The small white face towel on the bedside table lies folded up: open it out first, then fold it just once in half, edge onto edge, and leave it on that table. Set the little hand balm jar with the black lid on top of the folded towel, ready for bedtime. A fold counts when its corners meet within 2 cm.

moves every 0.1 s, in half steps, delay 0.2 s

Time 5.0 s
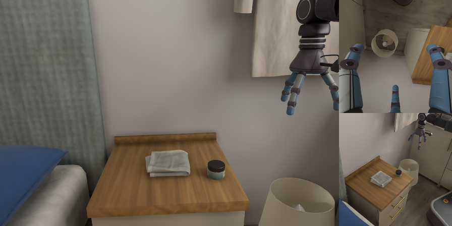C517 R593546407500600500406500533142t500418647i571541647m429541647e596484382

hold
R483500497500496500500t500506500i495497500m505497500
R456500495500490500500t500512500i490494500m510494500
R422500491500480500500i490494500m510494500
R389500487500474500500t500509499i491495499m509495499
R368500484500468500500t500506500i491495500m509495500
R357500482500466500500t500506500i490495500m510495500
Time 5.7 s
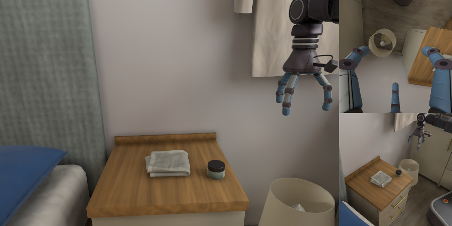C517 R584546406500600500403500525122t500430647i560534647m440534647e589484381

R353500480500464500500t500506500i490494500m510494500
R351500481499464502500t500507500i490494500m510494500
R351500481499462502500t500507500i490494500m510494500
R351500481499462502500t500508500i490494500m510494500
R351500481499464502500t500508500i490494500m510494500
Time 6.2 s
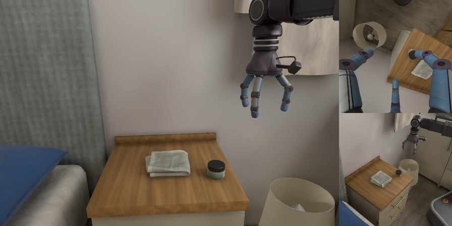C517 R556546403501600500400501502094t500440647i545526647m454526647e565484379

R349500480499464502500t500509500i490494500m510494500
R349500480500464500500t500509500i489494500m511494500
R349500480500464500500t500509500i489494500m511494500
R351500481500464500500t500512500i490494500m510494500
R351500481499464502500t500512500i495497500m505497500
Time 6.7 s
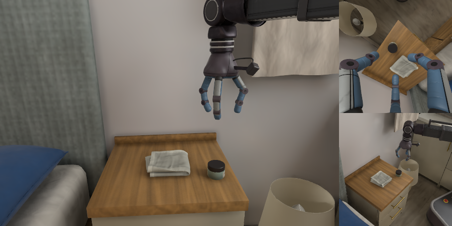C517 R527546399501600500403501478062t500454647i531518647m469518647e540484378

R351500481499462502500t500512500i497498500m504498500
R351500481499462502500t500506500i498499500
R364500482499466502500t500507498i489494496m511494496
R386500483501472503500t500503500i499500500m500499500
R421500488501482503500t500504499i496498498m504497498
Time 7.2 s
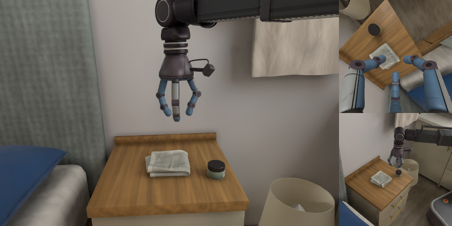C517 R499546395501600500411501455041t500468646i523513646m477513646e515484377

R455500494t500510497i491494496m509495496
R480500498500496500500t500500501i502501500m498501500
Rt500499501i505503502m495503502
Rt500496502
hold
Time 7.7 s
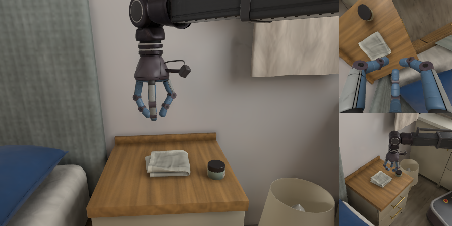C517 R489546394500600500415500448032t500473646i519511645m481511645e506484376

R500500500
R500504500
R500512500e500512500
R500526500e500526500
R500540500e500540500
R500556500e500550500
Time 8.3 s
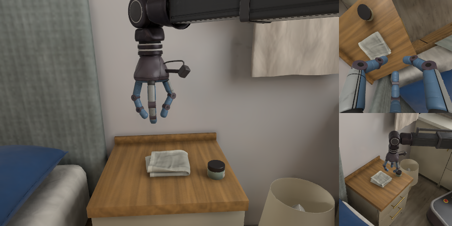C517 R489547394500600500415500448039t500472646i524514647m476513647e506486376

R500570500e500558500
R500576500e500562500
R500574500e500564500
R500576500e500564500
R500576500e500564500
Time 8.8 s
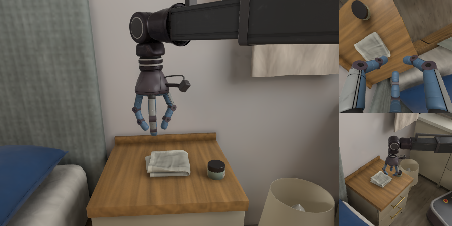C517 R489557394500600500415500448039t500472646i524514647m476513647e506497376

R500578500e500564500
R500576500e500564500
R500576500e500564500
R500576500e500564500
R500576500e500564500
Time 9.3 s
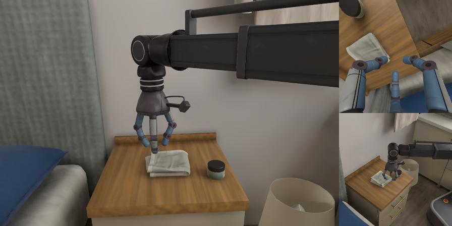C517 R489569394500600500415500448039t500472646i524514647m476513647e506509376

R500576500e500564500
R500576500e500564500
R500572500e500564500
R500564500e500564500
R500552500e500552500
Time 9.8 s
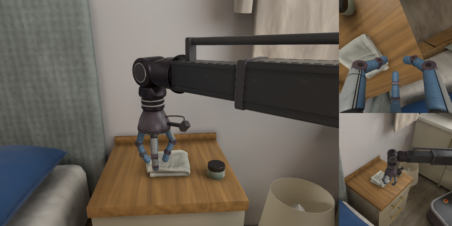C517 R489582394500600500415500448039t500472646i524514647m476513647e506522376

hold
hold
hold
hold
hold
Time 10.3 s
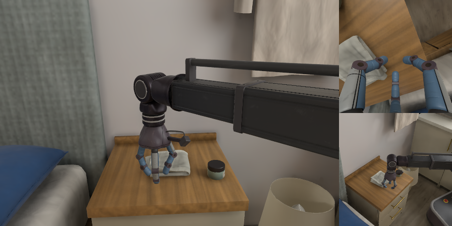C517 R489590394500600500415500448039t500472646i524514647m476513647e506528376

hold
R500502500
hold
R500504500
R500504500
R500506500
R500506500
R500508500
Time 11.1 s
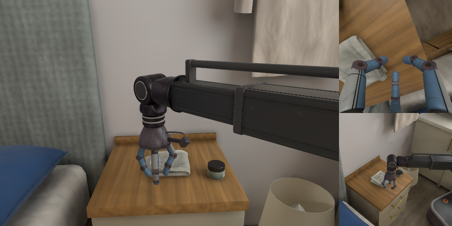C517 R489590394500600500415500448039t500472646i524514647m476513647e506529376

R500508500
R500510500
R500510500
R502510501
R502512501
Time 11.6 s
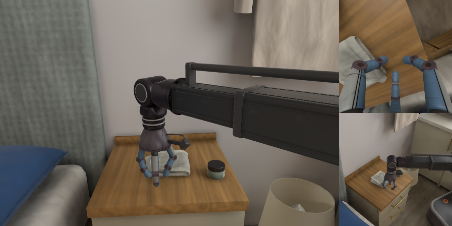C517 R489592394500600500415500448039t500472646i524514647m476513647e506531376

R502512501
R500514500
R500514500
R500514500
R500514500
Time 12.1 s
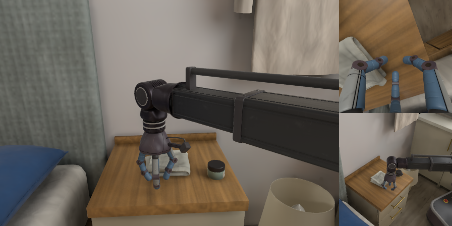C517 R489595394500600500415500448039t500472646i524514647m476513647e506533376

R500514500
R500514500
R500514500
R500514500
R500500500e500498500
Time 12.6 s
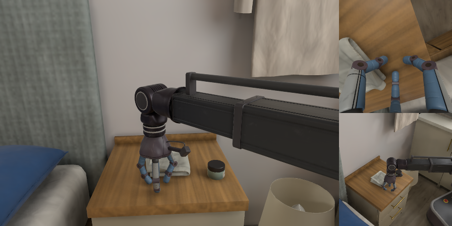C517 R489597394500600500415500448039t500472646i524514646m476513646e506536376

Ri501500501
Rt500500501
R500498500m499501501
Ri501500501m499501501
R500498500
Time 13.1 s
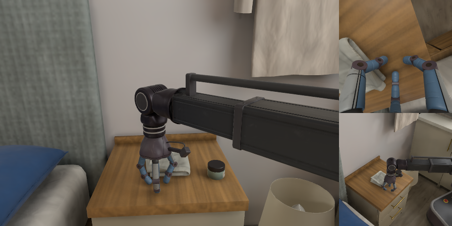C517 R489597394500600500415500448039t500472646i524514646m476514646e506536376

R500488500m499501501e500488500
R500472500i502500501e500472500
R500454500i501500500e500456500
R500442500e500444500
R500444500i499500500e500444500
R500456500e500458500
R500476500
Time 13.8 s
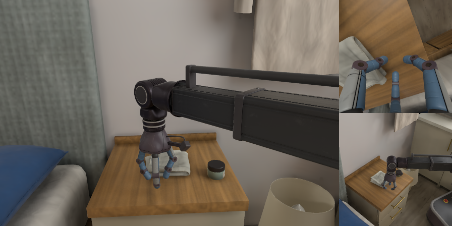C517 R489591394500600500415500448041t500472647i525514647m475514647e506528376

hold
hold
hold
R498500527
R494500552
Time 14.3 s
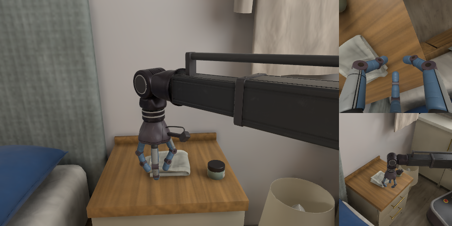C517 R489587394500600500415500448040t500472647i524514647m475514647e506525376

R493500575
R491500578
R495500560
R496500535
hold
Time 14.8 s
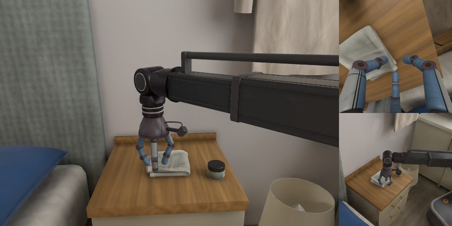C517 R487587405500600500415500448040t500472647i524514647m475514647e504525387

hold
hold
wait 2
R500510500e500510500
R500526500e500526500
R500540500e500540500
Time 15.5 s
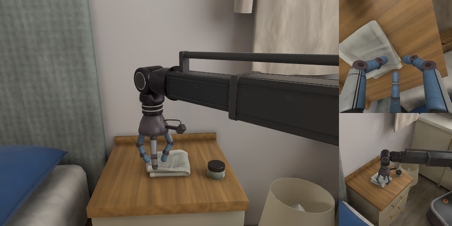C517 R487587407500600500415500448040t500472647i524514647m475514647e503525388

R500546500e500546500
R500536500e500536500
hold
hold
hold
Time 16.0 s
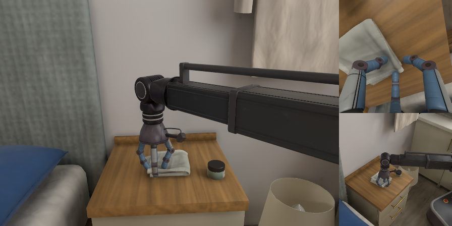C517 R487594407500600500415500448040t500472647i524514647m475514647e503532388

hold
R487500506
R471500513m501499499
R452500522
R439500529
R429500532
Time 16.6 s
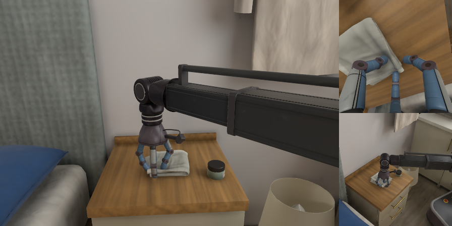C517 R485594408500600500415500448040t500472647i524514647m476514647e500532390

R427500533
R426500535
R426500535
R426500535
R426500535
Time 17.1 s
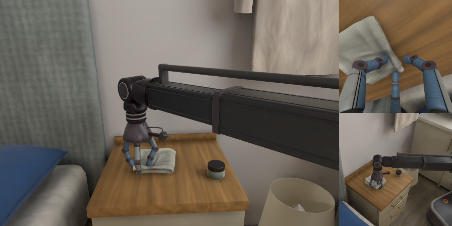C517 R472594414500600500415500448039t500472647i524514647m476513646e487532397

R427500533
R427500533
R436500529
R449500523
R467500516
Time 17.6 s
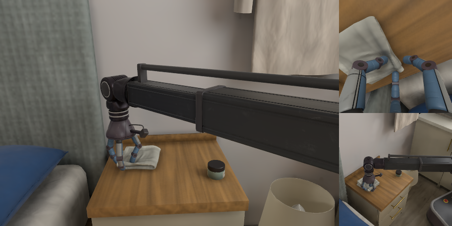C517 R457594421501600500415500448039t500472647i524514647m476513646e474532404

hold
hold
hold
hold
hold
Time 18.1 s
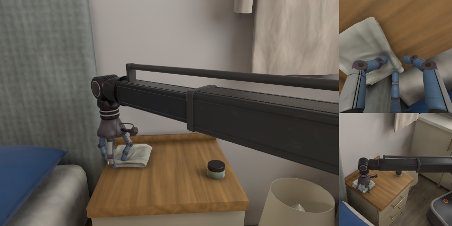C517 R452594423500600500415500448039t500472647i524514647m476513646e470532406

R500496500
R500492500
R500490500
hold
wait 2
Rt500501500i499499500
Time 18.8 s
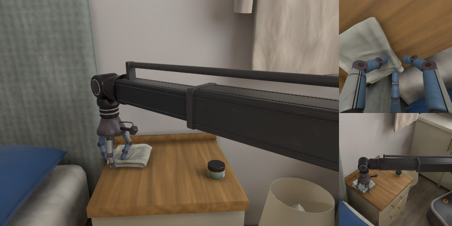C517 R452593423500600500415500448039t500472647i524514647m476513646e470531406

Rt500505500i495497500m503498501
hold
Rt500505500i495497500m504498501
Rt500505500i495497500m505497500
Rt500505500i495497500m506497500
Rt500505500i495497500m506497500
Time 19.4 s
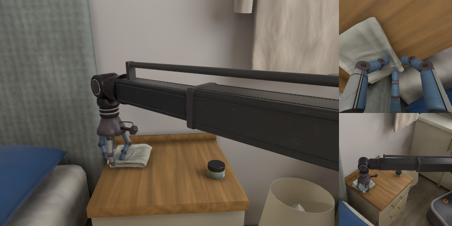C517 R452593423500600500415500448029t500478647i519510647m480511647e470531406

Rt500506500i495497500m506497500
Rt500506500i495497500m506497500
Rt500506499i494497499m506497499
Rt500506499i494497499m506497499
Rt500505500i494497499m506496499
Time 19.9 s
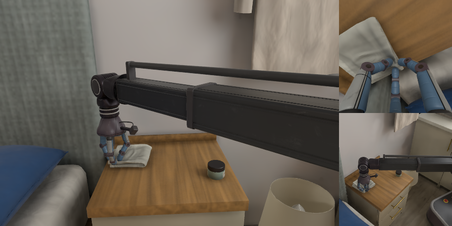C517 R452593423500600500415500448012t500486647i512506647m487507648e470531406

Rt500505500m506497499
Rt500506500i494497500m507496499
Rt500502499i493496499m508496498
Rt500504498i495497498m505497497
Rt500509496i490494494m511494494
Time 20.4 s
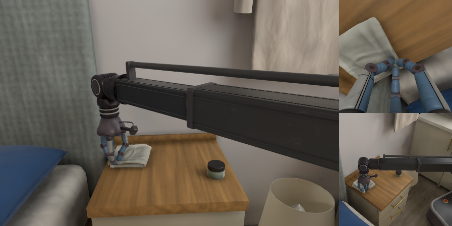C517 R452593423500600500415500448007t500488649i509506649m490506649e470531406

Rt500513495i487493492m514492492
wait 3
R500498500
R500488500e501488498
R500474500e501474498
R500460500e501460498
R500458500e501458498
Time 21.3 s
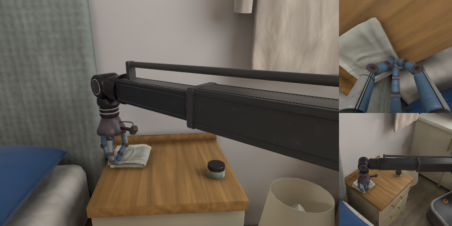C517 R452592423500600500415500448006t500490648i509506649m490506649e470530406

R500468500e501468498
hold
hold
hold
hold
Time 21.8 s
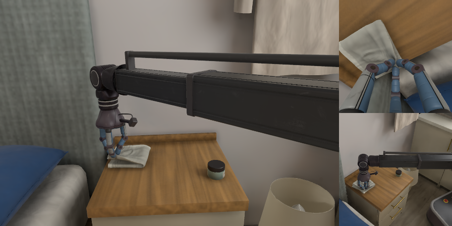C517 R452586423500600500415500448006t500490648i509506649m490506649e470524406

R503500499501500510500
R504498500501500522500
R507494500500500535500
R509488501499500544500
R513480501501500549500
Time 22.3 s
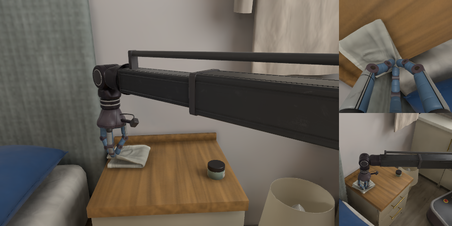C517 R452586423492600500415493448006t500490648i509506649m490506649e475524405

R517472499500500554500
R526464499500500554500
R535458500500500554500
R549452499500500554500
R564448498501500552500
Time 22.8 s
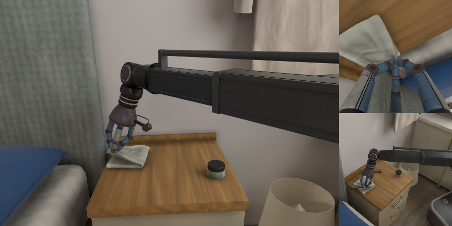C517 R455581423459591500422465448006t500490648i509506649m490507649e496524404

R580450499501500545500
R589458499500500535500
R596468499500500523500
R599478498501500514500
R602488500
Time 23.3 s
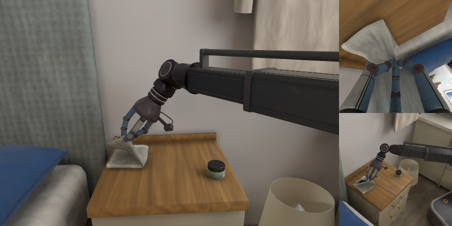C517 R469572423436576500435445447005t500491648i509506649m490507649e522525402

R602498498499500502500
R600508499499500495500
R599516498500500488500
R594530498500500477500
R589538499501500468500
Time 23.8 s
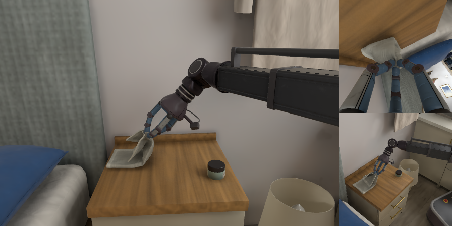C517 R488571423435576500435445447005t500491648i509506649m490507649e539524401

R573540499500500465500
R558534500500500469500
R537524501499500478500
hold
R507506500
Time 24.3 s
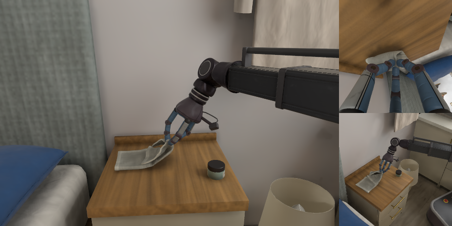C517 R502578423450587500426458447005t500491648i509506649m490506649e544524400

hold
R500500500501500498500
R500500500
hold
hold
hold
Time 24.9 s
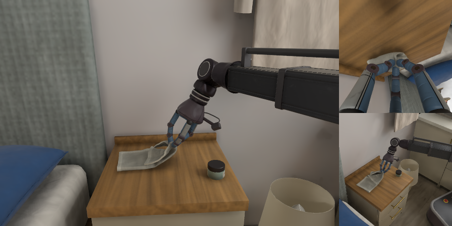C517 R503579423453588500425460447005t500491648i509506649m490506649e543524400

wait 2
R500502500
R500512500e500512500
R500530500e500530500
R500548500e498546499
R500560500e498558499
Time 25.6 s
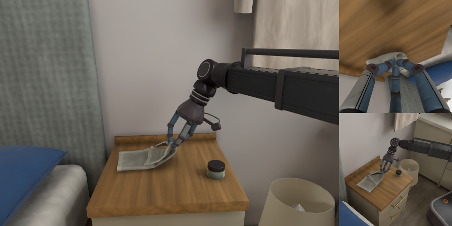C517 R503580423453588500425460447005t500491648i509506649m490506649e543526400

R500560500e500560500
R500546500e500548500
hold
hold
hold
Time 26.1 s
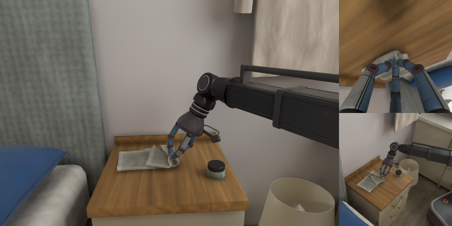C517 R503590423453588500425460447005t500491648i509506649m490506649e543536400

hold
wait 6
R515500498
R531500495
R546500493
R549500492
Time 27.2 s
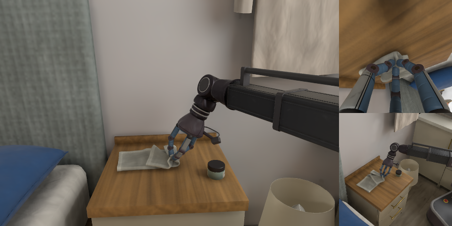C517 R504590422453588500425460447005t500491648i509506649m490506649e544536400

R536500494
hold
hold
hold
hold
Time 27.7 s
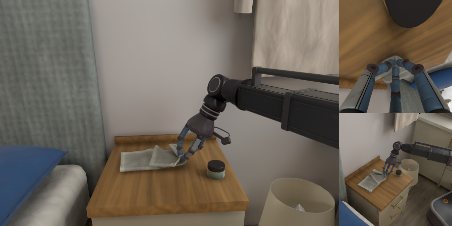C517 R511590421453588501425460447005t500491648i509506649m490506649e550536398

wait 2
Rt500507496i490493493m511493493
Rt500496498i501499496m500499496
Rt500484499i513506498m488506498
Rt500481499i517509498m484509498
Rt500482500i517510500m483510500
Rt500491500i510506500m490506500
Rt500497500i504502500m496502500
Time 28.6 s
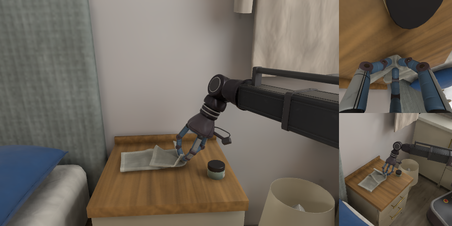C517 R511590421453588500425460447032t500475647i520511646m480512647e550536398

hold
Ri499500500
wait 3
R502496501
R502482501e500482500
R500464500e500464500
R500446500e503450499
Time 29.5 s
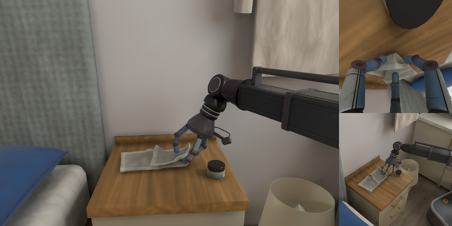C517 R511590421453588500425460447045t500469647i526515646m473515647e550535398

R500436500e503442499
R500438500e500438500
R500450500e500450500
hold
R500486500
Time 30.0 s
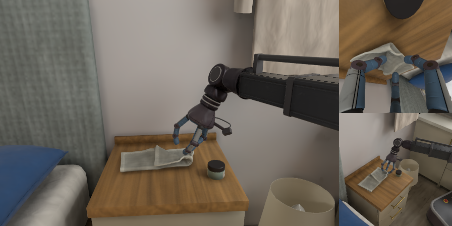C517 R511580422453588500425460447045t500469647i526515646m473515647e550525398

hold
hold
R493504500496508495500t500502500m501500500
R486510501493516489500t500505500i496498500m504498500
R475516503488524481500t500505500
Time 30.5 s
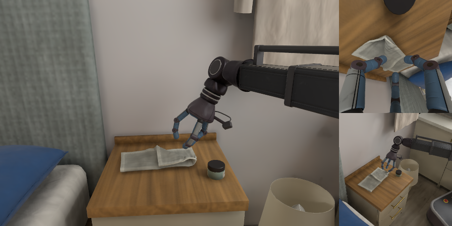C517 R511578422453588500425460447045t500469647i526515646m473515647e550523399

R466518503487532476500t500505500m504497500
R460520504484536472500t500501500i499499500m501499500
R459520503485540470500t500504499i496497499m505497499
R459518503487540471500t500501500i499499500m502499500
R460516504488542470500t500503499i498499499m503499499
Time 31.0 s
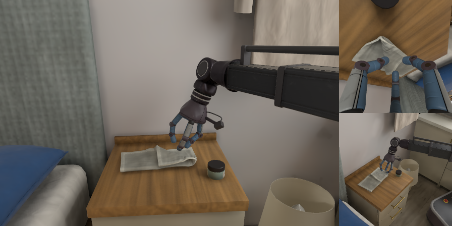C517 R506581422465594500412468465035t500475647i522513646m477513647e537523400

R457514505490542471500t500505498i495497498m506497497
R457512505492542470500t500499500i500500501m500500501
R457510505494542471500t500498501m499501501
R460506504494542471500
R466504503497536475500
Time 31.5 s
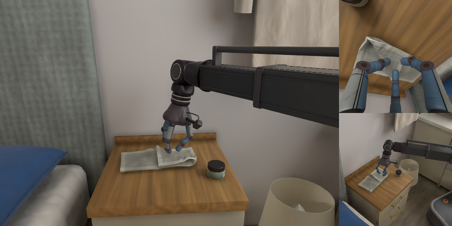C517 R499584423485599500401485493027t500479646i519511646m482511646e520523402

R470502503498530480500m499500500
R481500500499518486500
R490500501500510493500
hold
hold
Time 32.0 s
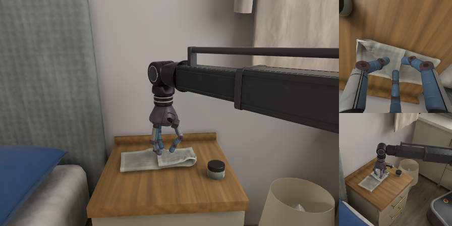C517 R493585423499600500401499514031t500476647i520512647m480512646e508523403

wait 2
R500504500
R500518500e500518500
R500536500e500536500
R500550500e500550500
R500554500e500554500
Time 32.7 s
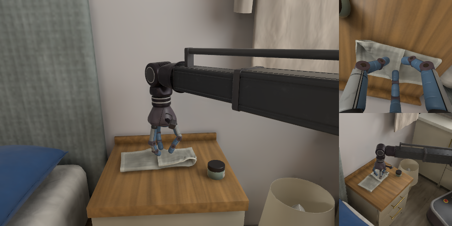C517 R493587423500600500401500515031t500476647i520512647m480512646e508525403

R500544500e500544500
hold
hold
hold
hold
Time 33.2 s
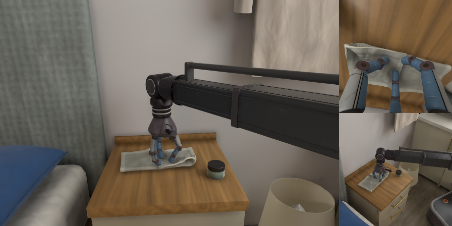C517 R493594423500600500401500515031t500476647i520512647m480512646e508533403

Rt500502500i498499500m501500500
Rt500505500i495497500m504498500
Rt500505500
Rt500505500i495497500m504498500
Rt500505500i495497500m504498500
Rt500505500i495497500m504497500
Rt500506500i495497500m504497500
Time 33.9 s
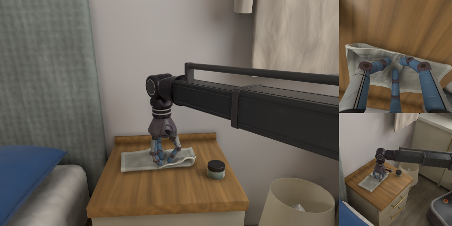C517 R493594423500600500401500515021t500482647i515509647m483510647e508533403

Rt500506500i494497500m505497500
Rt500506500i494497499m505497500
Rt500506500i494496499m505497500
Rt500506499i493496498m506497499
Rt500507499i494496499m506497499
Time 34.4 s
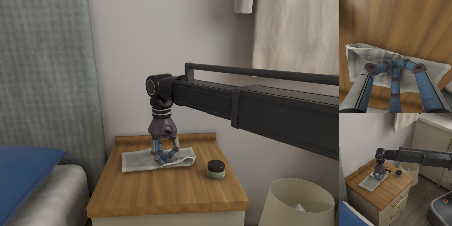C517 R493594423500600500401500515007t500490647i509505647m488507648e508533403

Rt500507499i494496499m506497499
Rt500504499i498498499m506497500
Rt500502498i498498498m506496499
Rm507496499
Rt500505498i494496497m505497497
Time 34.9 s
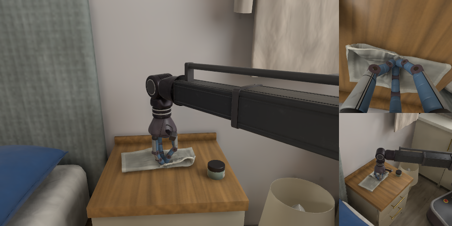C517 R493594423500600500401500515001t500493648i508505649m493505649e508533403

Rt500509497i490494495m509495494
Rt500510496i487493493m511494492
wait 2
Rt500507496i490494494m509494494
Rt500498498i499499497m500499497
Rt500486500i511506499m489505499
Rt500483499i516509499m484508499
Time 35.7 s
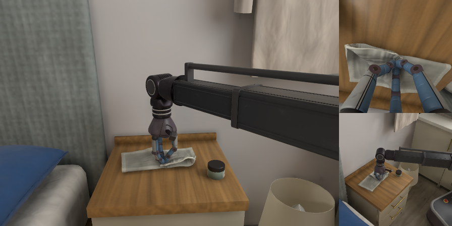C517 R493594423500600500401500515000t500494647i506504647m494505647e508533403

Rt500481500i516509500m483509500
Rt500485499i510506500m485508500
Rt500489500i505503501m489506500
Rt500493500m492504500
Rt500499500i499499500m500501500
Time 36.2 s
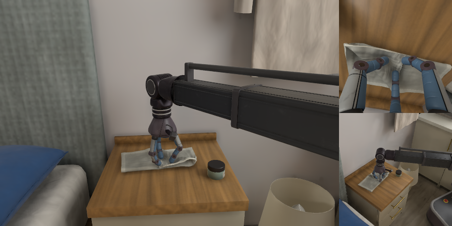C517 R493594423500600500401500515038t500472646i522513646m476514646e508533403

Rt500507499i494496498m508496499
Rt500509498i492495496m511494497
Ri493496497
Rt500504499m506496498
Rt500503500
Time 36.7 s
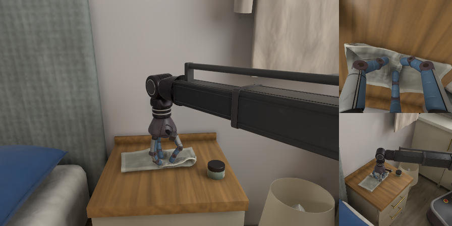C517 R493594423500600500401500515026t500477644i516509644m482511644e508533403

hold
Rt500501501i500500501m500500501
Rt500499501i501501502m498501502
R500502500i502501502
Rm498501502
Rt500499501i502501501m498501501
hold
Rt500499501
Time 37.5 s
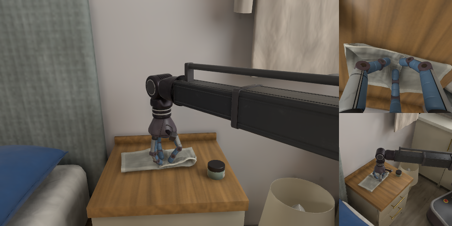C517 R493595423500600500401500515024t500478645i516509645m483510645e508533403

Rm499501501
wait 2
Rt500501500i498499500m502499500
Rt500505499i494497498m506497498
Rt500506498i493496497m507496497
Ri494496497
Rt500504498i495497498m504497498
Rt500503499
Rt500502500i498499500m502499500
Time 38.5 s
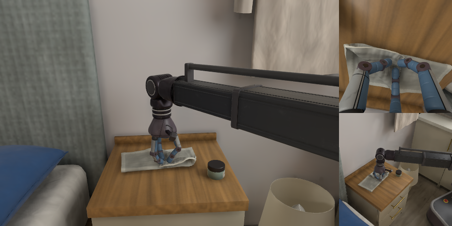C517 R493595423500600500401500515012t500484644i511506643m488507643e508533403

hold
Rt500501500i499500500
R500498500t500502500i498499500m502499500
R500492500e500492500
R500484500t500502500e500484500
R500482500i498499499m502499499e500482500
Rt500502499i498499499m502499499
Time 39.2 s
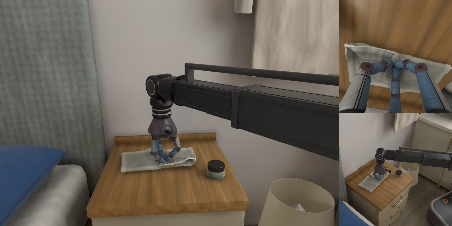C517 R493594423500600500401500515005t500487644i507504643m491505643e508532403

Rt500502500
hold
Ri498499500m502499500
Rt500501500
hold
Rt500502499i497499499m503499499
R502500504t500501500i498499499m501499499
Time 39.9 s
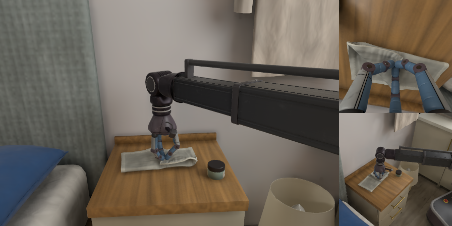C517 R493592423500600500401500515000t500490644i506503643m493504643e508531403

R505500508t500495501i505503501m496503501
R507500511t500488502i512507503m489507503
Rt500486502i515509503m487508503
hold
hold
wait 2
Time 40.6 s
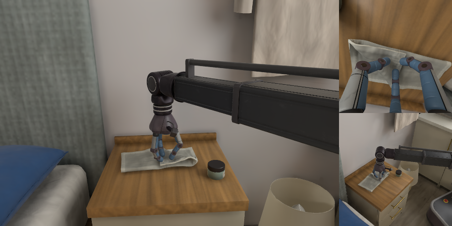C517 R494592425500600500401500515030t500476646i520511646m481511646e508531405

hold
R500502500
R500508500e500510500
R500516500e500516500
R500516500e500516500
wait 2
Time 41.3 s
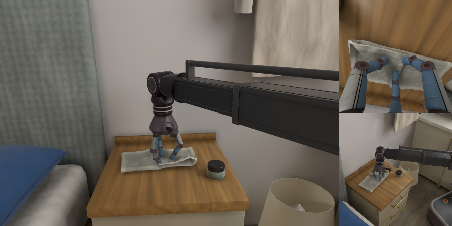C517 R494593425500600500401500515032t500475646i521512646m480512646e508532405

hold
Rm499500500
hold
hold
Rm499501501
hold
R500502500t500501501
hold
Ri500500501
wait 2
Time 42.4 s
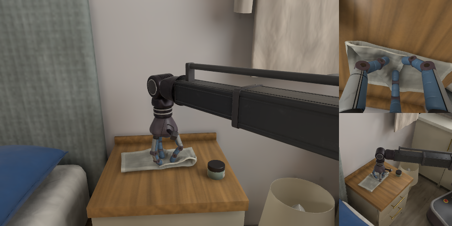C517 R494595425500600500401500515032t500476647i521512646m479512647e509533405

hold
Rt500505499i497498500m503498500
Rt500507500i495497500m504497500
Rm505497500
Rt500506500i495497500m505497500
Rt500507499i494496499m505497499
Rt500507499i494496499m506497499
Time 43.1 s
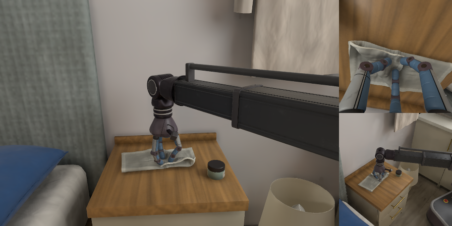C517 R494595425500600500401500515022t500483647i517510647m483510647e508533405

Rt500506499i494496499
Rt500506500i495497500m505497500
Rt500505500i494497500m505497500
Rt500506500i494496499m505497500
Rt500507499i492495498m506496499
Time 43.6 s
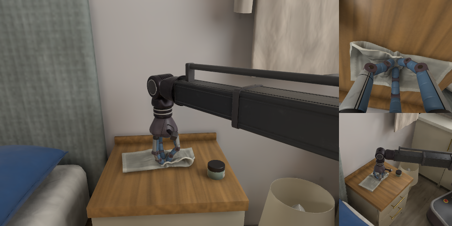C517 R494595425500600500401500515010t500490648i512507648m487507648e508533405

Rt500504499i496497498m507496499
Rt500504498i495497497m504498498
Rt500508496i491494495m508495495
Rt500512494i486492492m512493492
Ri487492493
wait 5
R500500500509500505500
R501498498516498512500
R502494497527498521500
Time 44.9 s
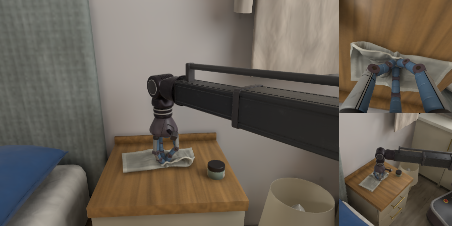C517 R494595425500600500401500515005t500492648i510507648m490507648e509533404

R505488496536496526500
R507480492541494529500
R509472489543490530500
R512466484545486527500
R514462480542482523500
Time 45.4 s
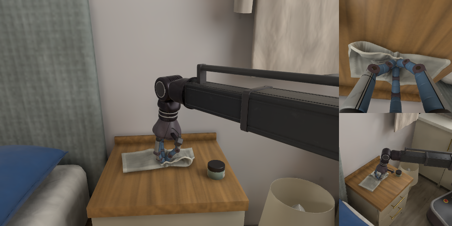C517 R494593425486597519402484511005t500493648i509507648m490507648e519533391

R512470484533484515500
hold
R505492496
hold
hold
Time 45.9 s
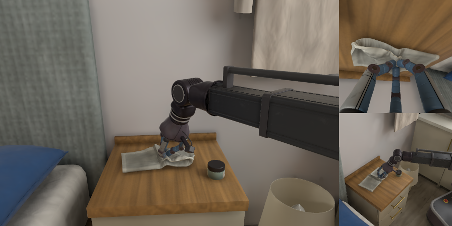C517 R495587422472588537404471497005t500493647i509507648m490508648e528533379

hold
R508488491512490503500
R514478480525480505500
R523470469534468502500
R526470464536464498500
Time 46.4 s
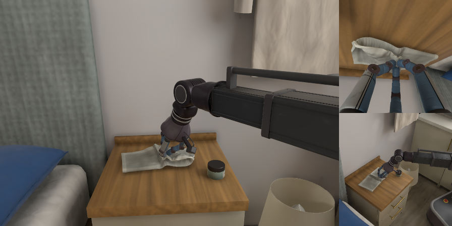C517 R496586421469586541405470491005t500493647i509507648m490508648e530533376

R529474464534460490500
R530478462532460486500
R530484462530458481500
R531488460527458479500
R531492460524458475500
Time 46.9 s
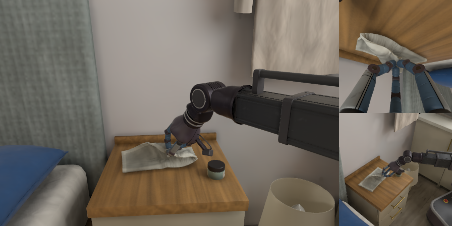C517 R501581415462578550410480461005t500493647i508508648m489507648e540533364

R531496460523458474500
R530500462519458472500
R530504462517458471500
R530510462514458469500
R530514462512458468500
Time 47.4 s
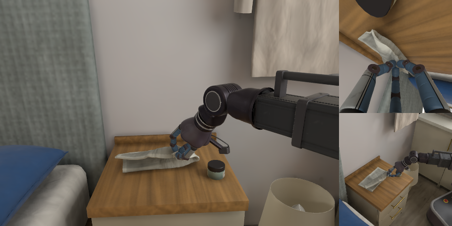C517 R507580407461577550423503436005t500493647i508508648m489507648e546533356

R529520464507458465500
R526524464503460464500
R523530469494462464500
R521536473488464462500
R519538476480468463500
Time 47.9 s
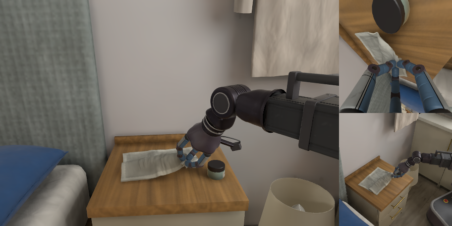C517 R513584400466583544446521419005t500493647i507508648m488507648e548533353

R516538481475472464500
R510532487475480469500
R506526494476488474500
R502516497
hold
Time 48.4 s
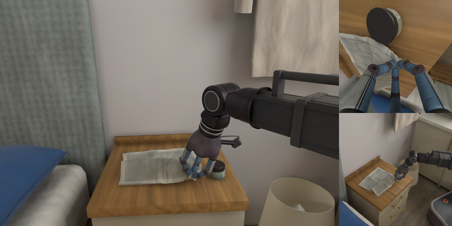C517 R516591396480594526466518408005t500493647i507508647m488506648e543533360

R501504498495498497500
hold
R500500500
R500500500500500500500
hold
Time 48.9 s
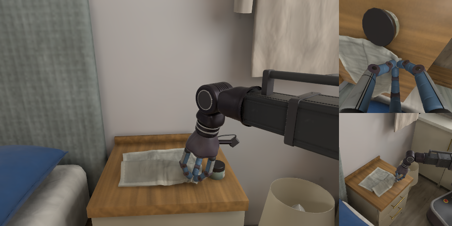C517 R516592396483596522468515407004t500493647i507508647m488506648e541533362

Rt500509496m513493494
Rt500502497i497494496m508496495
Rt500490499i507500499m497502498
Rt500482499i515505499m491506498
Rt500482500i516507500m489508499
Rt500488500
Rt500496500i505503500m495503500
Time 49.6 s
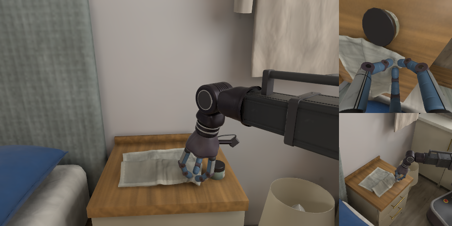C517 R516592396483596522467515407026t500478647i517510646m482510646e541533362

hold
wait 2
R500494500
R500482500e500482500
R500464500e500464500
R500448500e500450500
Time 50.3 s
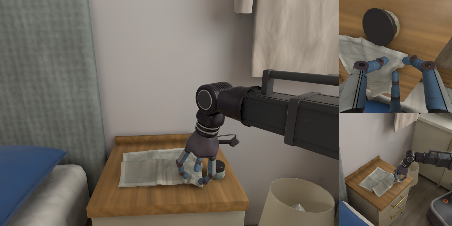C517 R516592396483596522467515407036t500474647i522513646m477513646e541532362

R500444500e500444500
R500452500e500452500
R500468500e500470500
hold
hold
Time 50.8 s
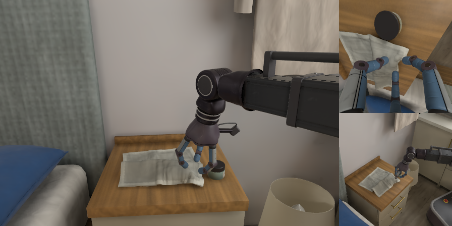C517 R516583396483596522467515407036t500474647i522513646m477513646e541524362

hold
hold
R485502514497508501500t500503500i498498500m502499500
R466504529493516500500t500504500i497498500m503498500
R444506548488526500500
R428506562484534500500t500503499i496498499m504498499
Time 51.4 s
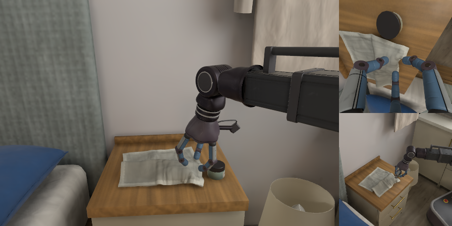C517 R515582396483596522466515407034t500475647i522513646m478513646e539523364

R419506570484540500500t500501500i499499500m501500500
R414506574482542499500t500502499i498499499m502499499
R413506576483544497500t500505498i494497498m506497498
R413504576483544497500t500499501i501500501m500500501
R413504576484544495500t500498501
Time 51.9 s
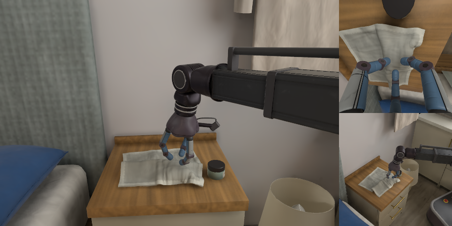C517 R501583408488598515445506417026t500479646i518511646m481511646e522523381

R411504575486544496500
R411502575487544495500
R411502575487544495500
R411502575487544495500
R414500574487542495500
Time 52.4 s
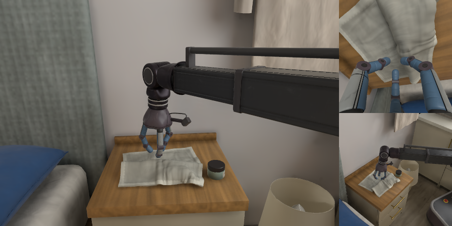C517 R484584423494600508423501436028t500478647i519511647m481511647e502523400

R424500564490538494500
R440500553491530495500
R462500533
R480500518497510498500
hold
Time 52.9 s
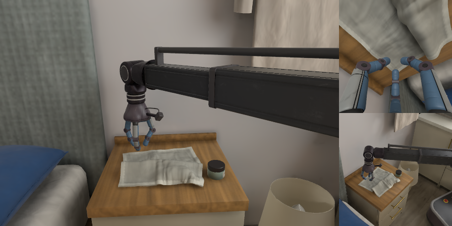C517 R470584435499600501410500457028t500478647i519511647m481511647e485523416

hold
hold
hold
R500504500
R500518500e501518498
R500536500e501536498
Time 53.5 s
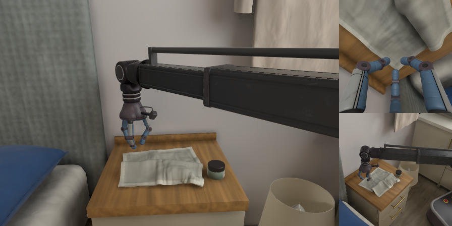C517 R468585436500600500408500460028t500478647i519511647m481511647e484523417

R500554500e501550498
R500562500e501560498
R500558500e501558498
R500544500e501544498
hold
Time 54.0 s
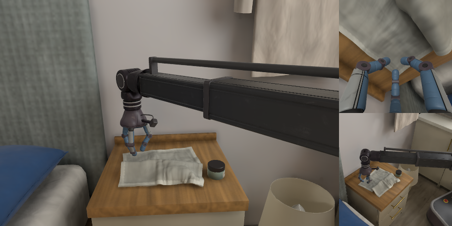C517 R468593436500600500408500460028t500478647i519511647m481511647e484532417

hold
hold
hold
R495500520500506500500i500501500
R493500540500514500500
R488500558500520500500
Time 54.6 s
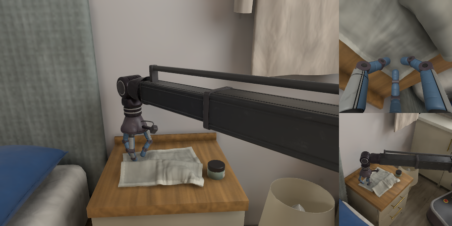C517 R468596436500600500408500460028t500478647i519511647m481511647e484535417

R487500565500520500500m499501500
R489500549500516500500
hold
hold
R500500507m498500501
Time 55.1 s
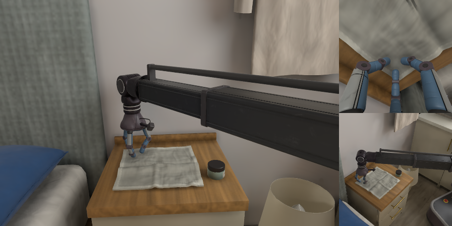C517 R466597446500600500405500470028t500478646i519511647m482511646e481535427

hold
hold
hold
R499498502
R500490500e503490499
R500478500e503478499
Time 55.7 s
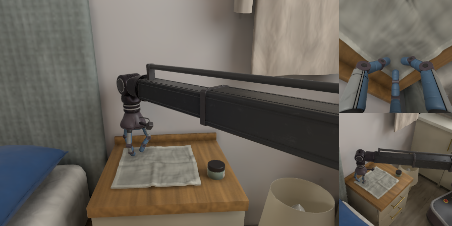C517 R466596447500600500404500471028t500478646i519511647m481511646e481535427

R500468500e503468499
R500468500e503470499
Rm501500500
hold
hold
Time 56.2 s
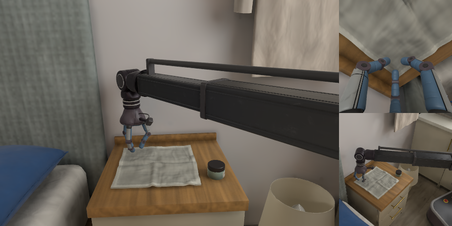C517 R466592447500600500404500471029t500478646i519511647m480511647e481530427

hold
R466500526
R435500547
R432500548
hold
hold
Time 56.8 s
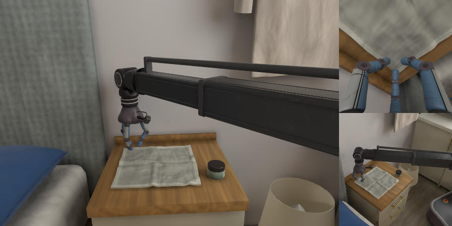C517 R460592451500600500404500471028t500478646i519511647m481511647e475530432

hold
hold
hold
R496500502
R491500504
hold
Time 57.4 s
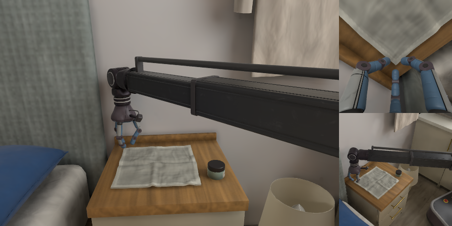C517 R457592453500600500404500471028t500478646i519511647m481511647e472530434

hold
hold
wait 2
R500510500e503510499
R500522500e503524499
R500534500e503534499
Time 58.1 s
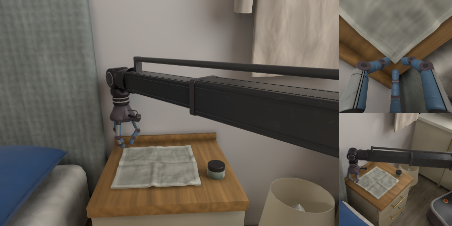C517 R455592454500600500404500471028t500478646i519511647m481511647e471530434

R500534500e503534499
hold
hold
hold
hold
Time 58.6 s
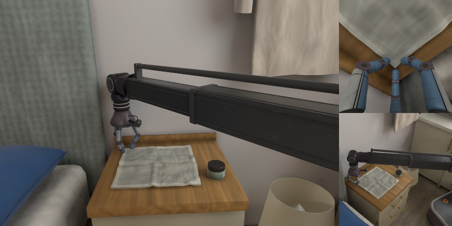C517 R455597454500600500404500471028t500478646i519511646m481511647e471535434

hold
Rt500503500i498498500m504498499
Rt500504500i497497500m505497499
hold
Rt500504500i497498500m504498500
Rt500504500i497498500m503498500
Ri497498501m503498501
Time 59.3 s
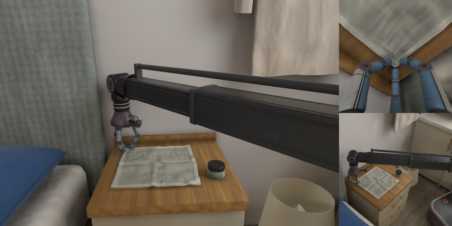C517 R456597454500600500404500471019t500482646i516509646m486508646e471535434

Rt500504500i497498500m504498500
Rt500504500i497498500m504498500
Ri496498500m505497499
Rt500504501m505497500
Rt500504501i496498501
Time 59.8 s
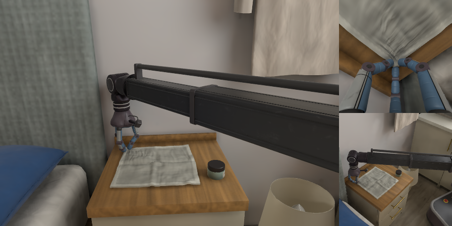C517 R456597453500600500404500471009t500488646i512507646m490506647e471535434

Rt500504500i496498500m505497500
Rt500499500i496497500m506496499
R497504501501500503500t500499499i499499499m507496498
Rt500505498i496497498m506496496
Rt500509496i492496495m510495493
R499502502500500500500t500510496i490495495m511494493
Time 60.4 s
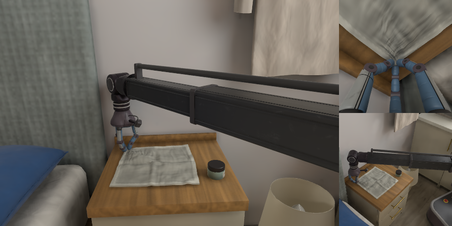C517 R455597453500600500404500471005t500488647i510505647m492504649e471535434

R499502502
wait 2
R498502499509500501500
R499500497521500501500
R499496495534500502500
R499490495545500503500
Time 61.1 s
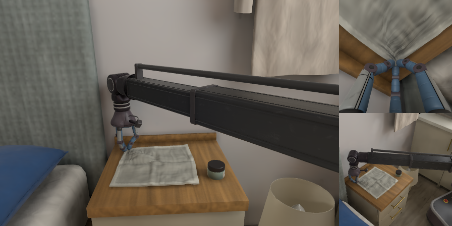C517 R456597453500600502404500471004t500490646i509505646m493505648e472535432

R500482493552500503500
R499472490555500502500
R500462484555500502500
R500458481553500501500
R502466485538500502500
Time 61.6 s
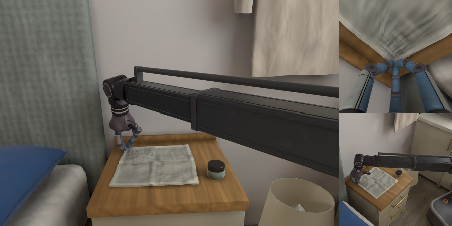C517 R456594453499595531404507473004t500490647i509505646m492505648e473535413

R501478491
hold
R500494500504500500500
hold
hold
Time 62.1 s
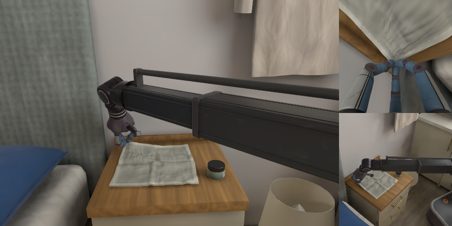C517 R456589451498587549404512475004t500490647i509505646m492505648e475535403

hold
hold
R501482487516500500500
R500464472531500500500
R500444453544500501500
R499434439550498502500
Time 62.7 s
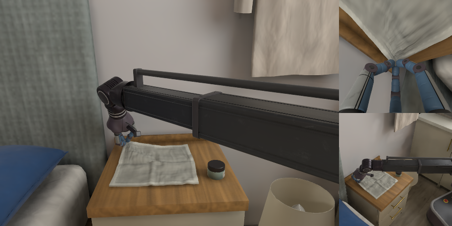C517 R456588451498585553404513475004t500490647i509505646m492505648e475535399

R501432421548498501500
R500438402543498502500
R501454389532500501500
R500470379
R501488377509500501500
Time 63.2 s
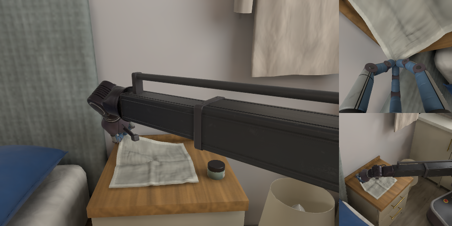C517 R456576438497566575404519479003t500490647i509505646m493505648e477535373

R501504377497500501500
R502526383484500500500
R502544392470500499500
R501560408460500497500
R500566426453500497500
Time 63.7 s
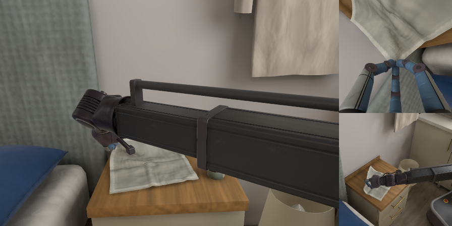C517 R456575415497565576404519480003t500490647i509505646m493505648e479535353

R499568443448500497500
R498564457447500499500
R498552473452500499500
R498538485461500500500
R499522495475500499500
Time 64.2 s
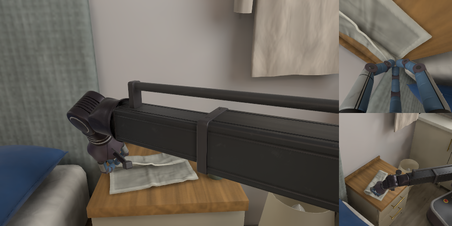C517 R456588401498585553404514475003t500490647i509505646m493505648e478535356

hold
R498504499
hold
hold
hold
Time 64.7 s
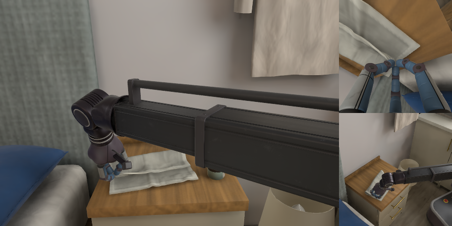C517 R456592400499591541404511473003t500490647i509505647m493505648e477535360

hold
R500500484
R502500466
R504500451
R503500448
R503500460
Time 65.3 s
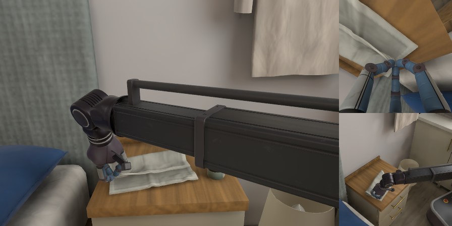C517 R456592397499591541404511473003t500490647i509505647m493505648e477535357

hold
hold
hold
hold
hold
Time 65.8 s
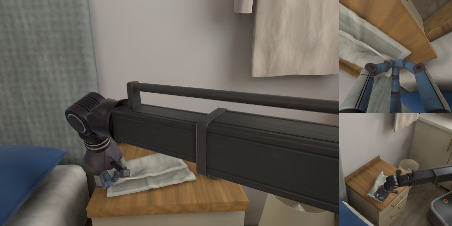C517 R456592391499591541404511473003t500490647i509505647m493505648e478535352

Rt500506497i493496496m508495494
Rt500498499i501500498m500500497
Rt500489500i509505500m490505499
Rt500486500i512507500m487507499
Rt500487500i512507501m486507500
Rt500494500i507504501m492504501
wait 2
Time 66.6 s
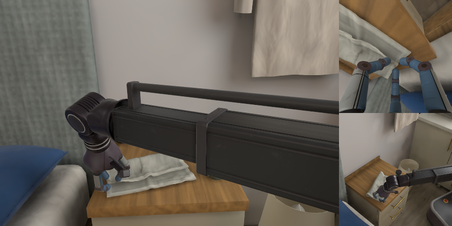C517 R456592391499591541404510473030t500476647i520511646m481511646e478535352

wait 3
R500494500
R500480500e502480501
R500462500e500464500
R500446500e501450498
R500436500e501442498
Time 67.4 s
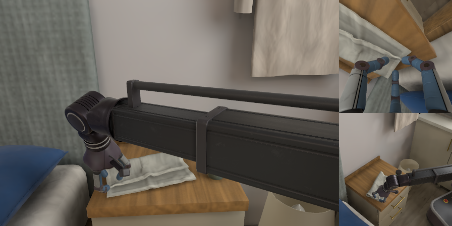C517 R456590391499591541404510473033t500475647i522512647m479512647e478533352

R500440500e502440501
R500454500e501452503
hold
R502488501
hold
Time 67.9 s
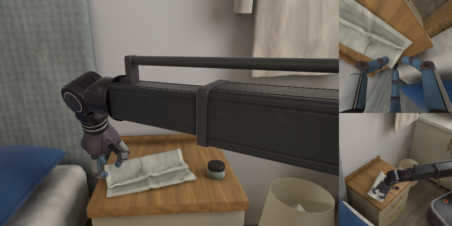C517 R456580391499591541404510473033t500475647i522512647m479512647e478523352

hold
hold
R519502511493506503500
R541506525490514506500
R569512541483524509500
R589514551479532511500
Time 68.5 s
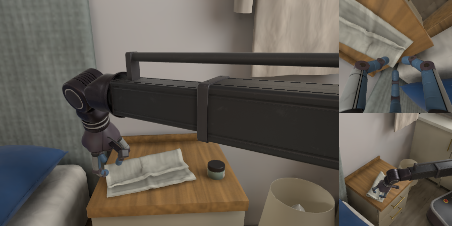C517 R458580392498592539404509475033t500475647i522512647m479512647e480523354

R602516559477538512500
R608514562474540512500
R609514563473540510500
R611512564473540510500
R610510566474542508500
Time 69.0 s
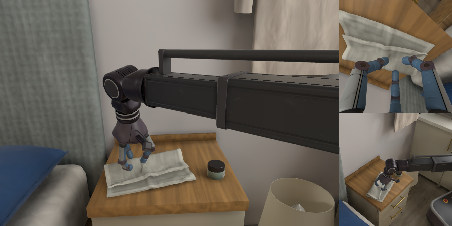C517 R477583402499597525400500498033t500475647i522512647m479512647e496523370

R610508566474542505500
R610506566475542503500
R608504562476540502500
R594502554478536501500
R577502543481528500500
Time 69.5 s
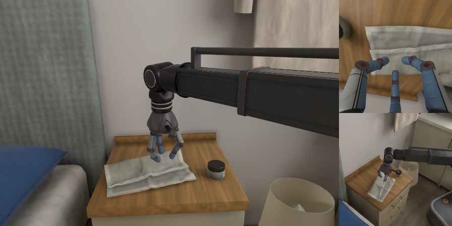C517 R498584414499600508403497525033t500475647i522512647m479512647e513523390

R548500529488518500500
R526500515
hold
hold
R502500501
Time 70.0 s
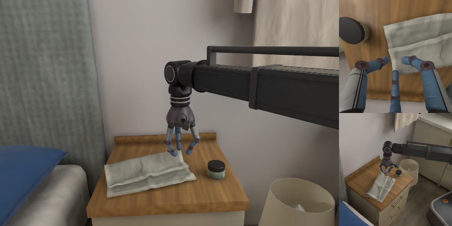C517 R507584420500600500407500537033t500475647i522512647m479512647e521523399

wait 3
R499500490500502500500
R498500480
R498500480
hold
hold
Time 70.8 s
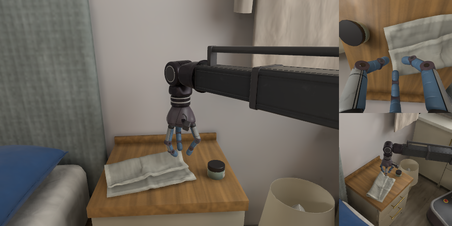C517 R507584418500600500408500538033t500475647i522512647m479512647e521523397

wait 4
R500504500
R500518500e498518499
R500536500e498536499
R500552500e498550499
R500560500e498558499
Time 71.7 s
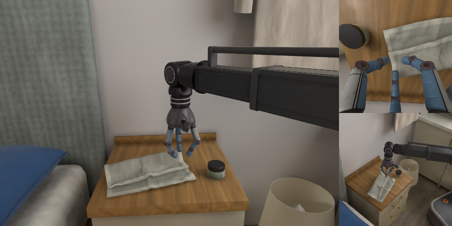C517 R507586417500600500408500538033t500475647i522512647m479512647e521525397

R500552500e500552500
R500536500e500536500
hold
hold
Ri499500500
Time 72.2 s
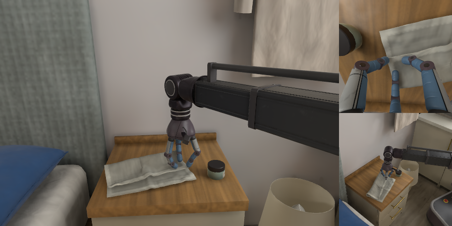C517 R507595417500600500408500538033t500475647i522512647m479512647e521534397

hold
Rm501500499
hold
Rt500502500i497499500m503499500
Rt500505500i495497500m504498500
hold
Rt500505500i495497500m505497500
Rt500505500i495497500m504497500
Rt500505500i495497500m504497500
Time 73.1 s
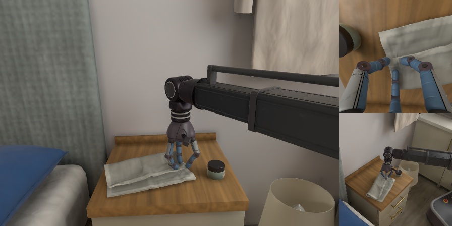C517 R507595417500600500408500538025t500480647i517510647m482510647e521534397

Rt500505500i494497499m505497500
Rt500505500i494497499m505497500
Rt500505500i494497499m505497500
Rt500506500i495497500m506497500
Rt500506499i495497499m506497499
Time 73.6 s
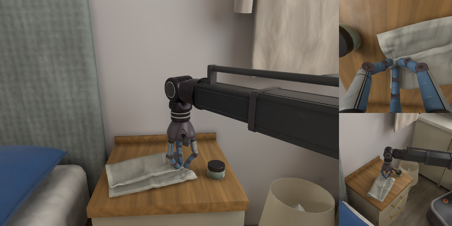C517 R507595417500600500408500538012t500486647i511507647m487507647e521534397

Rt500507499i494496499m507496499
Rt500503499i493496499m503498499
Rt500505498i495496497m506496497
R500500500t500509496i490494494m511493494
Rt500511494i488492492m514492492
Rt500511495
Rm513492493
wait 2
R501498498510500503500
R502498497518500509500
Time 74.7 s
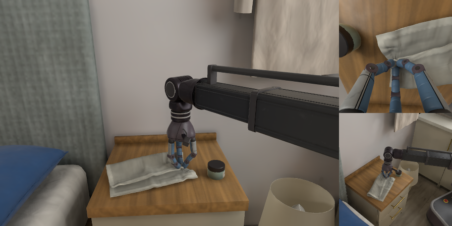C517 R507595417500600500408500538006t500490648i509506648m490506648e521534397

R503494495530500513500
R504490493538500518500
R506482490543500521500
R506476485543500521500
R505478487534500518500
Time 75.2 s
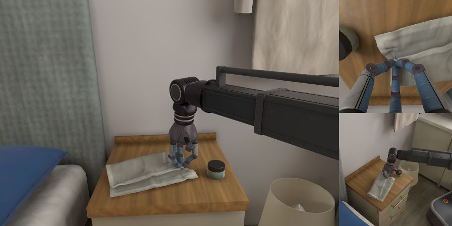C517 R507594417492598518408485537005t500490648i508506648m491506648e527534385

hold
hold
hold
hold
hold
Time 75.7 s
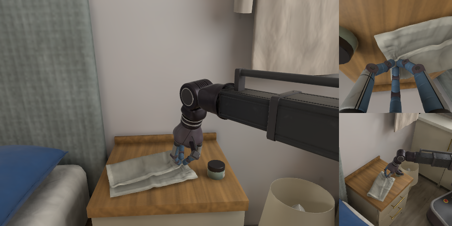C517 R508591416484593532410473534005t500490648i508506648m491506649e532534376

R508490486511500504500
R516480470521498508500
R523480453520498510500
R528490445510500503500
R526508448491500495500
R521522457477500488500
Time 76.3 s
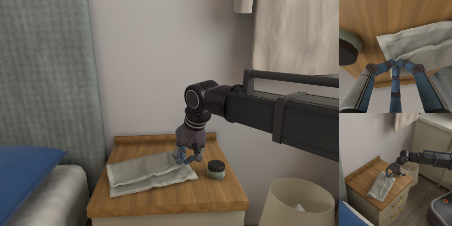C517 R510589411481590539411467531005t500490648i508506648m491506649e537534366

R514526469469500486500
R509522482470500487500
R506514490480500490500
hold
R501502498495500497500
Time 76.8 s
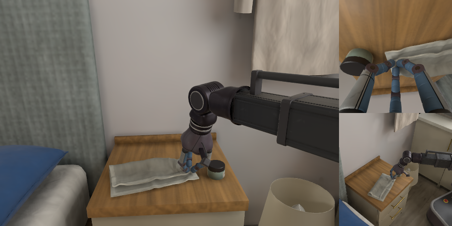C517 R514593404487596526409478535005t500490648i508506648m491506649e536534368

hold
R500500500
hold
R501500498
R505502491497500498500
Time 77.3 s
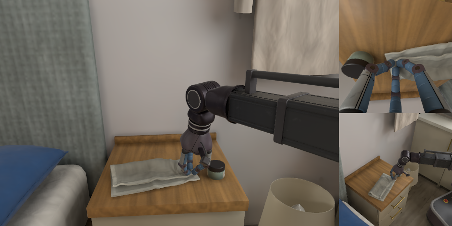C517 R514593404489597523409481536005t500490648i508506648m491506649e536534369

R510504483493500496500
hold
R507502488
hold
hold
R500500500
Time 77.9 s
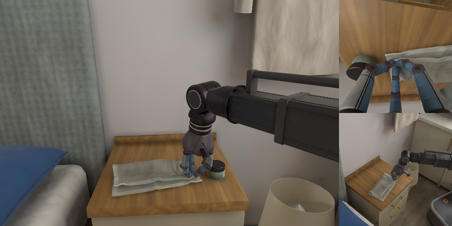C517 R515594401490597520408483536005t500490648i508506648m491506649e536534368

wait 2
Rt500504497i494495495m507496495
Rt500493499i505501498m496501498
Rt500487499i512505498m489506498
Rt500486499i513506499m488506498
Rt500490500m490506500
Rt500496500i505503500m495503500
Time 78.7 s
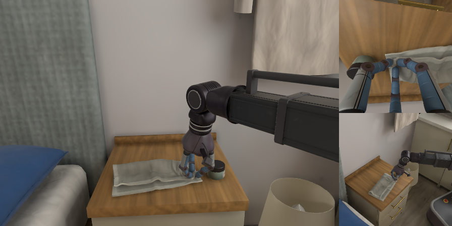C517 R515594401491597520408484536023t500479647i517509646m483510646e536534368

Ri501501500
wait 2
R500494500
R500482500e500482500
R500464500e500464500
R500448500e500450500
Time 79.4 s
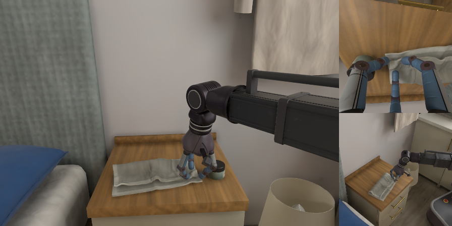C517 R515593401491597520408484536033t500475647i521512646m478512646e536533368

R500442500e500442500
R500448500e500448500
R500464500e500464500
hold
hold
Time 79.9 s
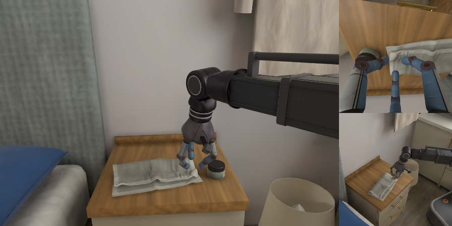C517 R515584401491597520408483536033t500475647i521512646m478512646e536524368

hold
hold
R476502497497496498500
R446502496495492497500
R411504493491486492500
R384504491489482491500
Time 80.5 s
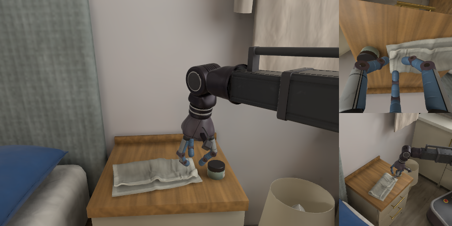C517 R514583401491598520408484536033t500475647i521512646m478512646e533523369

R369506489487478490500
R360504489487478490500
R358504488486476492500
R358504488486478492500
R360502489486478492500
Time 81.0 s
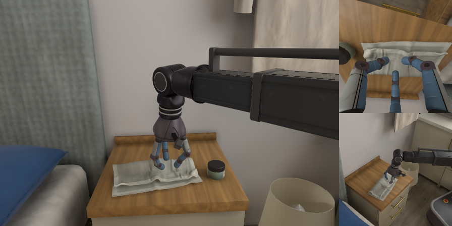C517 R492584399495599512403492525033t500475647i521512646m478512646e509523374

R363502488485478494500
R381502489487480495500
R403500491489484496500
R438500495
R466500498497494498500
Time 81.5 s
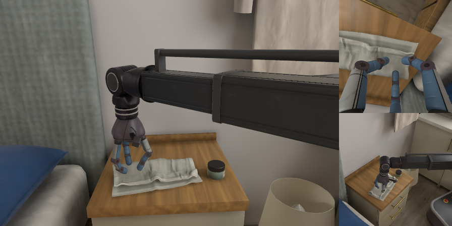C517 R466585397499600502401499511033t500475647i521512646m478512646e484523379

R487500499
hold
hold
hold
R500498496
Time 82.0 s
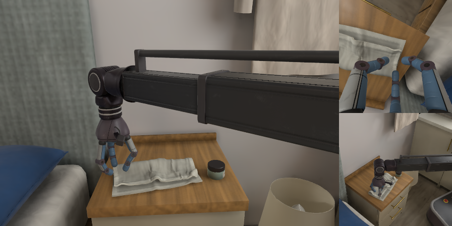C517 R460585396500600500400500508033t500475647i521512646m478512646e479523380

R501498491
R502498489
hold
hold
hold
R500500500
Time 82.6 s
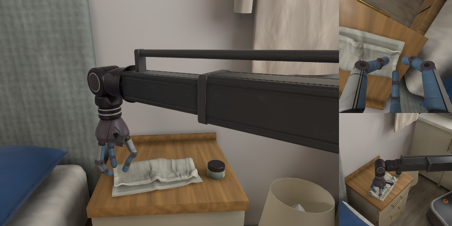C517 R460584395500600500400500508033t500475647i521512646m478512646e479523378

hold
R500502500
R500510500e502512501
R500528500e502528501
R500544500e502544501
R500556500e502554501
R500556500e502556501
R500544500e502544501
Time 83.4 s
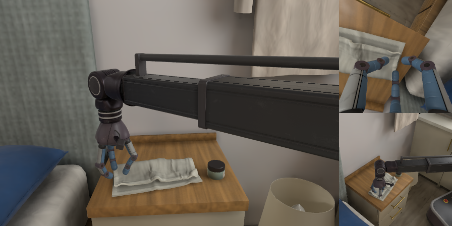C517 R460589395500600500400500508033t500475647i521512646m478512646e479528378

hold
hold
hold
hold
Rt500502500m501499500
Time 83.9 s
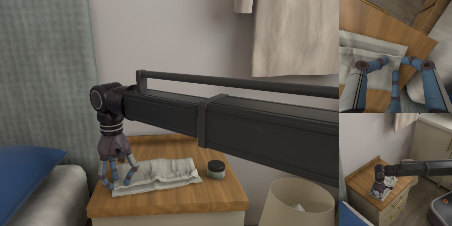C517 R460595395500600500400500508033t500475647i521512646m479512646e479534378

Rt500505500i497498500m504498500
hold
Rt500505500
Rt500505500i497498500m504498500
Rt500505500i497498500m504498500
Rt500505500i497498500m504498500
Rt500505500i496498500m504498500
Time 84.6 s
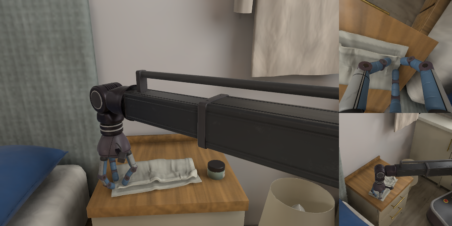C517 R460595395500600500400500508023t500482647i518510646m483510646e479534378

Rt500505500m504497500
Rt500506499i496498500m504497500
Rt500506499i496498500m504497500
Rt500506500i496498500m505497500
Rt500505500i496497500m505497500
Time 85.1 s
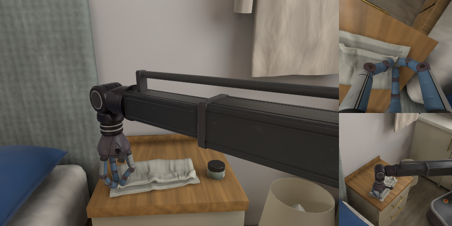C517 R460595395500600500400500508011t500489647i513508646m488507647e479534378

Rt500505500i495497500m506497500
Rt500507499i494496499m506497499
Rt500507499i493496499m507496499
Rt500502498i494496498m507496498
Ri497497498m507496498
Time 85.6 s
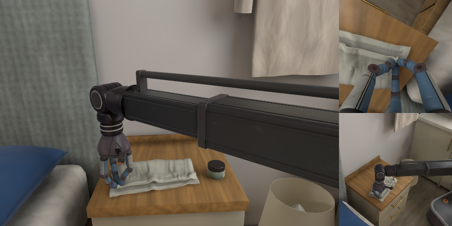C517 R460595395500600500400500508004t500493648i511507649m492505648e479534378

Rt500507497i492494496m506496496
Rt500511496i488492493m510494494
Rt500512495i486492492m511494492
Rt500511495m511494493
hold
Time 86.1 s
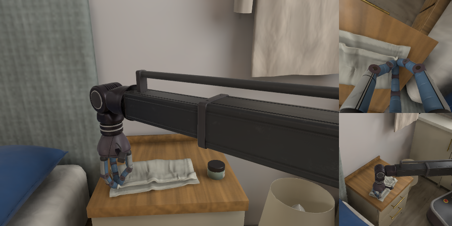C517 R460595395500600500400500508000t500495648i510507649m494504648e479534378

hold
R500496500
R500484500e502484501
R500466500e502466501
R500446500e502452501
R500432500e502442501
R500428500e502438501
R500434500e502436501
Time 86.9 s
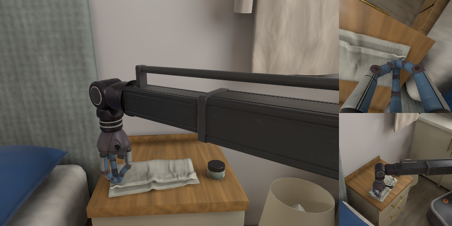C517 R460590395500600500400500508000t500496648i506505647m494505648e479528378

R500448500e502448501
Rt500504497i495496497m507494496
hold
Rt500504497i496496498m506495496
hold
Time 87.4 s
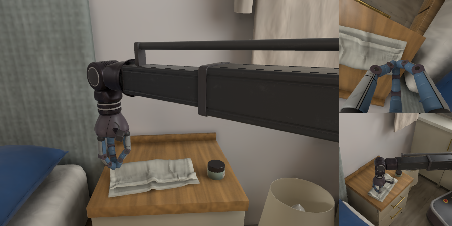C517 R460580395500600500400500508000t500495648i507505647m494505648e479519378

Ri495497497m507495496
Rt500505497i495497497m506496496
hold
R499500502t500503498i496498498m505497497
R497500505t500495499i503502499m497501498
R496500507t500485499i511507500m488506499
Rt500485499i514508500m485508499
Rt500486500
hold
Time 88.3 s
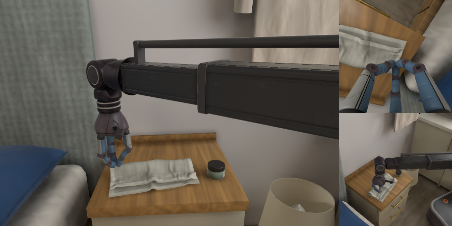C517 R460580395500600500400500508012t500486646i512507646m489507646e479519379

Rt500497500m497501500
Ri501500500
hold
R500504500
R500516500e502516501
R500534500e502534501
R500554500e502548501
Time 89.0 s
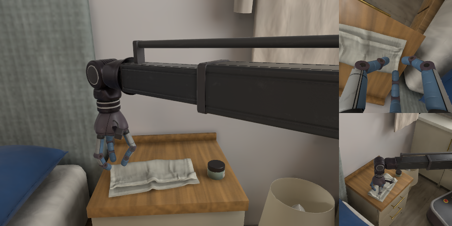C517 R460580396500600500400500508033t500476646i521512647m479512646e479519379

R500566500e502558501
R500570500e502562501
R500566500e502564501
R500552500e502552501
hold
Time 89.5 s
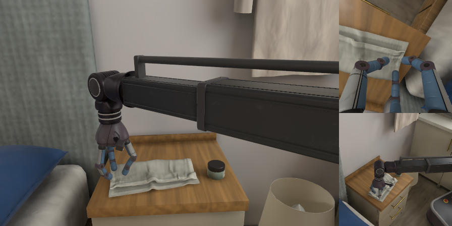C517 R460590396500600500400500508033t500476646i521512647m479512646e479530379

hold
hold
hold
Rt500502500i498499500m502499500
Rt500504500i496498500m504498500
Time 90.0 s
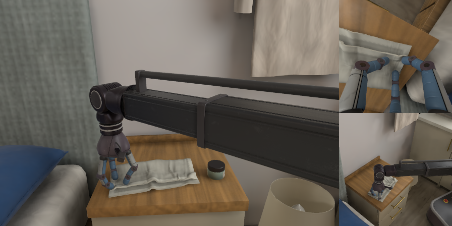C517 R460595396500600500400500508032t500476646i521512647m479512646e479534379

Rt500504500
Rt500504500i496498500m504498500
Rt500505500i496497500m504498500
Ri496497500m504498500
Rt500505500i495497500m504498500
Rt500505500i495497500m504497500
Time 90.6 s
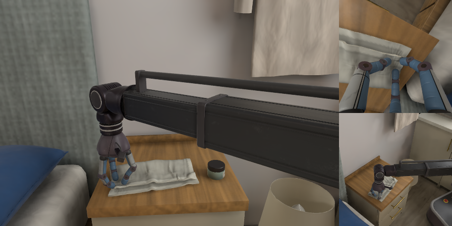C517 R460595396500600500400500508021t500482647i516509647m484509647e479534379

Rt500505500i495497500m505497500
Rt500505500i495497500m505497500
Rt500505500i494497500m505497500
Rt500506500i494497499m506497499
Rt500506500i493496499m506497499
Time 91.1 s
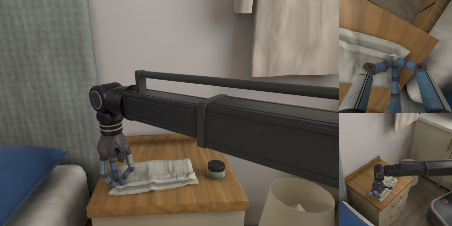C517 R460595396500600500400500508009t500488647i511506648m488506647e479534379

Rt500507499i493496498m507497499
Rt500508499i495497499m507497499
Rt500505498i494497497m505498498
Rt500509495i489493494m510494494
Rt500512494i485491492m514492492
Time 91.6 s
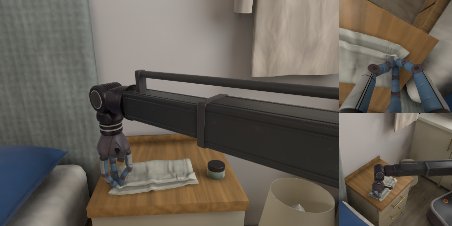C517 R460595395500600500400500508003t500492649i508505649m490505649e479534379

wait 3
R500496500
R499484502e502484501
R499472502e502470501
R500462500e502462501
R500466500e502468501
hold
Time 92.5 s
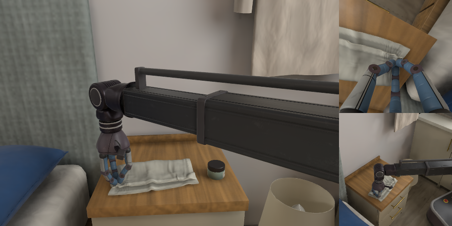C517 R460592396500600500400500508002t500492649i508505649m491505649e478531379

hold
R500498500
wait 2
R500496500
R500482500e502484501
R500468500e502468501
R500458500e502458501
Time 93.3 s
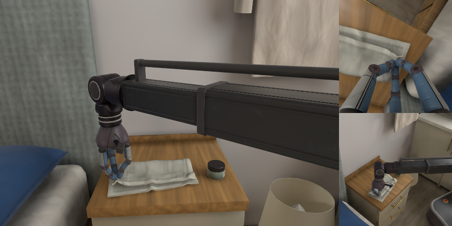C517 R460589396500600500400500508002t500492649i508505649m491505649e478527379

R500462500e502464501
hold
hold
hold
hold
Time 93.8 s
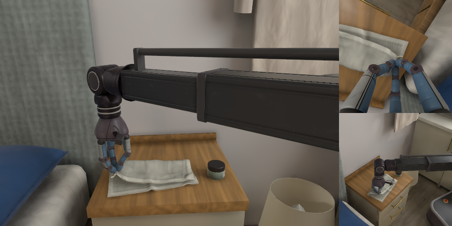C517 R460583396500600500400500508002t500492649i508505649m491505649e478522379

R501500487
R499500474
R498500464
R498500461
R499500471
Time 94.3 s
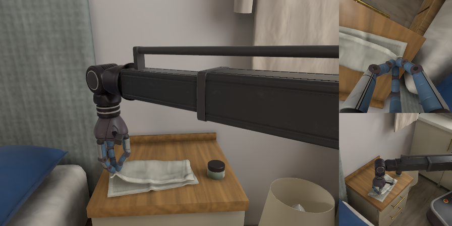C517 R459583393500600500400500508002t500492649i508505649m491505649e478522377

hold
hold
R499500497
hold
hold
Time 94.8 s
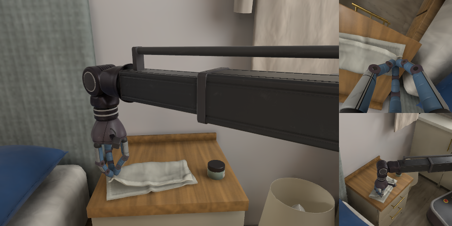C517 R459583389500600500400500508002t500492649i508505649m491505649e479522373

R500504500
R500518500e502518501
R500532500e502532501
R500542500e502542501
R500538500e502538501
hold
R500510500
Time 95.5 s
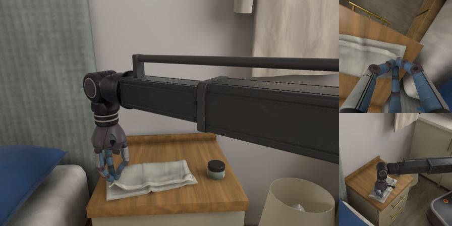C517 R459588389500600500400500508002t500492649i508505649m491505649e479527373

hold
hold
R498498487
R497498477
R497500477
R499500486
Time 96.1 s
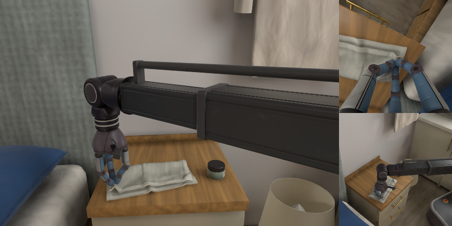C517 R459590388500600500400500508002t500492649i508505649m491505649e478528372

hold
hold
hold
R500502500
R500514500e502514501
R500524500e502526501
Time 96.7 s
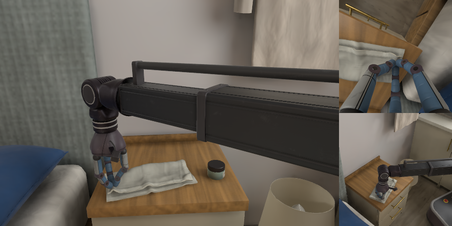C517 R459590386500600500400500508002t500492649i508505649m491505649e478528370

R500530500e502530501
hold
hold
hold
hold
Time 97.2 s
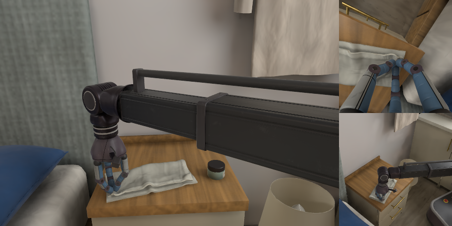C517 R459594386500600500400500508002t500492649i508505649m491505649e478532370

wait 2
Rt500509495i489493493m511494494
Rt500499497i499499496m502499496
Rt500487498i509505497m492505498
Rt500484498i513507498m488507498
Rt500484499i514508499m487508499
Rt500492500i509505500m492504500
Rt500498500i503502500m497502500
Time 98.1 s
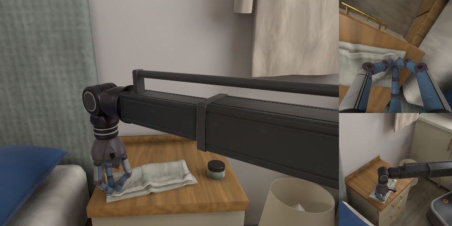C517 R459594386500600500400500508022t500480646i516509646m484509646e478532370

Rm500500501
hold
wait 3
R500490500e502490501
R500474500e502474501
R500458500e502458501
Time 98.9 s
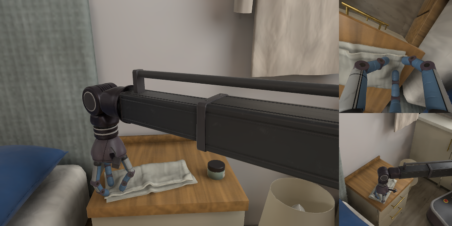C517 R459594386500600500400500508033t500476646i521512646m479512647e478532370

R500450500e502452501
R500458500e502458501
hold
hold
hold
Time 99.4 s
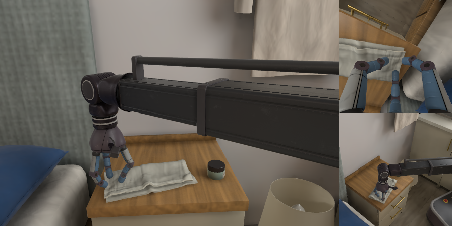C517 R459586386500600500400500508033t500476646i521512646m479512647e478525370

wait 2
R501494498e502494501
R501484498e502484501
R500476500e502476501
R500476500e502478501
hold
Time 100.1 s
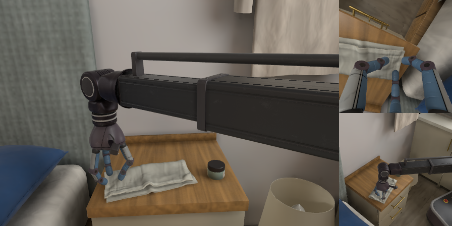C517 R459584386500600500400500508033t500476646i521512646m479512647e478523370

hold
hold
hold
R525500508500502500500
R552500515500506500500
R588500524500512500500
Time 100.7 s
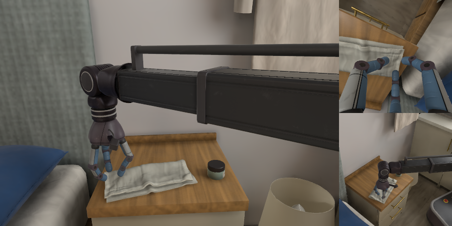C517 R459582386500600500400500508033t500476646i521512646m479512647e479521370

R610500531500514500500
R627500536500516500500
R634500538500518500500
R638500538500518500500
R638500538500518500500
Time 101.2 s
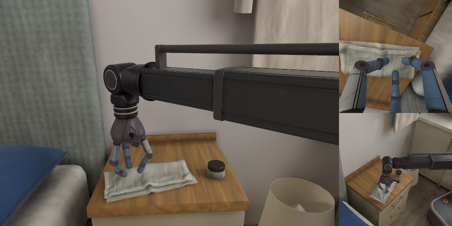C517 R477582391500600500401500515033t500476646i521512646m479512647e497521375

R638500538500518500500
R634500538500518500500
R616500532501516498500
R594500526501512498500
R560500517
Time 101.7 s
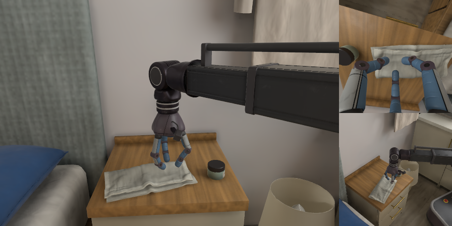C517 R503582399499600500404499527033t500476646i521512646m479512647e521521380

hold
hold
hold
hold
hold
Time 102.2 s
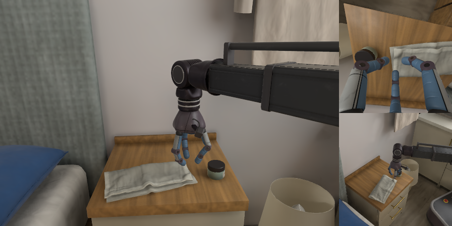C517 R512582401500600500405500531033t500476646i521512646m479512647e527521381

hold
R500502500
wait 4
R540500507t500494501i506503501m495503500
R579500517t500488501i510506501m490506500
R612500523t500483500i515508500m485508499
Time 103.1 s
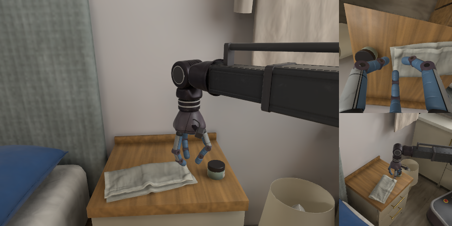C517 R513583402500600500405500531034t500475646i522513646m478512647e528521381

R618500524t500484500i514508500m486508500
R590500517m490506500
hold
hold
hold
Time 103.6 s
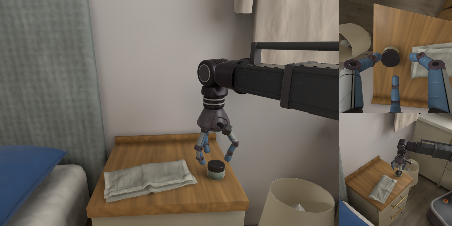C517 R532583405500600500405500531072t500455647i538522647m462522647e544521383

R502500501
hold
R502500501
R503500502
R508500502
R508500502
hold
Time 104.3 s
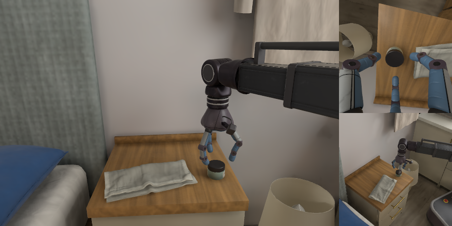C517 R533583406500600500405500531073t500455647i538522647m461522647e545521384

hold
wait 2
R500510500e501510503
R500526500e501528503
R500546500e501544503
R500560500e501556503
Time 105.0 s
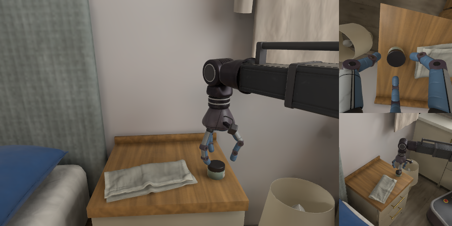C517 R534583406500600500405500531073t500455647i538522647m461522647e546522384

R500562500e501562503
R500554500e501554503
hold
hold
hold
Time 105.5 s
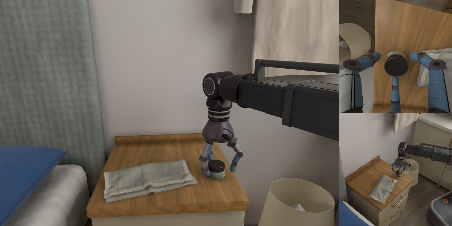C517 R534594406500600500405500531073t500455647i538522647m461522647e546533384

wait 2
Rt500505500i496498500m504497500
hold
Rt500505500i495497500m504497500
Rt500506500i495497500m505498500
Rt500506500i495497500m505498500
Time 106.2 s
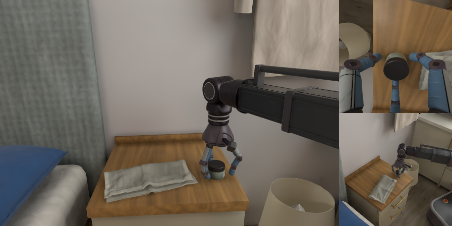C517 R534595406500600500405500531066t500459647i536521647m464520647e546533384

Rt500506500i495497500m505498500
Rt500506500i495497500m505497500
Rt500506500i495497500m505497500
Rt500506500i495497500m505497500
Rt500502500i499499500m501499500
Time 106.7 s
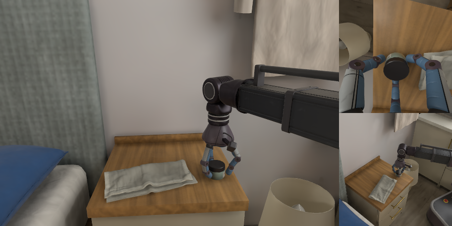C517 R534595406500600500405500531051t500467647i529517647m471517647e546533384

Rt500506497i493496497m507496497
Rt500511496i486492495m514492495
Rt500515494i482489492m518490492
R500500500t500514495m517490493
Ri483490493
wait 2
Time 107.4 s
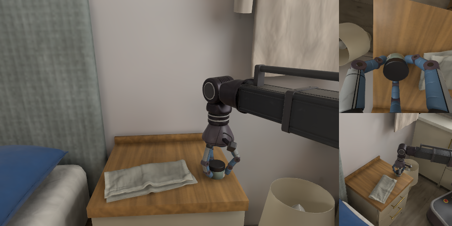C517 R534595406500600500405500531046t500470646i527516646m473516646e546533384

R500496500
R500482500e501484503
R500466500e501466503
R500454500e501454503
R500456500e501456503
R500468500e501470503
R500484500e501484503
hold
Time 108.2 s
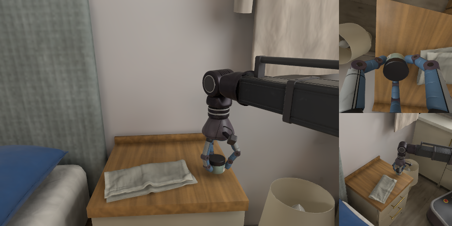C517 R534588406500600500405500531046t500470646i527516646m473516646e546526384

hold
hold
R472500497
R439500496
R399500493
R371500493
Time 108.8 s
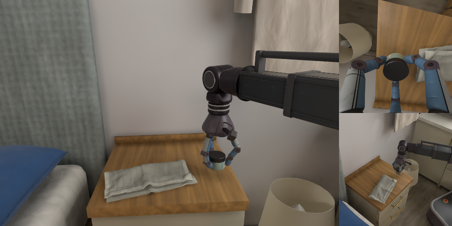C517 R532587406500600500405500531046t500470646i527516646m473516646e543526384

R355500490
R347500490
R343500490
R346500489499500502500
R365500492
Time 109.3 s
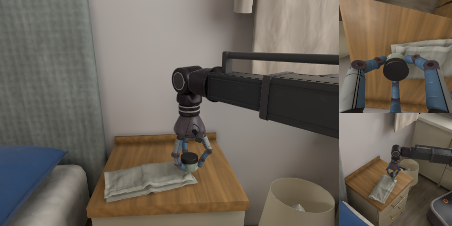C517 R507587404500600500405500531046t500470646i527516646m473516646e519526384

R392500494
R430500496
hold
hold
hold
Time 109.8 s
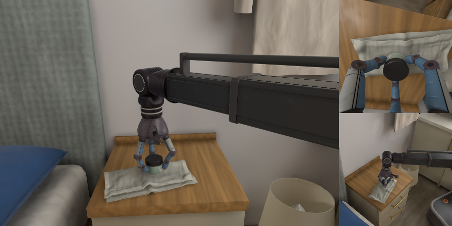C517 R485587403500600500405500531046t500470646i527516646m473516646e501526385

hold
hold
R500504500
R500516500e499516502
R500530500e499530502
R500538500e499538502
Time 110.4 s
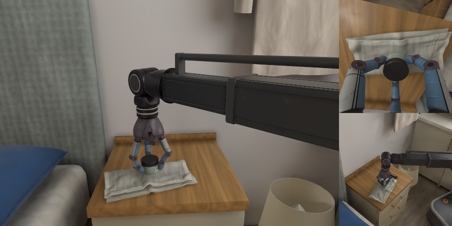C517 R484588403500600500405500531046t500470646i527516646m473516646e501526384

R500532500e499532502
hold
hold
hold
hold
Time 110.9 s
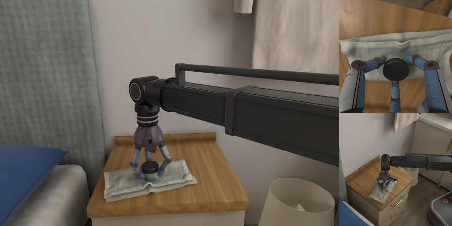C517 R484593403500600500405500531046t500470646i527516646m473516646e501531385

Rt500509497i488493496m512493496
Rt500503499i496498499m504498499
Rt500499500i501500500m499500500
Rt500499500i501501500m499501500
Rt500498500i501501500m498501500
Rt500498500i502501500m498501500
Rt500493500i505503500m495503500
Rt500491500i507504500m493504500
Rm494503500
hold
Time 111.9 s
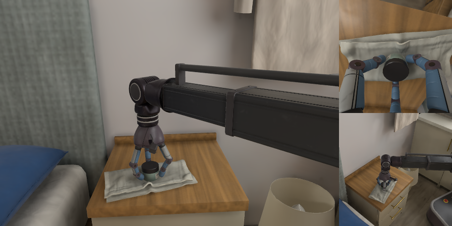C517 R484593403500600500405500531057t500464647i532518647m468519647e501531385

hold
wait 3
R500498500
R500488500e499490502
R500472500e500474500
R500452500e500456500
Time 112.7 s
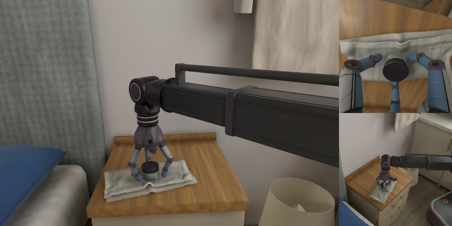C517 R484593403500600500405500531067t500458646i536521647m464521647e501531385

R500436500e499444502
R500426500e499438502
R501424498e500436500
R500424500e500436500
R500426500e500436500
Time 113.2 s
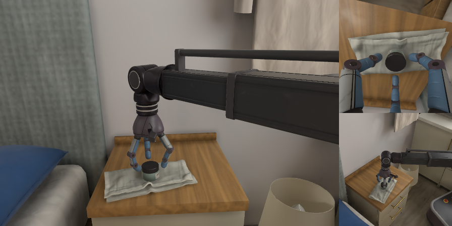C517 R484583403500600500405500531068t500458646i536521647m464521647e501521385

R500438500e499438502
R500456500e499456502
hold
hold
hold
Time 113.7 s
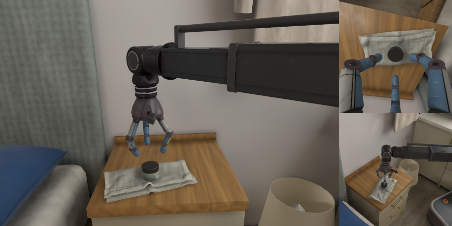C517 R484572403500600500405500531068t500458646i536521647m464521647e501511384

hold
hold
hold
hold
hold
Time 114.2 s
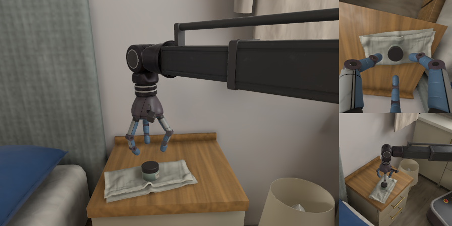C517 R484572403500600500405500531068t500458646i536521647m464521647e501511384

hold
hold
hold
hold
hold
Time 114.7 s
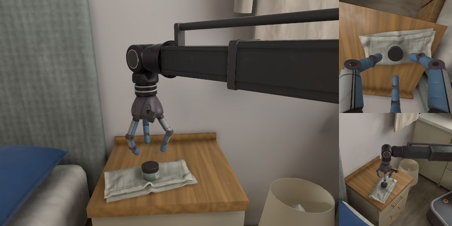C517 R484572403500600500405500531068t500458646i536521647m464521647e501511384

done
